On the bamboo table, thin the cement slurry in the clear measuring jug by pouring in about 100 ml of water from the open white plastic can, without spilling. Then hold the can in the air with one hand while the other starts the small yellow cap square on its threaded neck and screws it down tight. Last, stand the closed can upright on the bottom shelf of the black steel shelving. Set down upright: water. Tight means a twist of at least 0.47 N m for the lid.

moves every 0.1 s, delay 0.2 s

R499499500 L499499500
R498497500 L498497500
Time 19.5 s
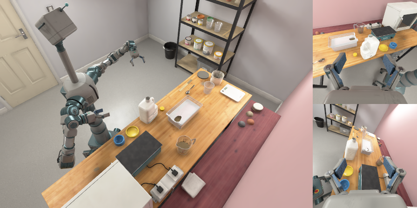C550 R416736427577529557564457436096e349789364 L462747570539539417409501458096e388781639

R498492500e499494500 L498491500e501494500
R498486500e499488501 L498485500e501488499
R498481499e499483501 L498480500e501483499
R498476499e499477499 L498477499e501478500
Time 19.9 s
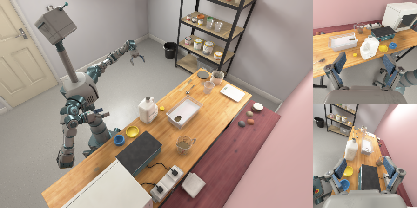C550 R415732427577529557564457436096e348786364 L462742570539539417409501458096e388778639

R499474500e498473498 L499474499e500474501
R499475500e498475499 L499474500e500475501
R498476499e499477500 L498476500e500477500
R499477499e499479500 L498477500e500479500
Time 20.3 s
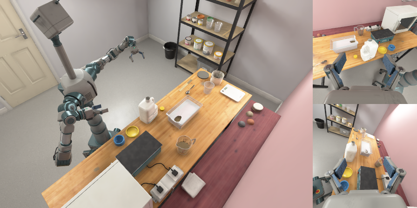C550 R415721427577529557564458436096e348775364 L462732570539539417409501458096e388767639

R499478500e499480500 L499478500e501480500
R499479500e499480500 L499479500e501480500
R499480500e500482501 L499480499e500481500
R498479500e500481501 L498478499e500480500
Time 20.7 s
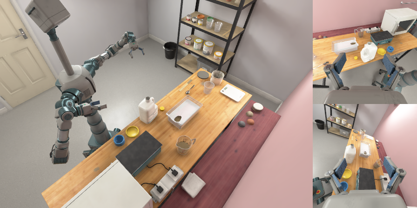C550 R416712427577529557564458436096e347765364 L462722570539539417409501458096e388758639

R498477500e499479500 L498477500e501479500
R498478500e499479500 L499477500e501479500
R499478499e500479500 L499478500e501479500
R499479499e500481500 L498479500e500480500
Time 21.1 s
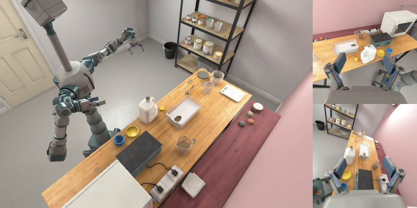C550 R415704427577529557564458436096e347756364 L462714570539539417409501458096e388749639

R498480500e500482501 L498480500e500482500
R498483500e500486502 L499483500e500485498
R499489500e500491503 L499488500e500490498
R499495500
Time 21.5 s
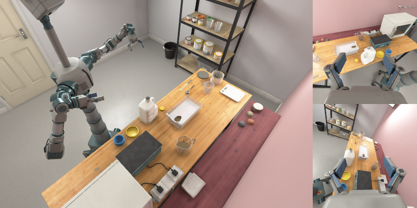C550 R415695427577529557564458436096e347748364 L462705570540539417409501458096e388741638

hold
hold
hold
hold
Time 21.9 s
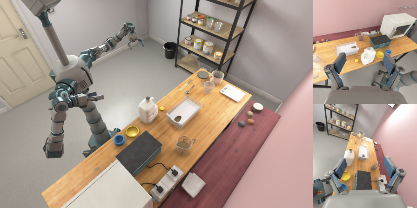C550 R416695427577529557564458436096e347747365 L462705570539539417409501458096e388740638

hold
B501504499
B502512496
B502520494
B503528492
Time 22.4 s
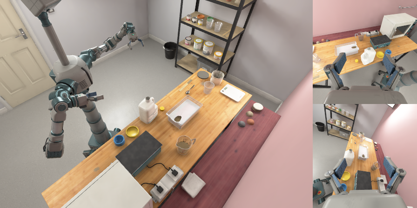C550 R416695427577528557563458435096e347747367 L463704569539539417409502458096e390740640

L500501510 B505536489
B507543486
B507549485
B508554483
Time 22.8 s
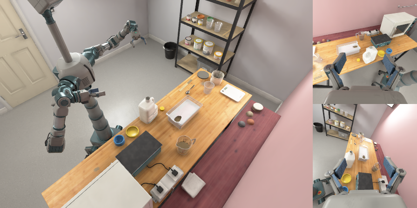C550 R418695439579528555561458433096e347745380 L469705580536539415408502461096e399741653

B509558481
B509562481
B510565480
B510567479
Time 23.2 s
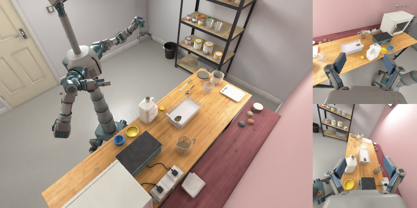C550 R423695461582529550558458430096e349746405 L483705599531539413406501466096e416741674

B510568479
B510568479
B511568479
B510566479
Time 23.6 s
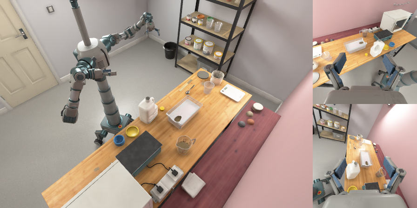C550 R431695488585529544552458426096e353747434 L501705621525539411404501473096e437740698

B509562480
B509558482
B508553484
B507547485
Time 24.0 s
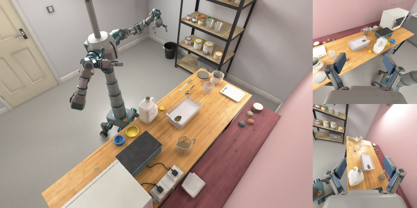C550 R440694510588529539548457423096e358747460 L517705638520539410402501479096e458740718

B506541487
B505534489
B504527492
B503519494
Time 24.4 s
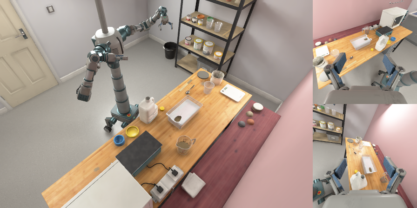C550 R446695522589529535545457421096e362748478 L528705648516539409401501483096e473739731

B501511496
hold
hold
hold
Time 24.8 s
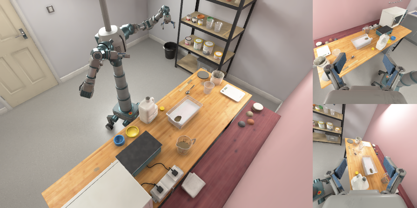C550 R447695525589529534544457421096e364749483 L530705650515539409401501484096e478739735

hold
hold
hold
hold
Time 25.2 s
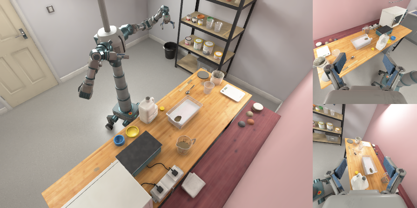C550 R446695523589528535544458421096e364747483 L529705648515539409401502484096e477740735

hold
hold
hold
hold
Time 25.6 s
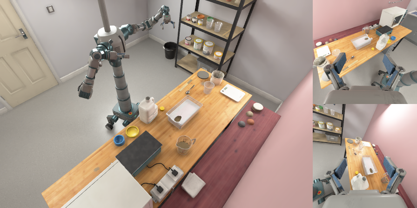C550 R447695524589529534544457421096e364747483 L530705649515539409401501484096e478740735

R500499501500499499500
R503500504501497498500e501504501
R507500508503494496500e502507502
R511501510504492494500e502510503
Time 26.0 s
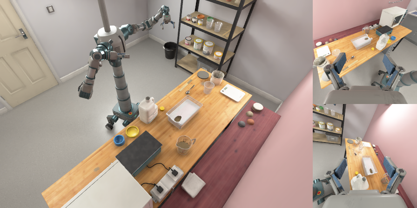C550 R448695525589527537545457422096e364748483 L530705649515539409401501484096e477740735

R513500512505490492500e503513504
R515500513507489490500e505517506
R518501513509490487500e506521509
R519501512511491485500e506523511
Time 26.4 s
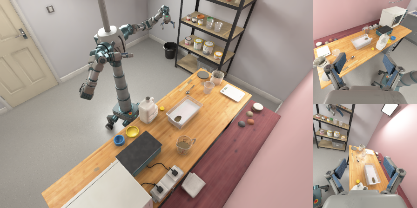C550 R454695530585514551552458425096e365753485 L530705649515539409401501484096e477740735

R520501510514493484500e504525512
R521503505516496483500e503526514
R522506499518501483500e502528517
R523511492520506484500e501529520
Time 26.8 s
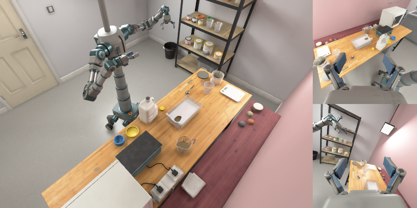C550 R464697535579483559550461423096e367763490 L530705649515539409401501484096e477740735

R524518487521510486500e500530522
R524527482521515490500e498529523
R523538479521519494500e496527525
R521548477520522499500e494526526
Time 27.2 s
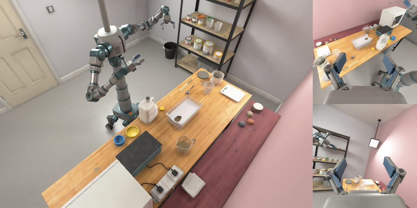C550 R475705529579451537531479407096e367776499 L530705649515539409401501484096e477740735

R518560478518525505500e493524527
R512567483516526509500e492521527
R507574488514526514500e491518527
R501577494512524518500e491516526
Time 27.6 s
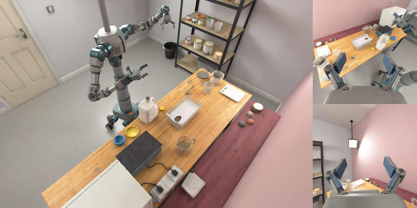C550 R484731521587451493495507400096e364787512 L530705649515539409401501484096e477740735

R494577500510521521500e491514525
R489575505509518522500e492512524
R485569510507516522500e493510523
R482560514505513522500e494508521
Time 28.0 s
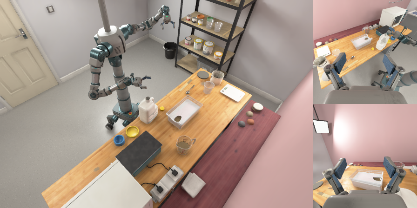C550 R483765520589482458460514409096e359794524 L530705649515539409401501484096e477740735

R481552515505510520500e495507518
R482542514504507517500
R485532512503505514500
R488521509502503511500
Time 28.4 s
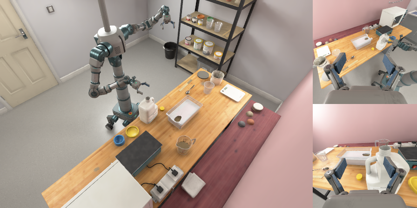C550 R475789527582511444443505418096e355796532 L530705649515539409401501484096e477740735

R492511505501502506500
R496504502
hold
hold
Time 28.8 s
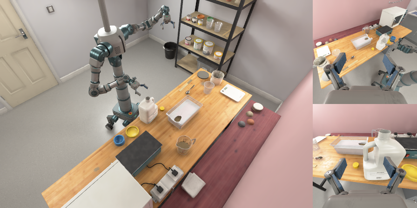C550 R472796530579520442440500420096e354797535 L530705649515539409401501484096e478740735

R499498499
hold
hold
R498498499
R498497499
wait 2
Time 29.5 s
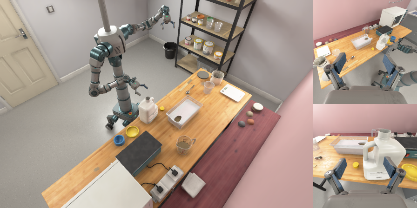C550 R472795530579520442440500420096e354797535 L530705649515539409401501484096e478740735

hold
R499503499500500500460
R501507497500500500460
R504513496500500500460
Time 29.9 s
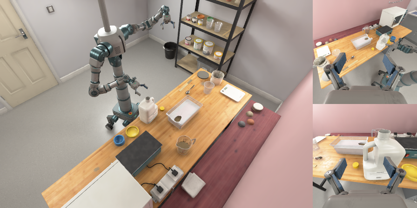C550 R472797530579521442440500420086e354797535 L530705649515539409401501484096e478740735

R505517495500500500464
R504515496
R502509497
R500504498
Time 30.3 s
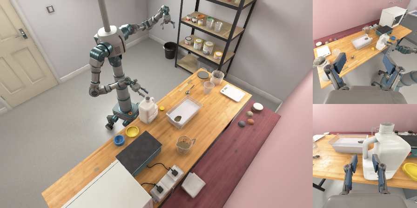C550 R474803528579520442440500420042e355798535 L530705649515539409401501484096e478740735

hold
hold
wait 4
R503500496
R510502492
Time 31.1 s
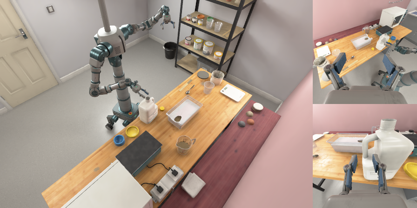C550 R474804528579521442440500420042e356798535 L530705649515539409401501484096e478740735

R518504486
R524506481
R524506480
R521505482
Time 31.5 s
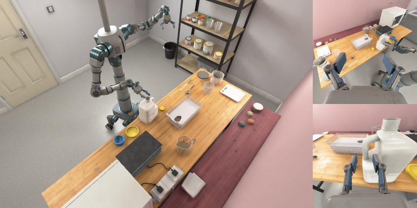C550 R482806522579520442440500420042e363799533 L530705649515539409401501484096e477740735

R517503486
R513502489
R510502491
R509501492
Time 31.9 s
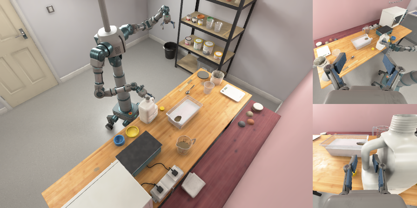C550 R491809516579520442440500420042e370799531 L530705649515539409401501484096e477740735

R506500494
R503500496
hold
R499499499
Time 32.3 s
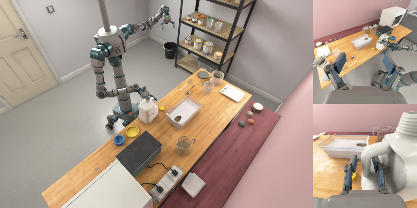C550 R495810513579520442440500420042e373799530 L530705649515539409401501484096e477740735

hold
hold
R498499499500500500460
R498499499500500500460
R498499500500500500462
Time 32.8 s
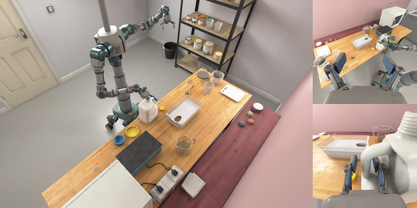C550 R495810513579521442440500420038e373799530 L530705649515539409401501484096e477740735

hold
hold
hold
hold
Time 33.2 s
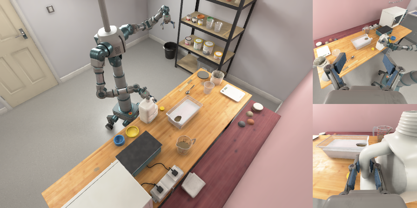C550 R495810513579521442441500420022e373799530 L530705649515539409401501484096e477740735

hold
R499492500
R499483500
R499467499
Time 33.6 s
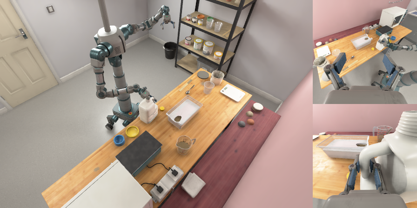C550 R495809513579521442441500420022e373799530 L530705649515539409401501484096e477740735

R498455499
R498449499
R499448499
R500449499
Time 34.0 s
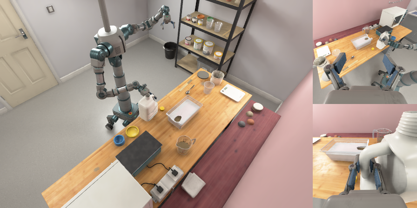C550 R495796513578522442440501420022e376797526 L530705649515539409401501484096e477740735

R500453499
R499464499
R498476499
R498486499
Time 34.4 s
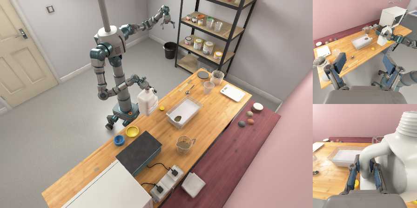C550 R495775513578522442440501420022e382794521 L530705649515539409401501484096e477740735

hold
hold
hold
hold
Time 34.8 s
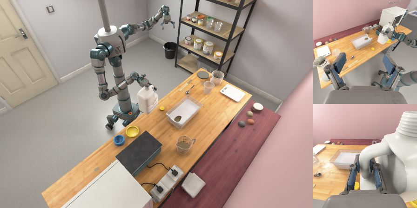C550 R495772513579521442441501420022e383794520 L530705649515539409401501484096e477740735

R498498500498500501500
hold
hold
hold
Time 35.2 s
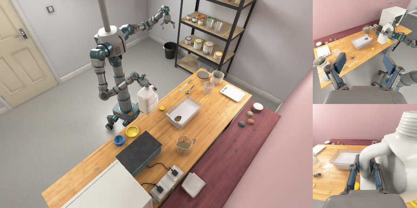C550 R495772513579520442441500420022e383794520 L530705649515539409401501484096e477740735

B506498496
R498497500499500501500 B517495489
B528490482
B538486475
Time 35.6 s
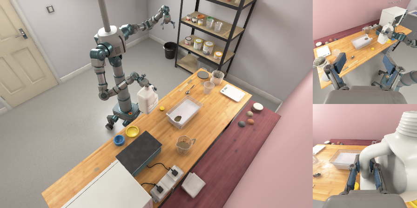C550 R495771510578520440439500421022e384794518 L532705646514538409401502485096e482740731

B547483469
B554480465
B558478462
B559478461
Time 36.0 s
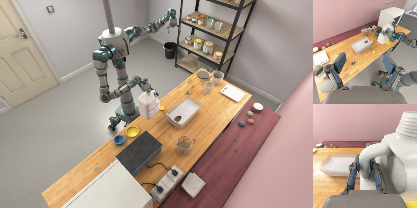C550 R500772489573521435433500425022e389793504 L547705622507539408400501493096e506739708

B558479462
B555480464
L498498504 B549483468
B541486473
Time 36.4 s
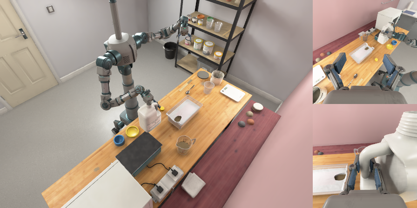C550 R502772456565521427425500434022e394793486 L565705583496539408400501505096e534740674

B532489479
B521493486
hold
hold
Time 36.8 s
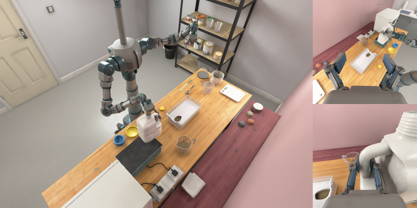C550 R502773436559521422420500440022e397794475 L574705557489539409401501512096e548740654

hold
hold
hold
hold
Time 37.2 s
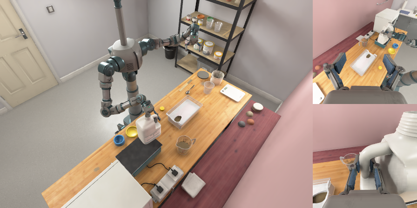C550 R501772436559520422420500440022e397794475 L574705557489539409401502513096e549740654

hold
hold
hold
hold
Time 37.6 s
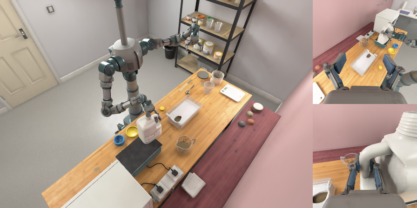C550 R502772436559521422420500440022e397794475 L575705557489539409401501513096e549740654

R505495501501500499500
R514493501503499497500
R527488503505498494500
R537484504507498492500
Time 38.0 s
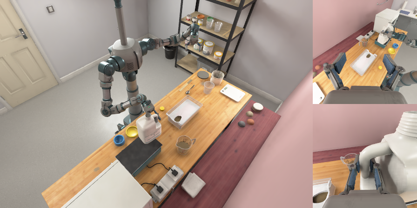C550 R505771436560521423420504440022e400794475 L574705557489539409401501513096e549740654

R543482504508498490500
R545482504509497489500
R545484504510497489500
R544485504510497489500
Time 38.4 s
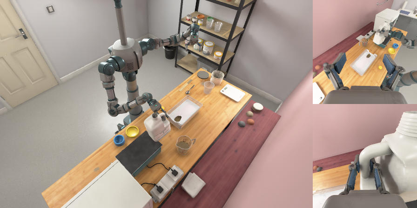C550 R524765437566521428425526439022e419793477 L575705557489539409401501513096e549740654

R543487503510497489500
R541489502510497489500e538491512
R540491502511498489500e536490513
R538493502511498489500
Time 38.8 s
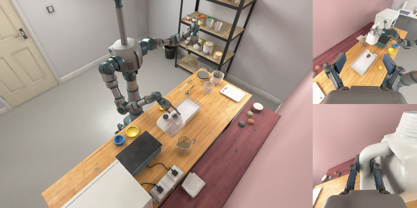C550 R545761438573519434435549442022e436790482 L575705557489539409401501513096e549740654

R536495502511497489500
R533498501511497489500
R530502500512498489500
R527506500512498489500
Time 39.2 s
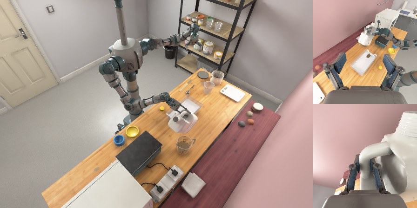C550 R562760438578515440448569450022e448785486 L575705557489539409401501513096e549740654

R523508499512498489500
R520510498512498489500
R516513498512499489500
R513515498513499489500
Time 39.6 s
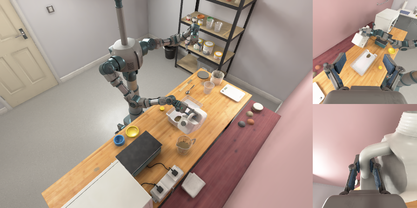C550 R573764437582512444461584461022e456781490 L575705557489539409401501513096e549740654

R509516497514498489500
R505516496513499489500
R499515495513500489500
R495513495514499488500
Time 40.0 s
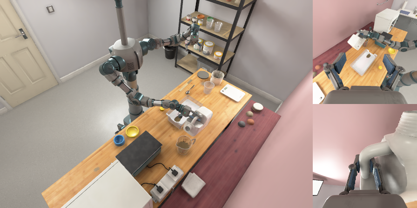C550 R580773435585506447480596479022e460780495 L575705557489539409401501513096e549740654

R491510493513499488500
R489508492513500488500
R488504491513500489500
R488501490513500488500
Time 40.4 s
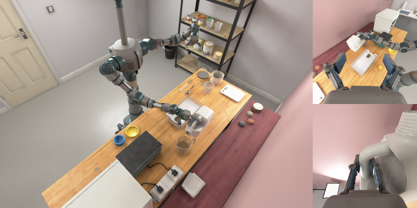C550 R578779432586501449497600499022e459781496 L575705557489539409401501513096e549740654

R487500490512501488500
R488501491511501489500
R491499493509500492500
R493498495506500494500
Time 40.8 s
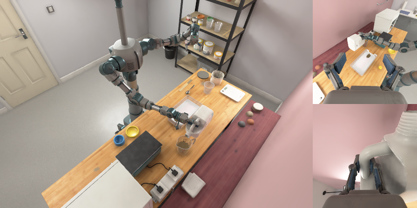C550 R573781428585496448514598517022e457783496 L575705557489539409401501513096e549740654

hold
R497498500502500499500
hold
R497496500
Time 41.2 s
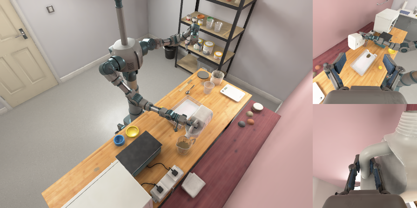C550 R572781426585495448519596521022e456783495 L575705557489539409401501513096e549740654

hold
hold
hold
hold
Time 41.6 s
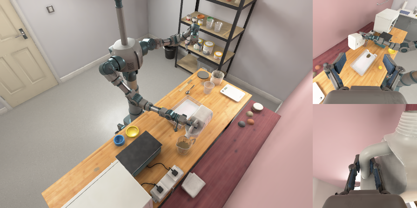C550 R572781426585495448519596522022e456783495 L575705557489539409401501513096e549740654

hold
hold
hold
hold
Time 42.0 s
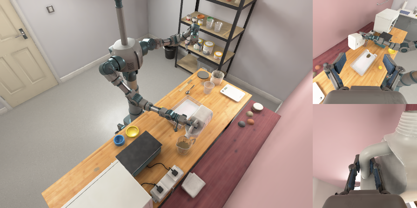C550 R572781426585495448519596522022e456783495 L575705557489539409401501513096e549740654

hold
hold
hold
hold
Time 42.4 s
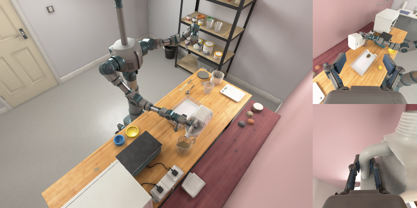C550 R572781426585495448519596522022e456783495 L575705557489539409401501513096e549740654

hold
hold
hold
hold
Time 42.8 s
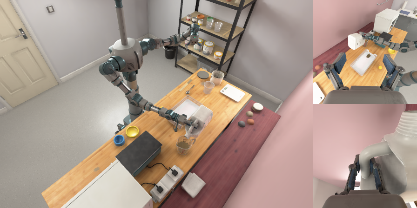C550 R572781426585495448519596522022e456783495 L575705557489539409401501513096e549740654

hold
hold
hold
hold
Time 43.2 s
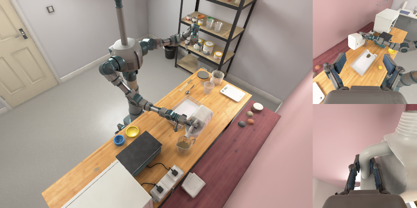C550 R572781426585495448519596522022e456783495 L575705557489539409401501513096e549740654

hold
hold
hold
hold
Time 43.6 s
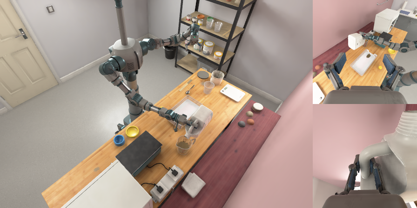C550 R572781426585495448519596522022e456783495 L575705557489539409401501513096e549740654

hold
hold
hold
hold
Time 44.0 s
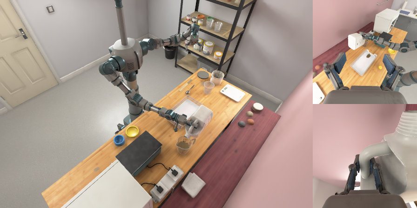C550 R572781426585495448519596522022e456783495 L575705557489539409401501513096e549740654

hold
hold
hold
hold
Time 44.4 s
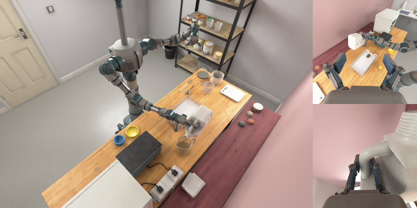C550 R572781426585495448519596522022e456783495 L575705557489539409401501513096e549740654

hold
hold
hold
hold
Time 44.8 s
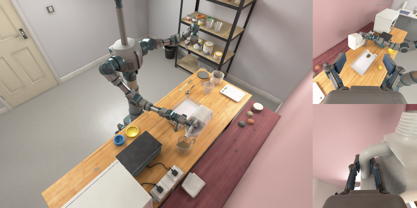C550 R572781426585495448519596522022e456783495 L575705557489539409401501513096e549740654

hold
hold
hold
hold
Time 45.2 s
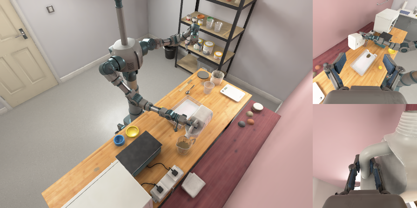C550 R572781426585495448519596522022e456783495 L575705557489539409401501513096e549740654

hold
hold
hold
hold
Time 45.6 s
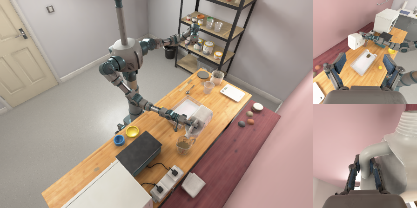C550 R572781426585495448519596522022e456783495 L575705557489539409401501513096e549740654

hold
hold
hold
hold
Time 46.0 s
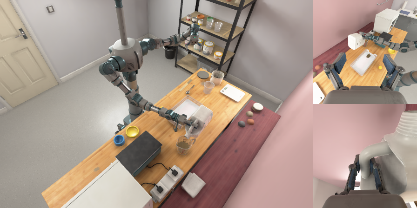C550 R572781426585495448519596522022e456783495 L575705557489539409401501513096e549740654

hold
hold
hold
R497497500501500498500
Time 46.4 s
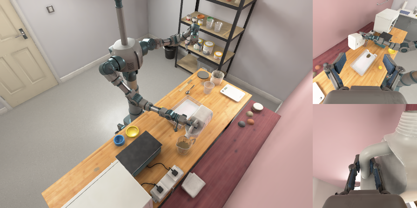C550 R572781426585495448519596522022e456783495 L575705557489539409401501513096e549740654

R497497499502500497500
R496498498504501496500
R495498498505501495500
R495499498505500495500
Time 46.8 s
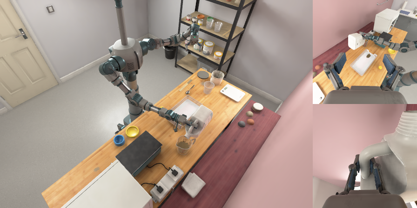C550 R572781426585494447522595524022e456783495 L575705557489539409401501513096e549740654

R494499496505500495500
R493498495505500495500
R492498495506500495500
R493497495506500494500
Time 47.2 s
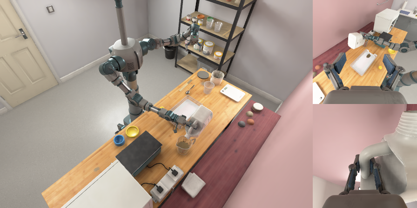C550 R570782424584492447527592529022e455784495 L575705557489539409401501513096e549740654

R493496496505500494500
R493495496505500495500
R494494496505500496500
R495495497504500496500
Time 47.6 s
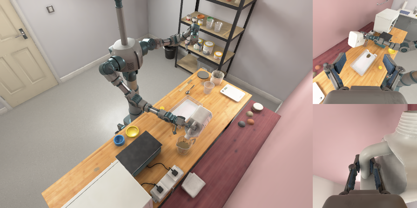C550 R568782422584490446534587537022e454784493 L575705557489539409401501513096e549740654

R495496498
R496497499502501498500
hold
R498497501501500499500
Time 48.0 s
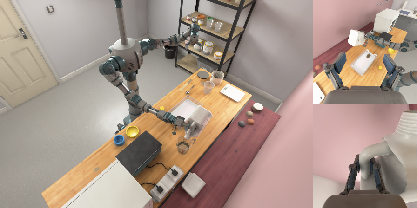C550 R567781421583489446537584539022e453785493 L575705557489539409401501513096e549740654

hold
hold
hold
hold
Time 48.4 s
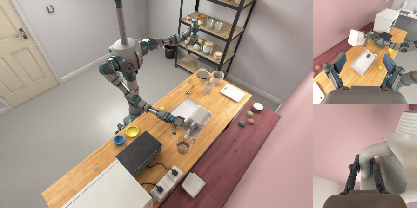C550 R567781421583489446537584539022e454785493 L575705557489539409401501513096e549740654

R497496500
hold
R497496500
hold
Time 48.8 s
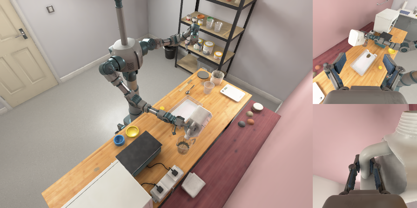C550 R567781421583489446537584539022e453785493 L575705557489539409401501513096e549740654

hold
hold
hold
hold
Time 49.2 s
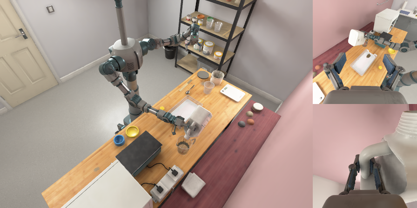C550 R567781421583489446537584539022e453785493 L575705557489539409401501513096e549740654

hold
hold
hold
hold
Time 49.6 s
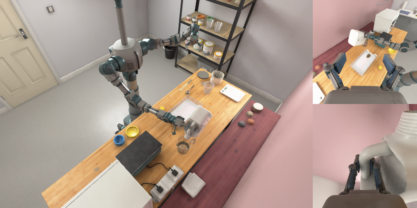C550 R567781421583489446537584539022e453785493 L575705557489539409401501513096e549740654

hold
hold
hold
hold
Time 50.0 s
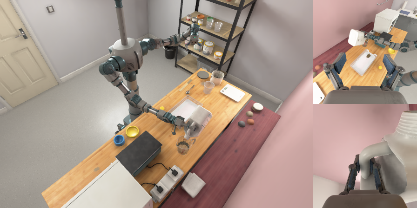C550 R567781421583489446537584539022e453785493 L575705557489539409401501513096e549740654

hold
hold
hold
hold
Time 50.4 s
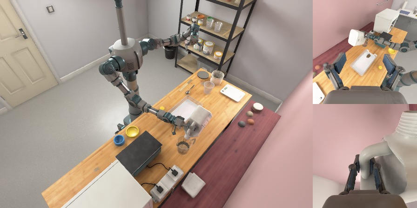C550 R567781421583489446537584539022e453785493 L575705557489539409401501513096e549740654

hold
hold
hold
hold
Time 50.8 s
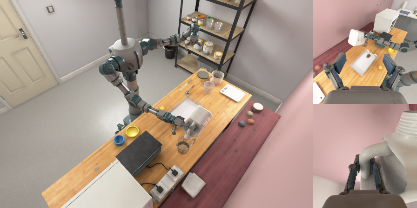C550 R567781421583489446537584539022e453785493 L575705557489539409401501513096e549740654

hold
hold
hold
hold
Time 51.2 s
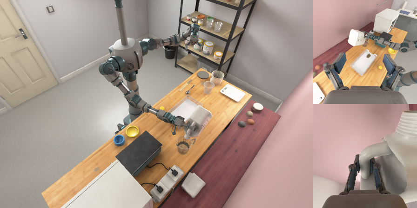C550 R567781421583489446537584539022e453785493 L575705557489539409401501513096e549740654

hold
hold
hold
hold
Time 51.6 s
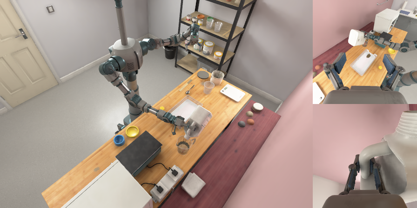C550 R567781421583489446537584539022e453785493 L575705557489539409401501513096e549740654

hold
hold
hold
hold
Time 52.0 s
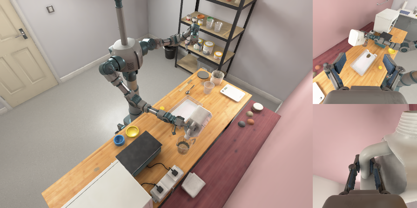C550 R567781421583489446537584539022e453785493 L575705557489539409401501513096e549740654

hold
hold
hold
hold
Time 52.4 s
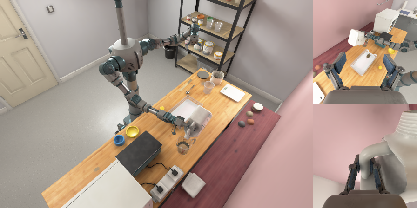C550 R567781421583489446537584539022e453785493 L575705557489539409401501513096e549740654

hold
R497497500
R497497500502500498500
R496496499
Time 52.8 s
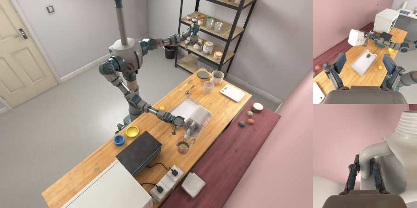C550 R567781421583489446537584539022e453785493 L575705557489539409401501513096e549740654

R496496498503500497500
hold
R497497499
hold
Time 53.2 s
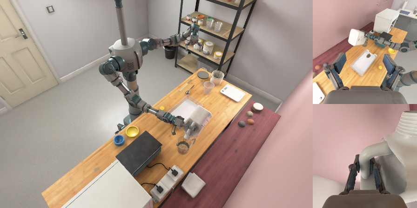C550 R566781420583488445539582541022e453785493 L575705557489539409401501513096e549740654

hold
hold
hold
hold
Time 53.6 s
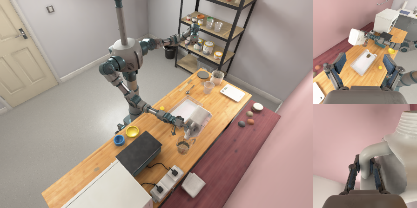C550 R566781420583489445539582541022e453785493 L575705557489539409401501513096e549740654

hold
hold
hold
hold
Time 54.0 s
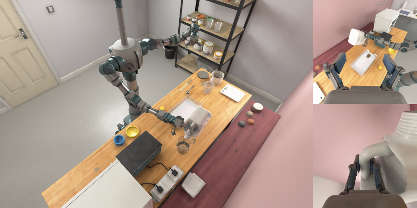C550 R566781420583489445539582541022e453785493 L575705557489539409401501513096e549740654

hold
hold
hold
hold
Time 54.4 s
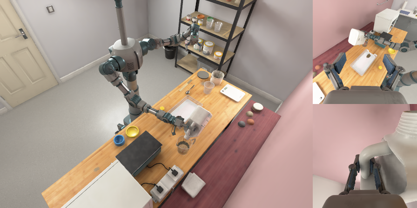C550 R566781420583489445539582541022e453785493 L575705557489539409401501513096e549740654

hold
hold
R499496502499500500500 L497498500500500500484
R502496505497500502500
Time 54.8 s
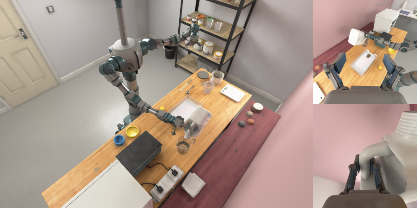C550 R566781420583489445539582541022e453785493 L575705557489539409401501513096e549740654

R505496508494500506500
R507496511491500509500
R509496513490500510500
R510496513489500510500
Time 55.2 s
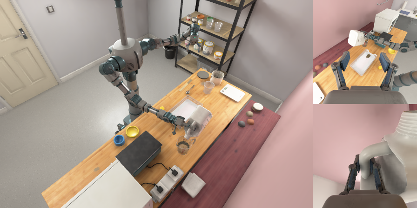C550 R569780423584491446530590532022e454784494 L574705557489539409401501513080e549740654

R510495512489499510500
R509494512489499510500
R508494512489500510500
R508493511489500510500 L497498501
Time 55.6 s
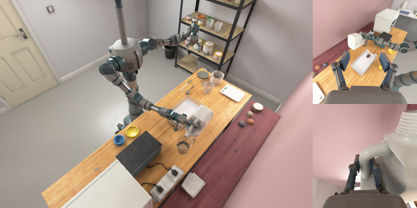C550 R573780428585496448515598516022e457783496 L575705557489539409401501513080e549740654

R507491510489500511500
R506488510489500511500
R504484510489499510500e505495499
R501481509489498510500e501496494 L497499500
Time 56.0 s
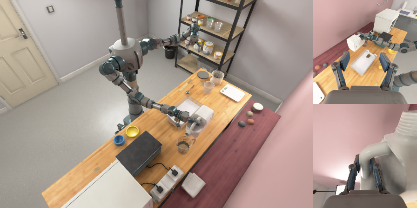C550 R578778433585502448496600497022e460781497 L575705557489539409401501513080e549740654

R495478509488497509500 L494505498502500500500
R490478511488496508500 L490513496504499499500
R485479513488494508500 L483524493507499499500
R481479514488493507500 L478534490510499499500
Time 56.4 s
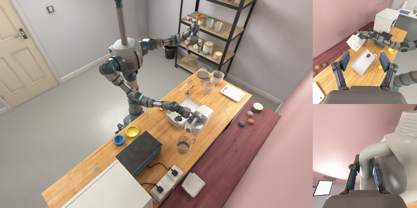C550 R578770439587508451477594476022e456782491 L573709556489542410401501512080e548741654

R478481515488491506500 L476540489512499499500
R476483516488491506500 L476543489512498500500
R474485516488490506500 L476544488513498500500
R473487517488489505500 L475543489513499499500
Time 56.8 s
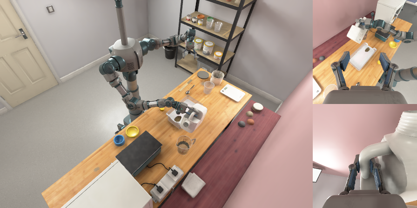C550 R570764445591512459470586458022e444783478 L565724552491554416401500511080e546743656

R471490517488489504500 L476543489512499499500
R469492516488489504500e470493473 L476543489512498499500
R468494515488488504500e468490473 L478543489513498499500e511498487
R466496515488487503500e465487473 L480543487513499500500
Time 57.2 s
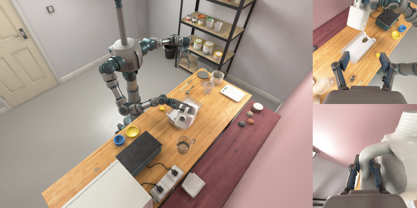C550 R558760453595514472471573438022e430781465 L555744546493569428400499508080e547737657

R466499515489487502500e463484473 L481543484512499500500
R465500514489487502500e463481475 L482544484512498499500
R465500513488487502500e463479476 L480543486513498499500
R464501513487487502500e464475478 L476542488513498499500
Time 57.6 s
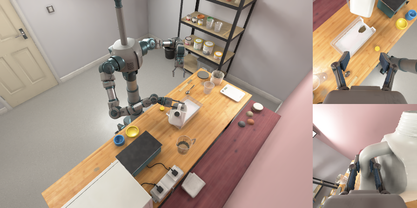C550 R542760461598516489482557420022e413775454 L547768538495583444400498505080e552750644

R464502512487487501500e463473480 L472541491512498499500
R464503510488487500500e464469482 L470540494511499499500
R465505510488487500500e465467484 L471540494512499499500
R465506509488486500500e468465486 L474541492512498499500
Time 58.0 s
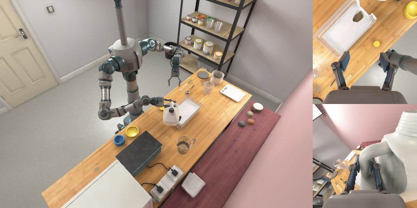C550 R529762465598517503495543410022e396764445 L537785534497591458400498502080e551763629

R466509508487486499500 L476542490512498499500
R467511507487487498500 L477543490512499499500
R468512507487487498500 L478543490512499499500
R469513507487487498500 L478542490512498499500
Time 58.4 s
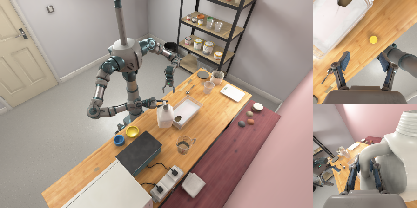C550 R514766469596517520515526405022e383751441 L526804530499597476400498499080e546775615

R470514506488488498500 L479541490511498499500
R473513505489489498500 L481538491510499500500e491509472
R480509504491491498500 L485527495507499500500e496502479
R488505503494494499500 L491516498504499500500
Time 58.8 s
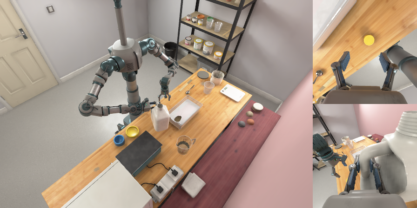C550 R500774472592518536535508407022e376737438 L516826524500600496400500496080e540782602

R494501503496497499500 L496507500
L499501501500500500500
hold
R500498502498500500500
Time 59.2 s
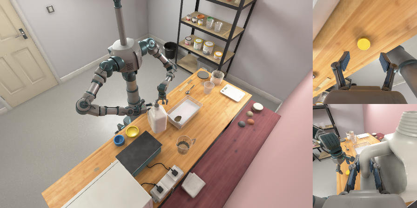C550 R496776472590519540540503408022e375734438 L514831523500600500400500496080e539783598

hold
R500497502498500500500
hold
R500498502498500500500
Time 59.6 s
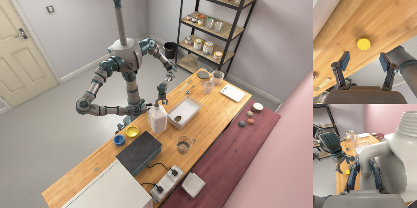C550 R496776472590520540540502408022e375734438 L514831523500600500400500496080e539783598

hold
hold
hold
R500497502 L500498502
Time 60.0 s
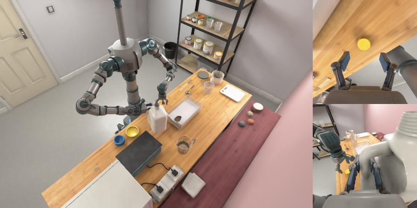C550 R497776472589521540540502408022e375733438 L514831523500600500400500496080e539783598

R502497503 L500497503
hold
hold
hold
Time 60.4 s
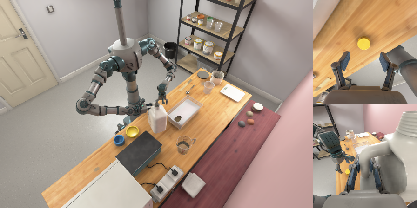C550 R497776473589521540540502408022e376734438 L514830523500600500400500496080e539783599

R499498502 L500505501
L500511500
L501519499
L501524499
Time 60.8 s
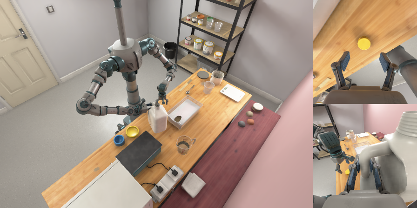C550 R497776473589521540540502408022e376734438 L514832523500600500400500496080e539783599

L501523500
L500519501
L500515501
L500512501
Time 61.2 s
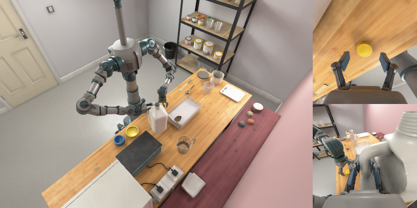C550 R497776473589521540540502408022e376734438 L514843522500600501400500496080e536785599

L499508502
L499505502
hold
L500499501
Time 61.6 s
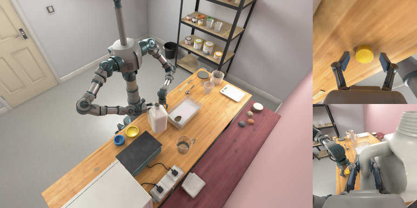C550 R497776473589521540540502408022e376734438 L514848522500600500400500496080e535786599

hold
hold
L500498502500500500460
L500498502500500500460
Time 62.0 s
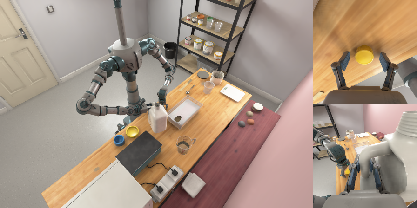C550 R497776473589521540540502408022e376734438 L514848522500600500400500496080e535786599

L500499501500500500460
L500499501499500500460
L500499502499500500460
L500499502500500500490
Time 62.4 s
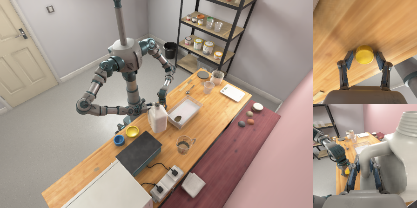C550 R497776473589521540540502408022e376734438 L515848522500600500400500496046e535786599

L499499501500500500490
L499499501500500500490
hold
hold
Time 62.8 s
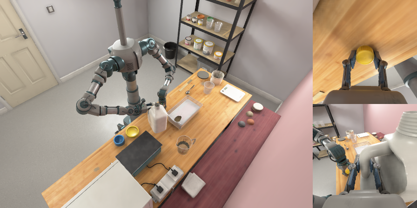C550 R497776473589521540540502408022e376734438 L514848522500600500400500496046e535786599

hold
hold
L500491502500499500500
L500481502500497500500
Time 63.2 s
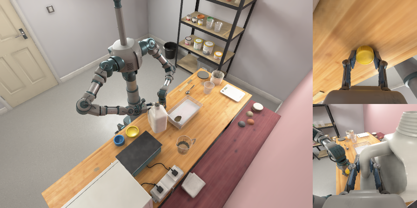C550 R497776473589521540540502408022e376734438 L514848522500600500400500496046e535786599

L500467501500494500500
L500456501500491500500
L501449501500489500500e517485490
L501446501501487500500e527474485
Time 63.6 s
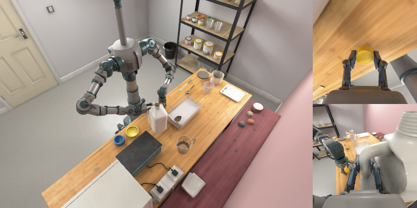C550 R497776473589521540540502408022e376734438 L514838522500600500401500489046e538784599

L501446502501485500500e529467482
L501446501501484500500e528463481
L501445501501483501500e527459481
L500445502501483501500e525456481
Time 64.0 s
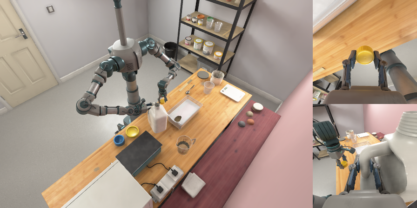C550 R497776473589521540540502408022e376734438 L514815522501600499405500468046e550771592

L500445502501484500500e523452482
L500445502501484500500e521448483
L501445501501483500500e519444486
L500445501501483501500e515439488
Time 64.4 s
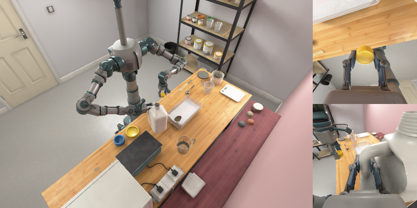C550 R497776473589521540540502408022e376734438 L514788522501600500418500443046e560750585

L500444501500483501500e510437491
L500445502500483500500e506439495
Re501501500 L500445502500483500500e502447497
Re503497498 L500445501500483501500e499449499
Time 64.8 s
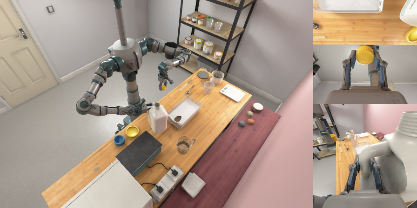C550 R497776473589521540540502408022e376734438 L514765522501600500435500424046e565724582

L499447497501483501500e495456495
L497451490501482500500e491457490
R500498501498500500500 L492462478500482500500e486460481
L488473467500482500500e482470471
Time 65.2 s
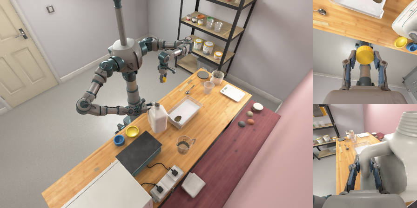C550 R497776473589521540540502408022e376733438 L514745520500600500454500411046e563703580

R499498501 L485486458500483500500e480485462
L484496453500485499500
L484501451499486499500
L483501451499486500500
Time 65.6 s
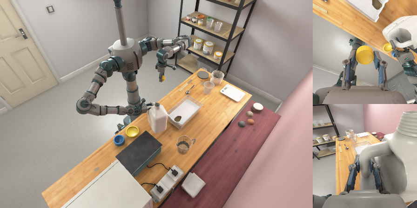C550 R497776473589521540540501408022e376733438 L508735501500600502481502402046e554694564

L483501452499485500500
L483501452499485499500
L484501452499486499500
L484501453498486500500
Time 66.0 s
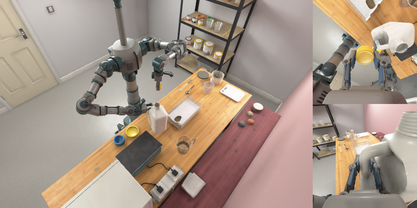C550 R497776472589521540540502408022e376733438 L501736481499600503501503400046e540693546

L484502454498486500500
L485501457499487499500
L488500469499490499500
L493500482498494499500
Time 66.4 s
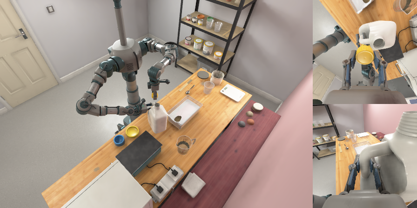C550 R497776472589521540540502408022e376733438 L495737459498600504523504403046e520694531

L498500494
hold
hold
hold
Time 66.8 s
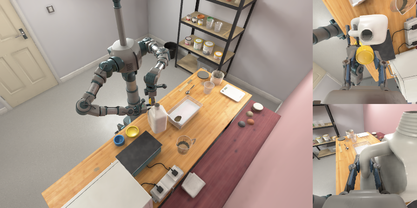C550 R497776472589521540540501408022e377733437 L492737451499600503530503405046e514695527

hold
hold
hold
hold
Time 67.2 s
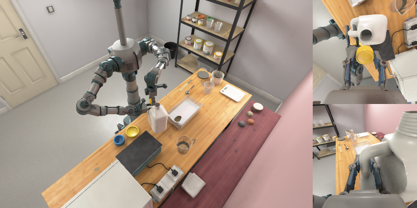C550 R497776473589521540540501408022e377733438 L492737451499600502530503405046e514695527

L499498503
hold
hold
hold
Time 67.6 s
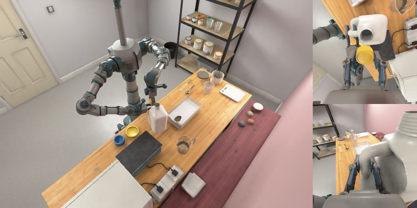C550 R497776472589521540540502408022e376733437 L492737451499600503530503405046e514695527

L503500504
L507503505
L513507506
L517511507
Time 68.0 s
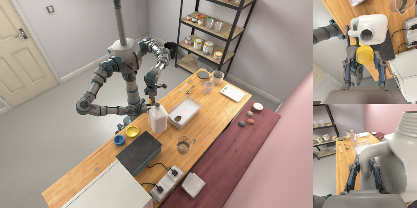C550 R497776472589521540540502408022e376733437 L493738452499600502530503405046e515695528

L516515507
L512517506
L506513504
L501508503
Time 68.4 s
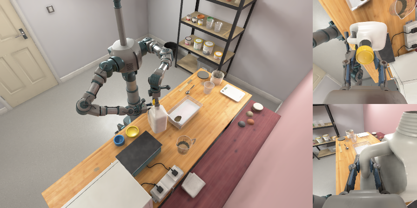C550 R497776472589521540540502408022e376733437 L500745453499600503530503405046e521699530

L499503503
hold
hold
hold
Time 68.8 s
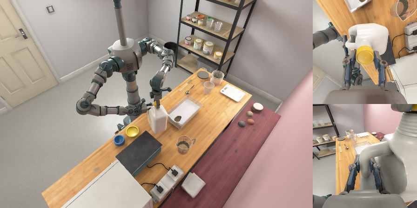C550 R497776472589521540540501408022e376733438 L500748453499600503530503405046e522700530

hold
L500498503
hold
L500498503
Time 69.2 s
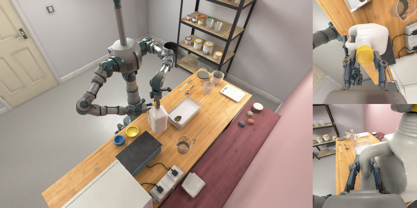C550 R497776472589521540540502408022e376733437 L500748453499600503530503405046e522700530

hold
hold
hold
L500500503
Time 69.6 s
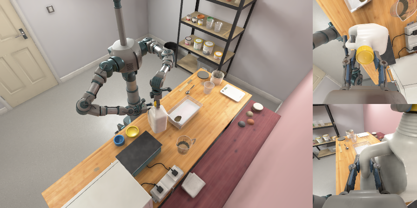C550 R497776472589521540540502408022e376733438 L501747454499600503530503405046e522700530

L500502503
L500503503
L499504503
L499504503
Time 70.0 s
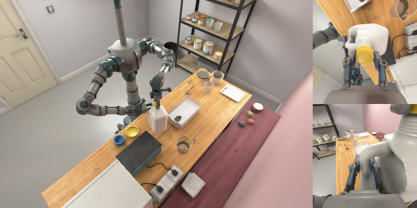C550 R497776472589521540540502408022e376733438 L501748454499600503530503405046e523701530

L500503503
L500503503
L499503503
L499503503
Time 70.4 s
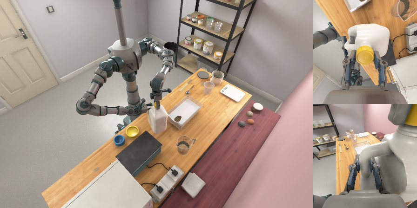C550 R497776472589521540540502408022e376733438 L501751454499600503530503405046e523702530

L499503503
R500497502 L500498503500500500500
hold
hold
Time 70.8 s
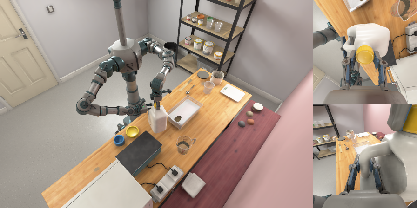C550 R497777473589521540540502408022e376733438 L501752453499600502530502405046e523702530

hold
hold
R499498502
L499499503501501500500
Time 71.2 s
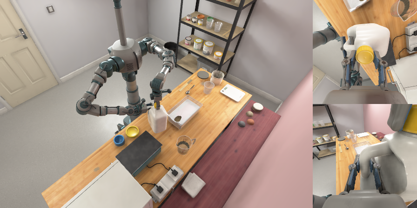C550 R497776473589521540540502408022e376733438 L501752454499600502530502405046e524702530

L499499503501508500500
L500499504500519501500
L500499504500533501500
L500499504500544501500
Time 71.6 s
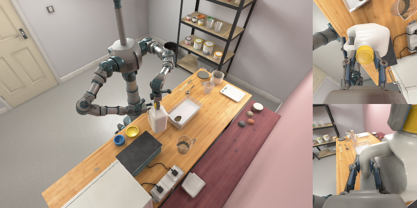C550 R497776473589521540540502408022e376733438 L500752454499600502516502401046e524702530

L500500504500550501500
L500500504500551501500
L501500504500551501500
R500497502 L501499504499551501500
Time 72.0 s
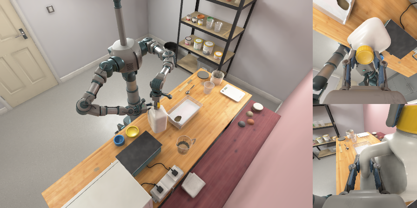C550 R497776473589521540540502408022e376733438 L501752454499600503455502411046e524704530

L501499504499551501500
L501499503500551501500
L501499503500550501500
L501499503499550502500
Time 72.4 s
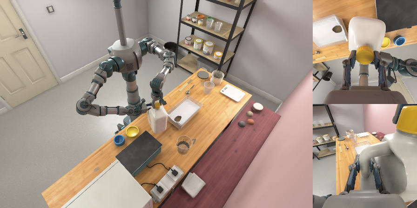C550 R497776473589521540540502408022e376733438 L501752455500600502402501478046e525705530

L501499503499551502500
L501499502499551501500
L501499502500551501500
L500499501500551502500
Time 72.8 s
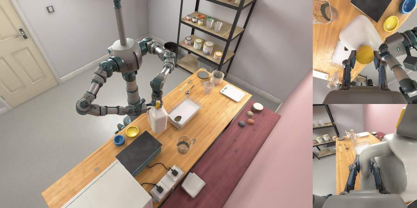C550 R497776473589521540540502408022e376733438 L502752454500600501415500553046e526706531

L500499501499551502500
L500498501499551502500
L500499502500551502500
L500499502500551501500
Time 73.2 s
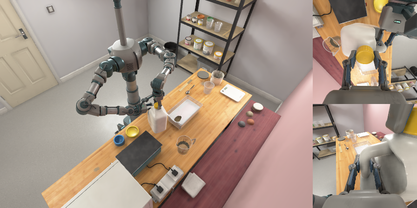C550 R497776472589521539540502408022e376733438 L502752454500600501468499595046e526707531

L499499501500549501500
L499499501500543501500
L499500502500535501500
L499500503500528501500
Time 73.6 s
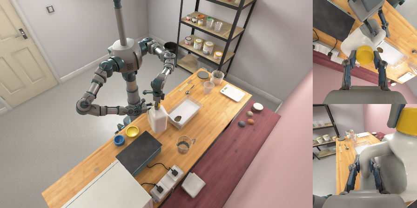C550 R497776473589521540540502408022e376733438 L502753453499600501542500591046e525708530

L499500503500524501500
L499500503500520501500
L499499503500517500500
L499499503500515500500
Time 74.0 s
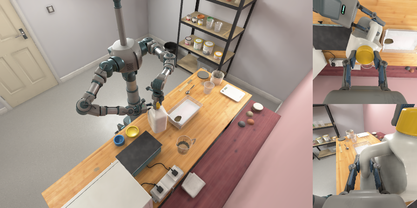C550 R497776473589521539540502408022e376733438 L502753453498600501575501566046e525708530

L499500503500513500500
L500500503500511500500
L500500503501510499500
L500500504501508499500
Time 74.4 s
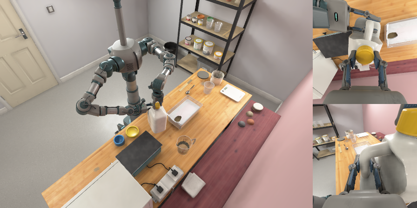C550 R497776473590521539539502408022e376734438 L501753453497600501587502550046e525708530

L500500504500506499500
L501499504500505498500
L501500504501505498500
L501500504501505498500
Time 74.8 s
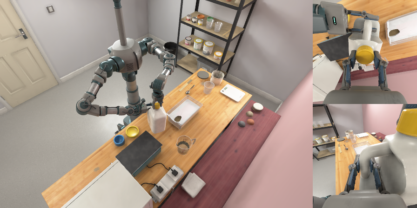C550 R497776472590521539539502408022e376734438 L501753453496600500591503542046e525709530

L501500504501505498500
hold
hold
L501499504501503498526
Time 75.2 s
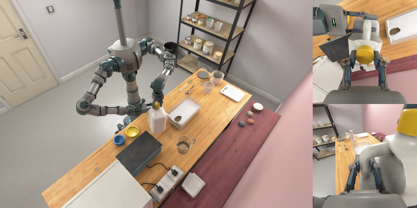C550 R497776473590521539539502408022e376734438 L501753453496600501592503539046e525709530

hold
hold
L499499503500501498500
hold
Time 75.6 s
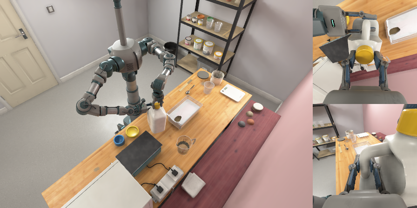C550 R497776473589521540540502408022e376733438 L502753453497600501593502537063e525709530

hold
L500498503
hold
hold
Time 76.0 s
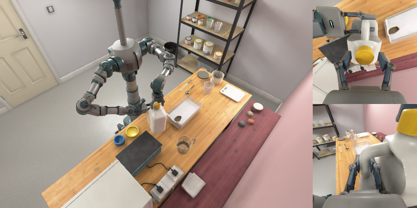C550 R497776473589521540540501408022e376733438 L501753453498600501593501537072e524708530

hold
L500497503
L500490503
L501482504
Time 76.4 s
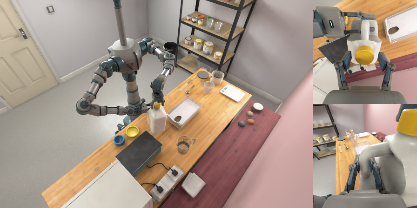C550 R497776473589521540540501408022e376733438 L502753453498600502593501537072e524708530

L505473510500496501500
L512468517500492503500
L521478527499488504500
L527493535499484505500
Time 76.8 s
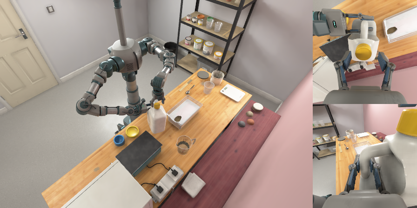C550 R497776472589521540540502408022e376733438 L504743456497600501591503542072e528703532

L531501538500482506500
L530503538500482506500
L529503537500482506500
L529503537500482506500
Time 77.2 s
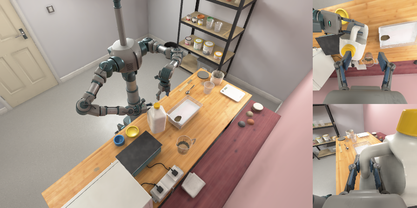C550 R497776473589521540540502408022e376733438 L517742471489599497576510564072e546706548

L528503537500482506500
R499498502 L528503536500482506500
R500498506499499500500 L529504536501482506500
R501497512499498499500 L529503536500482506500
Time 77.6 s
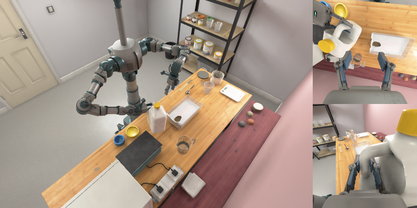C550 R497776473589521540540501408022e376733438 L529743487482598492555517582072e559710567

R502496522498497499500 L530503537500482506500
R502497530498495500500 L530503537500482506500
R503496534499494499500 L529503537500482506500
R503496535499494499500 L529503537500482506500
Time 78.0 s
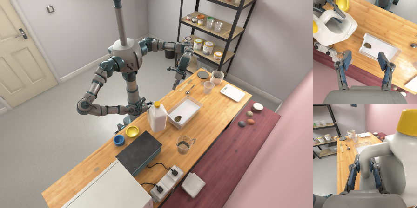C550 R498776479588521543543501410022e378735437 L541745500477596486532521592072e566715587

R503497533498494499500 L529503536500483505500e504505542
R503497531498495499500 L529503535500483505500e501504540
R502497523498496499500 L529502535500482505500e499504541
R500498515 L528503536500482506500e496504540
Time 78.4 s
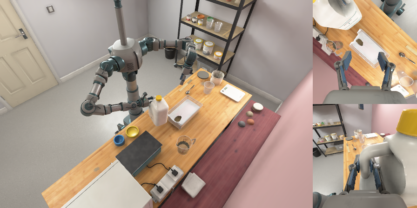C550 R499775493584521550551500414022e384739437 L554747516473594478504524597072e568717607

R499497507499499499500 L528502536500483506500
L528503534500483505500
R499498501 L525505530499482505500
L519509524499482505500
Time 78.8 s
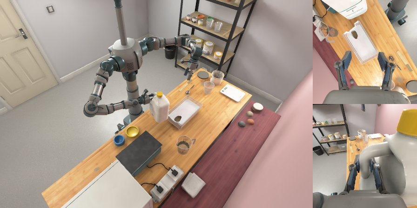C550 R500775499582521553554500416022e386741437 L569749533472591469472523593072e565719625

L513515516500483505500
L507520510500483505500
L503522505500482505500
L501523503500482505500
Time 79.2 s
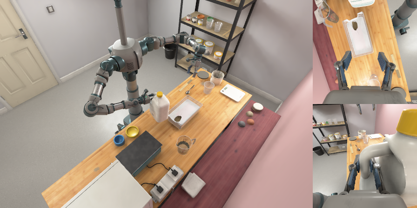C550 R500775499582521553554500416022e386741437 L576756541474588461446520582072e562722636

L501523503499482505500
L502523504499482505500
L501523504499482505500
L502523503499482505500
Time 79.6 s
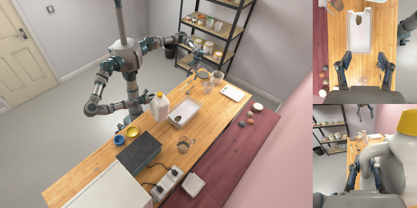C550 R500775499582521553554500416022e386741437 L577766542478586454426516565072e559724642

L502523503499483505500
L501524504499483505500
L501523504500482505500
L502523504500482505500
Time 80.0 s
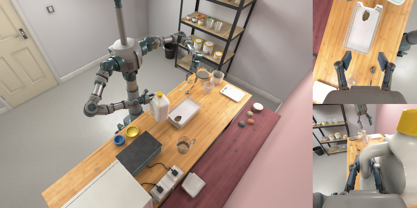C550 R500775499582521553554500416022e386741437 L579777543484584448410510543072e556726646

L502522503499483504500
L501520503499484504500
L500515503499488503500
L500509502500493502500
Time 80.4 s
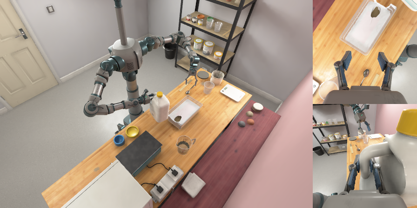C550 R500775499582521553554500416022e386741437 L580788545492582444402502517072e555728648

L499503501500496501500
hold
hold
hold
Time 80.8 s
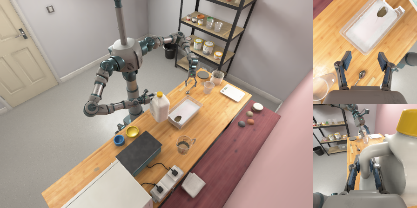C550 R500775499582521553554500416022e386741437 L581792545495582443400499507072e555728649

hold
R497498500 L498498499
R497498499 L498498498
R497498499
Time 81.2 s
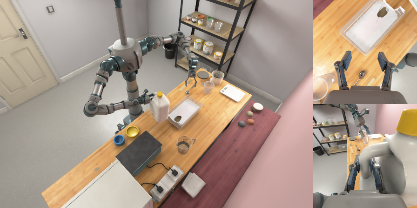C550 R500775499582521553554500416022e386741437 L581792545495582443400499507072e555729649

hold
L498498500
hold
hold
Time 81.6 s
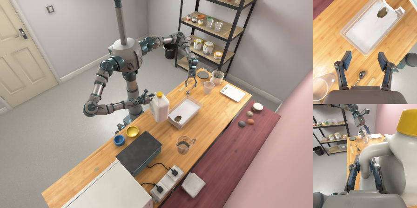C550 R500775499582521553554500416022e385741437 L581792545495582443400499507072e555729648

B499505503
B496513508
B493521513
B491529517
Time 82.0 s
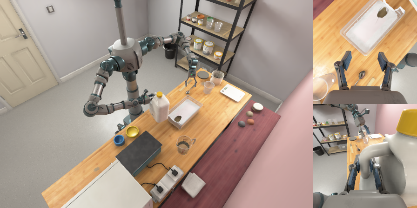C550 R501775500582520554555500416022e388741438 L581792547496582443400500506072e555729652

B488537522
B486544526
L502500506 B484550530
B482554533
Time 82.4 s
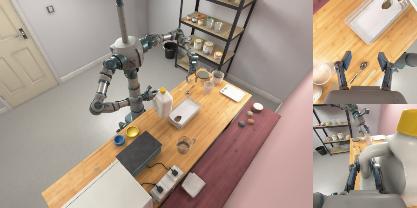C550 R512775520578520559560500420022e404741450 L589792572500582443400500499072e555728675

B480557536
B479560538
B478563539
B478564540
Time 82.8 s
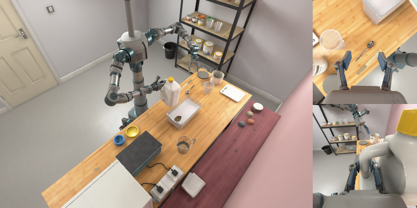C550 R527775554571521567569500427022e427741472 L598792614506582443401499488072e553728712

B478565540
B478564539
B479562538
B480558536
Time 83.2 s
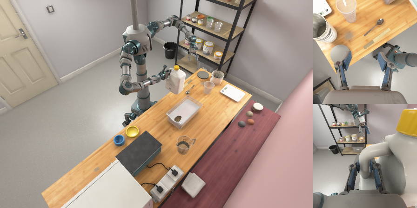C550 R539775593562520575577500436022e449741499 L602792661513582444403499477072e546729752

B482554533
B484548530
B486542526
B488536522
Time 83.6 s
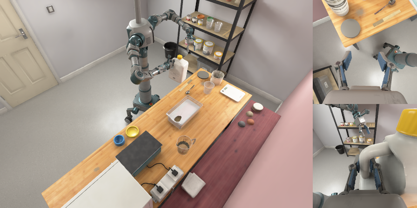C550 R545775624555521581583500444022e465740524 L602792698518582445405499468072e536729786

B490529518
B493521513
B496512507
B499505503
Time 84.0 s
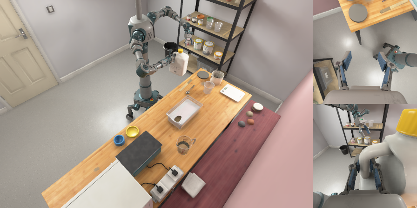C550 R547775645550521584586500449022e472740538 L599792722522582446408499462072e529729804

B502504504
B505508508
B507514514
B510521520
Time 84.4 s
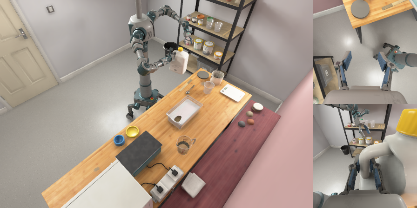C550 R548775647548520585587500451022e476740541 L598791726523582448408500460072e528729807

B513527525
B515532530
B516536535
B519541540
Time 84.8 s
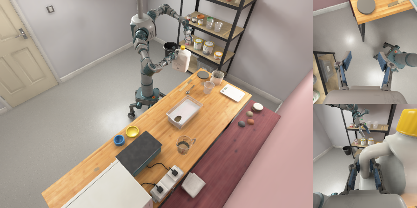C550 R557775660543520588590500456022e496741552 L602791742526582449411500454072e525729822

B521545545
B522548549
B523552552
B525556555
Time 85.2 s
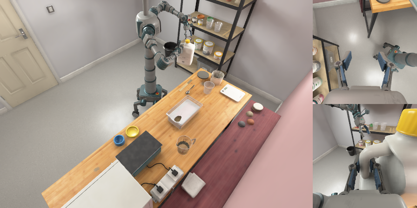C550 R571775691531520593595500468022e526741575 L605792777532582453418499443072e518729846

B526559558
B527562561
B528564563
B529565563
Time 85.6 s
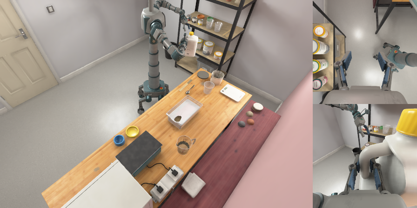C550 R584775731514520597599500485022e560741610 L603792822540582459429500430072e505729876

B529566564
B528566565
B528565564
B528564563
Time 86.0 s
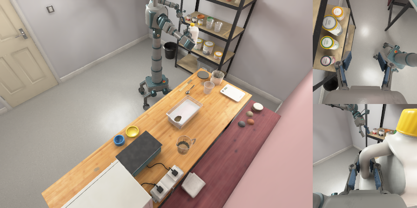C550 R590775780495520598600500505022e591741656 L590792873547582468444499417072e484729905

B527563562
B527561560
B526558557
B525556554
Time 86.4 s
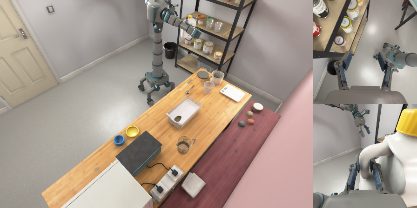C550 R585775833474520594596500527022e610741705 L565792924553582479464499407072e458729930

B523553551
B522549548
B520544544
B518539540
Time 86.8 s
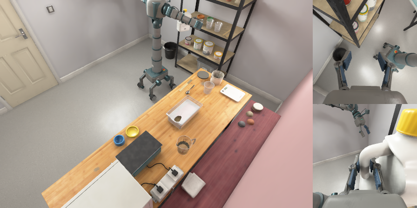C550 R574775871459521589591500542022e620741749 L540792958556582487479499402072e434729946

B516535535
B514530529
B511524524
B509518519
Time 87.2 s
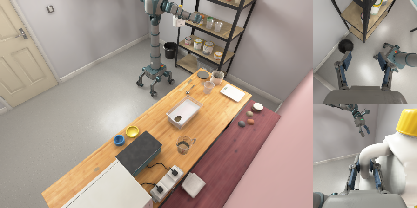C550 R563775896450521584586500551022e622740779 L520792978557582493490499401072e415729955

B507513513
B504508507
hold
hold
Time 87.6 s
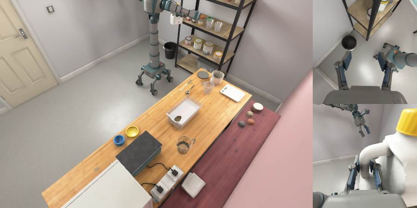C550 R558775905446521582584500555022e622740790 L511792985557582496494499400072e408729958

hold
hold
hold
hold
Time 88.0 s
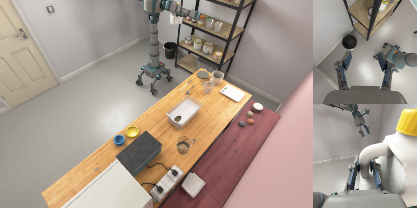C550 R559775904446520582584500555022e622740791 L512792984557582496494500400072e408729958

hold
hold
hold
hold
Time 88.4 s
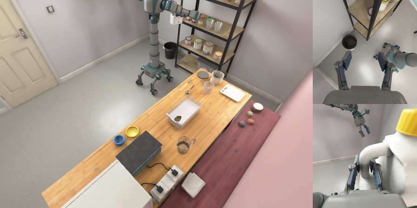C550 R559775905446521582584500555022e622741791 L512792985557582496494499400072e408729958

R503504498501503499500
R507512497501506499500
R511521496501509499500
R515527496501511499500
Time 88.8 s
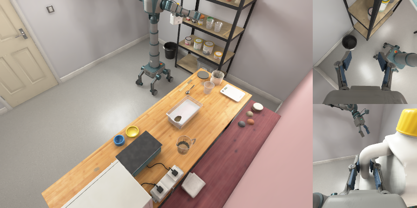C550 R559777905449521583585499552022e620745789 L511792985557582496494499400072e408729958

R517532495500514500500
R519536495500516500500
R520538495501517500500
R521540495501517500500
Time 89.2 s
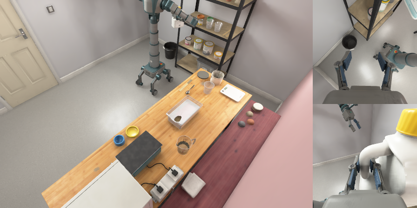C550 R567793904467520592594499533022e608764779 L512792985557582496494499400072e408729958

R522541495500518500500
R522542495500519500500
R522542494500519499500
R521542494500518499500
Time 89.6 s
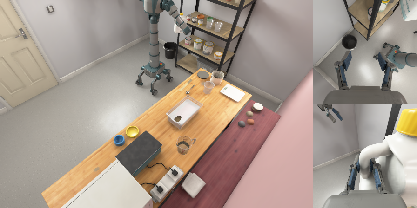C550 R576809902489520597599499511022e585782771 L512792985557582496494499400072e408729958

R521541495500518500500
R521541495500519500500
R521541495500518500500
R520539495499517500500e444520531
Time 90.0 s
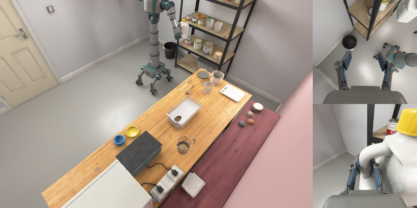C550 R586828900516518597599499484022e559796774 L511792985557582496494499400072e408729958

R516533496499515500500e451515532
R509523497499511501500e467509526
R505511499500507500500e482504517
R502502500e493502509
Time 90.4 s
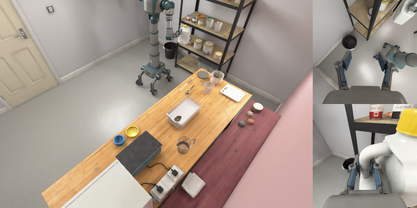C550 R595846898539519590592500460022e539802785 L511792985557582496494499400072e408729958

Re498501503
hold
R500497499499500499500
hold
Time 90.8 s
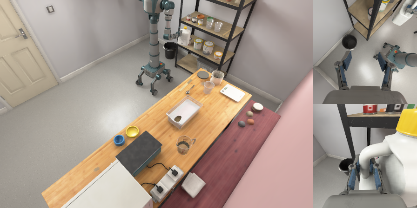C550 R595847898541519589591500458022e537803787 L511792985557582496494499400072e408729958

hold
R500499499e499501502 L500499498
R500501499e498504503 L500502498
R500505499499500499500e497508502 L500506498e500512500
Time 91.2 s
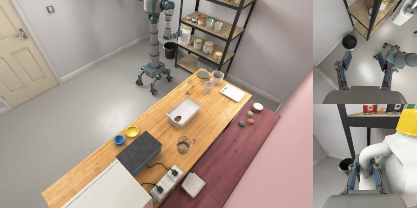C550 R595847898541519589591500458022e537803787 L511792985557582496494499400072e408729958

R500510499e497513502 L499511499e500518499
R500514499e497517502 L499515499e500521499
R500518499e497520503 L500518499e501524500
R500521499e496521504 L500522498e501525500
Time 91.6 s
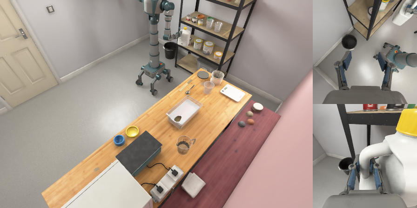C550 R595852899541520589591500458022e536808788 L511797985557582496494499400072e408736958

R500523498e495521506 L500524498e501526500
R500521498e497520504 L500520498e501524500
R499518499e498520501 L499517498e500522500
R500518499e498521502 L499519498e500523500
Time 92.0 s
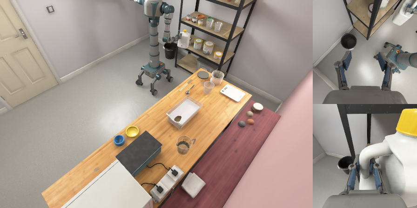C550 R595862898541520589591500458022e534817790 L512807985557582496494499400072e408747957

R500519498e498521502 L500520498e501524500
R500517498e499520501 L500518499e501522500
R499516499e499519500 L500516499e501521500
R499518499e498520502 L500518498e501522500
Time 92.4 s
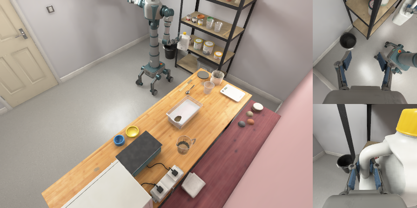C550 R595872898541520589591499458022e534826790 L511816985557582496494499400072e408756957

R500518499e498520502 L500518498e501522500
R500517499e499520501 L500517499e501521500
R500518499e499520501 L500519499e501522500
R500518498e498520501 L500519498e501522500
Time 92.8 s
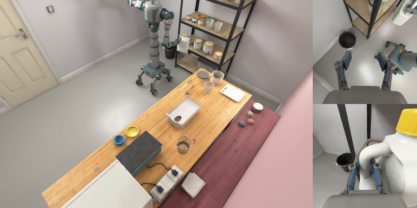C550 R595880898541520589591499458022e533835791 L512825985557582496494499400072e408766957

R500519498e498520502 L500519498e501522500
R500518498499500499500e499520501 L499517499e500522500
R500518499e498520501 L499518498e500522500
R499518499e498520501 L500519498e501522501
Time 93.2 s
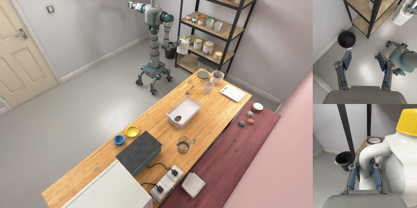C550 R595891898541520589591500458022e532844791 L511835985557582496494499400072e408775957

R499518498e498520502 L500519499e501522501
R500518499e498520501 L500518499e501522501
R500518499e499520502 L500518498e501522501
R500518499e498520502 L500519498e501522501
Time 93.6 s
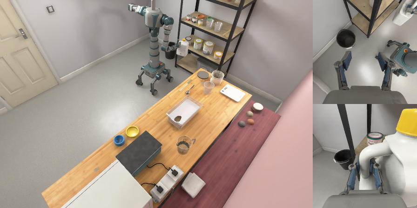C550 R595898898541520589591499458022e531853792 L511843985557582496494499400072e408785957

R499518499e498520502 L500518499500500500500e501522501
R499518499e498520501 L500518499e501522501
R500517499e498520502 L500517499e500522501
R501515499e499520500 L500515498e500521501
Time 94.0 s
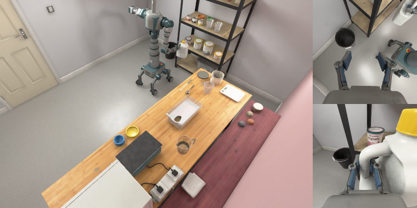C550 R595908898541520589591500458022e531862792 L511852985557582496494499400072e408794958

R501511499e501519498 L500512498e499519501
R500507499e500513499 L500507499e500515500
R500502499e498507503 L500502499e500509500
R500499499e498502504
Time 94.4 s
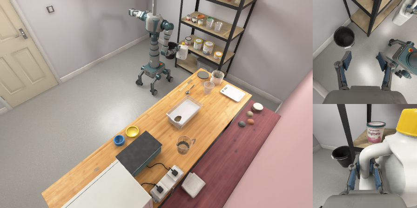C550 R595914898541520589591500458022e531870792 L512859985557582496494499400072e407802958

Re500500503
hold
hold
hold
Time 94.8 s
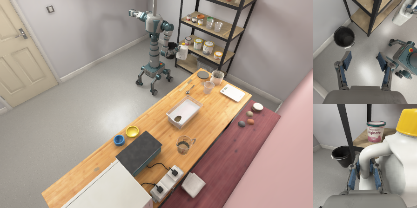C550 R595915898541520589591500458022e530870792 L512859985557582496494499400072e407802958

R500499499 L500500499
R500503499e500504501 L500503499e501506500
R499507498e498509502 L499508499e500512500
R499512498e498513501 L499512499e500516500
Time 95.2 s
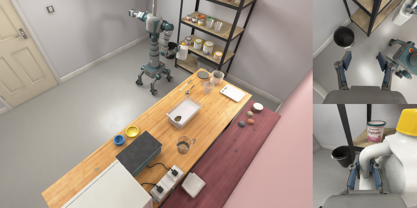C550 R595915898541520589591500458022e530870793 L512860985557582496494499400072e407803958

R499515499e499516502 L500515499e501518501
R500519499e497518504 L500519498e501520502
R500523498499500500500e496520506 L500523498e501522502
R499525498e496520506 L500525499500500500500e502523502
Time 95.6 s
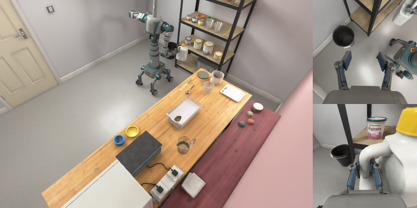C550 R595924898541520589591500458022e528877794 L511869985557582496494499400072e407811958

R499521499e498519504 L500522499e501521502
R499518499e499518502 L500518499e501519502
R500518498499500499500e499518502 L499517498e501518502
R500517498e499518501 L499518498499500500500e501518502
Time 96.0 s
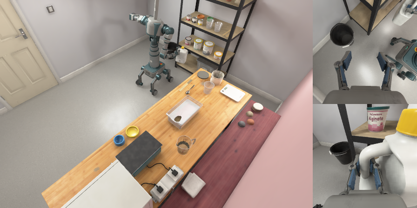C550 R595934898541521589591500458022e527886796 L511879985557582496494499400072e407820959

R500517499e499518502 L500518499e502518503
R499518499e499518502 L500518499e501518503
R499517499e499518501 L500517499e501517503
R499518499e499518502 L500518499e501517503
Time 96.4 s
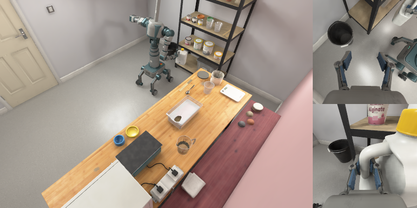C550 R595942898541521589591500458022e527894796 L511887985557582495494498400072e407827959

R500518499e499518503 L500518498e501517503
R500518499e499518502 L499518498500500501500e501516503
R500518499499500499500e499518503 L499519499e502517503
R499518498e498518503 L500518499e502516503
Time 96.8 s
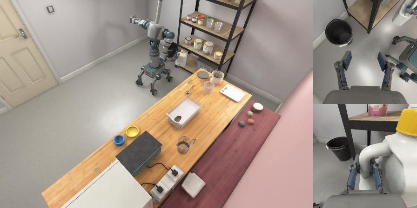C550 R595951898541521589591500458022e526902797 L511896985557582495494498400072e407833961

R500517498e499518502 L500517499e501514503
R500517499e499518503 L500517499e502514504
R500518499e499518504 L500519499e502515504
R499517499e499518502 L500517499e502513504
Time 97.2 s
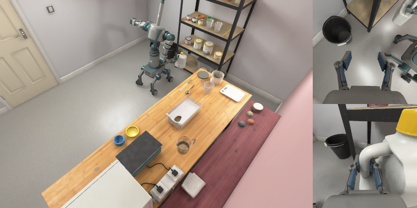C550 R595961897541521589591500458022e526910798 L511906985556583495494498400072e408839962

R500517500e499518503 L500518499e502512504
R500517500e500518504 L500518499e503512504
R500517499e499518504 L500517499e503511504
R500518499e499518504 L499518499e503510504
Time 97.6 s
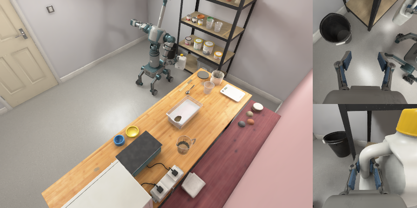C550 R595970898541521589591500458022e525918799 L511915985556583495494498400072e409844964

R500517500e500518503 L500518498e504508505
R501516500e500518504 L500515500501500499500e504508505
R501516500500500499500e499518504 L500515499e504507504
R501512500e500517502 L501512499e506503505
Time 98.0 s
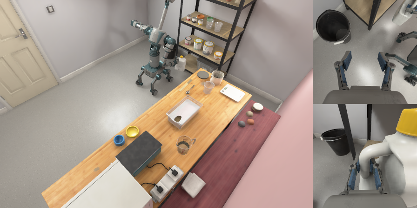C550 R595978898541521589591500458022e525925801 L511923985556583495494498400072e410846966

R501508500e500514500 L500509499e506501504
R501503501500500498500e500509502 L500503499501500499500
R501499501 L500499500
L499498499
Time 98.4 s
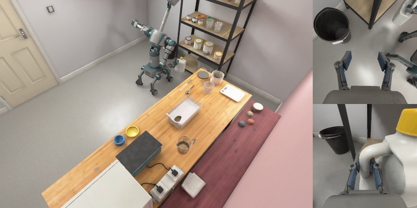C550 R595983898541521589591500458022e524931801 L512928985557582496494499400072e413845967

hold
hold
R499499499500500499500
R500499500
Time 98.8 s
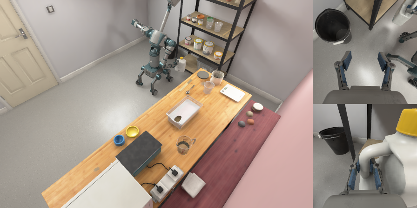C550 R596983898541520589591500458022e525931801 L512927985557582496494499400072e413845967

R504500504
R508502509
R516506517
R523508525
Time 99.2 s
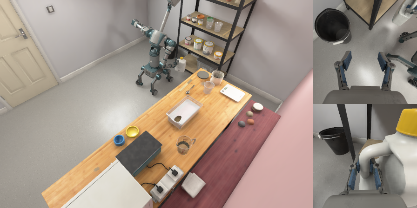C550 R597983901541519589591500458022e526933803 L511927985557582496494499400072e413845967

R527508529
R529506529
R530503529
R531500529
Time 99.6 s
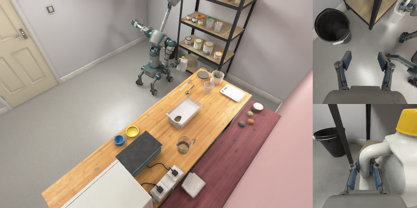C550 R607987912541519589591500459022e538939814 L512928985557582496494499400072e413845967

R532499529
R532499528
R531500528
R531500528499501499500
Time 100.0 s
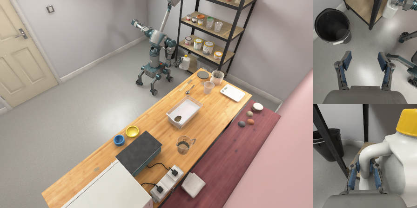C550 R621989925541519589591500459022e553943825 L512928985557582496494499400072e413845967

R531499527
R529499526
R525500522
R520501518
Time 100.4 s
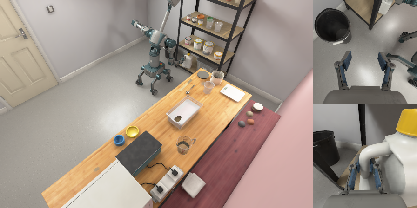C550 R635989938541519589591500458022e566942839 L512928985557582496494499400072e413844967

R514504512
R508506507
R503507503
R500504501
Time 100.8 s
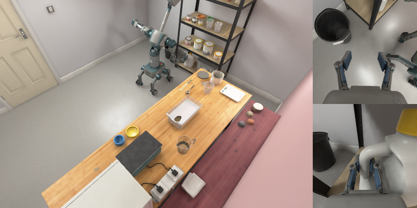C550 R643992946541519589591500458022e573939849 L512928985557582496494499400072e413844967

hold
R499498499
hold
hold
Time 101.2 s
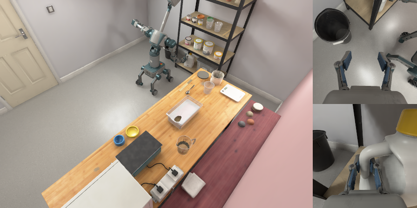C550 R643994946541519589591500458022e573939851 L512928985557582496494499400072e413844967

R500497499
hold
hold
hold
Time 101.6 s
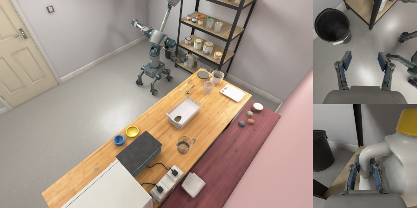C550 R643994946541519589591500458022e573939851 L512928985557582496494499400072e413844967

hold
R500496500
hold
hold
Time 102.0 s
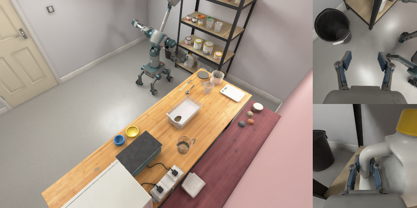C550 R643994946541520589591500458022e573939851 L512928985557582496494499400072e413844967

hold
R500499499
R500501499
R500502500
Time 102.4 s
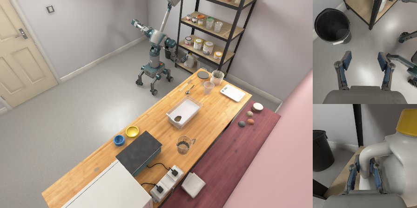C550 R644994946541519589591500458022e573939852 L512928985557582496494499400072e413844967

R500502500
R499502499
R499503499
R500503499
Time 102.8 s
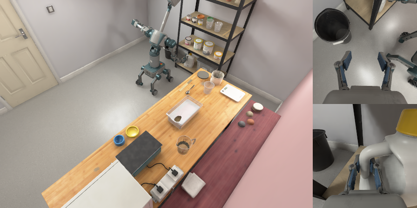C550 R643996946541519589591500458022e574938854 L512928985557582496494499400072e413844967

R499496499
R499496498
hold
hold
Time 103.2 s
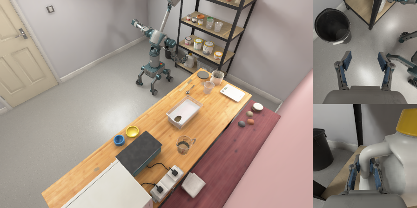C550 R643997946541520589591499458022e574938854 L511928985557582496494499400072e413844967

hold
hold
R500498500500500500522
hold
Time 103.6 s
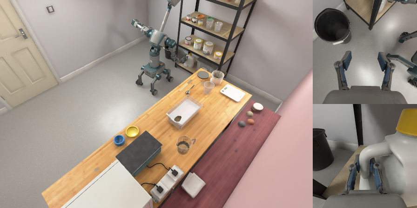C550 R643997946542520589591499458022e574938854 L512928985557582496494499400072e413844967

R500498499
hold
hold
hold
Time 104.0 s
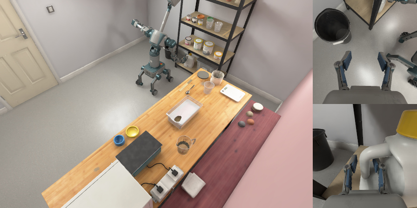C550 R644997946541519589591499458045e575938854 L511928985557582496494499400072e413844967

hold
hold
R499498498
R498498495
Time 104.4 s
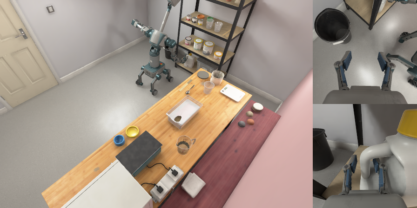C550 R643997946541520589591499458044e575938854 L511928985557582496494499400072e413844967

R496497491
R493498484
R490498477
R486498469
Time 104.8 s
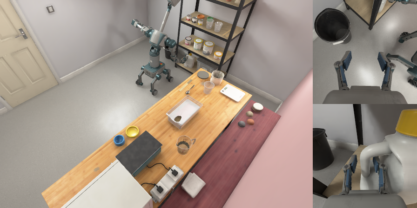C550 R642996944541520589591499458044e572940849 L511928985557582496494499400072e413844967

R482497465
R478495463
R475492465
R473490467
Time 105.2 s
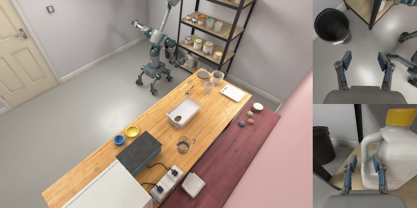C550 R635996930541520589591499458045e561943833 L511928985557582496494499400072e413844967

R471488469
R470487470
R471487470
R472487471
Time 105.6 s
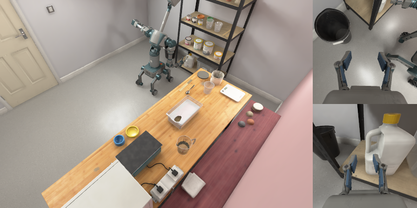C550 R623992916541520589591499458045e549942817 L511928985557582496494499400072e413845967

R474489474
R481492481
R488494488
R495496494
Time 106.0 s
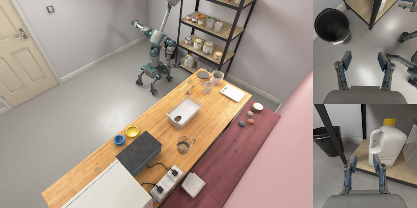C550 R611987903541520589591499458045e538938806 L511928985557582496494499400072e413845967

hold
R500499499
hold
hold
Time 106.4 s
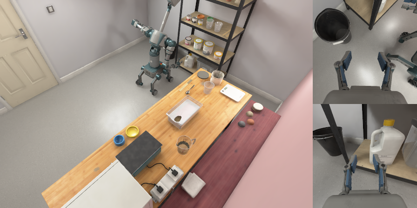C550 R609986901541520589591500458044e536937805 L511928985557582496494499400072e413845967

hold
R500499500
R500500500
hold
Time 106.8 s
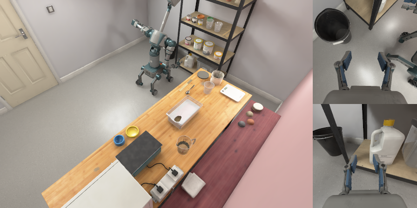C550 R609986901541520589591499458044e536937805 L511928985557582496494499400072e413845967

hold
hold
hold
hold
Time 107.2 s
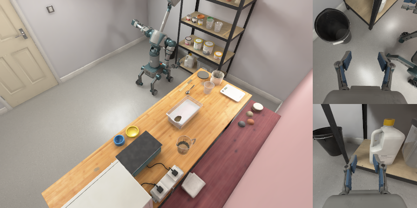C550 R609987901541520589591499458045e536937806 L511928985557582496494499400072e413845967

hold
hold
hold
hold
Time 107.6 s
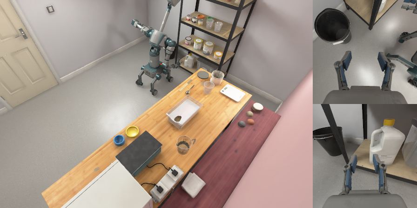C550 R609987901541520589591499458045e536937806 L511928985557582496494499400072e413845967

hold
hold
hold
hold
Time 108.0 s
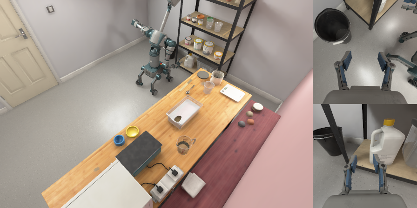C550 R609987901541520589591499458045e536937806 L511928985557582496494499400072e413845967

hold
hold
hold
hold
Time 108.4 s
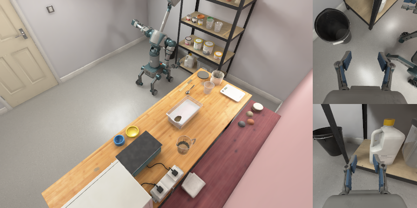C550 R609987901541520589591499458045e536937806 L511928985557582496494499400072e413845967

done
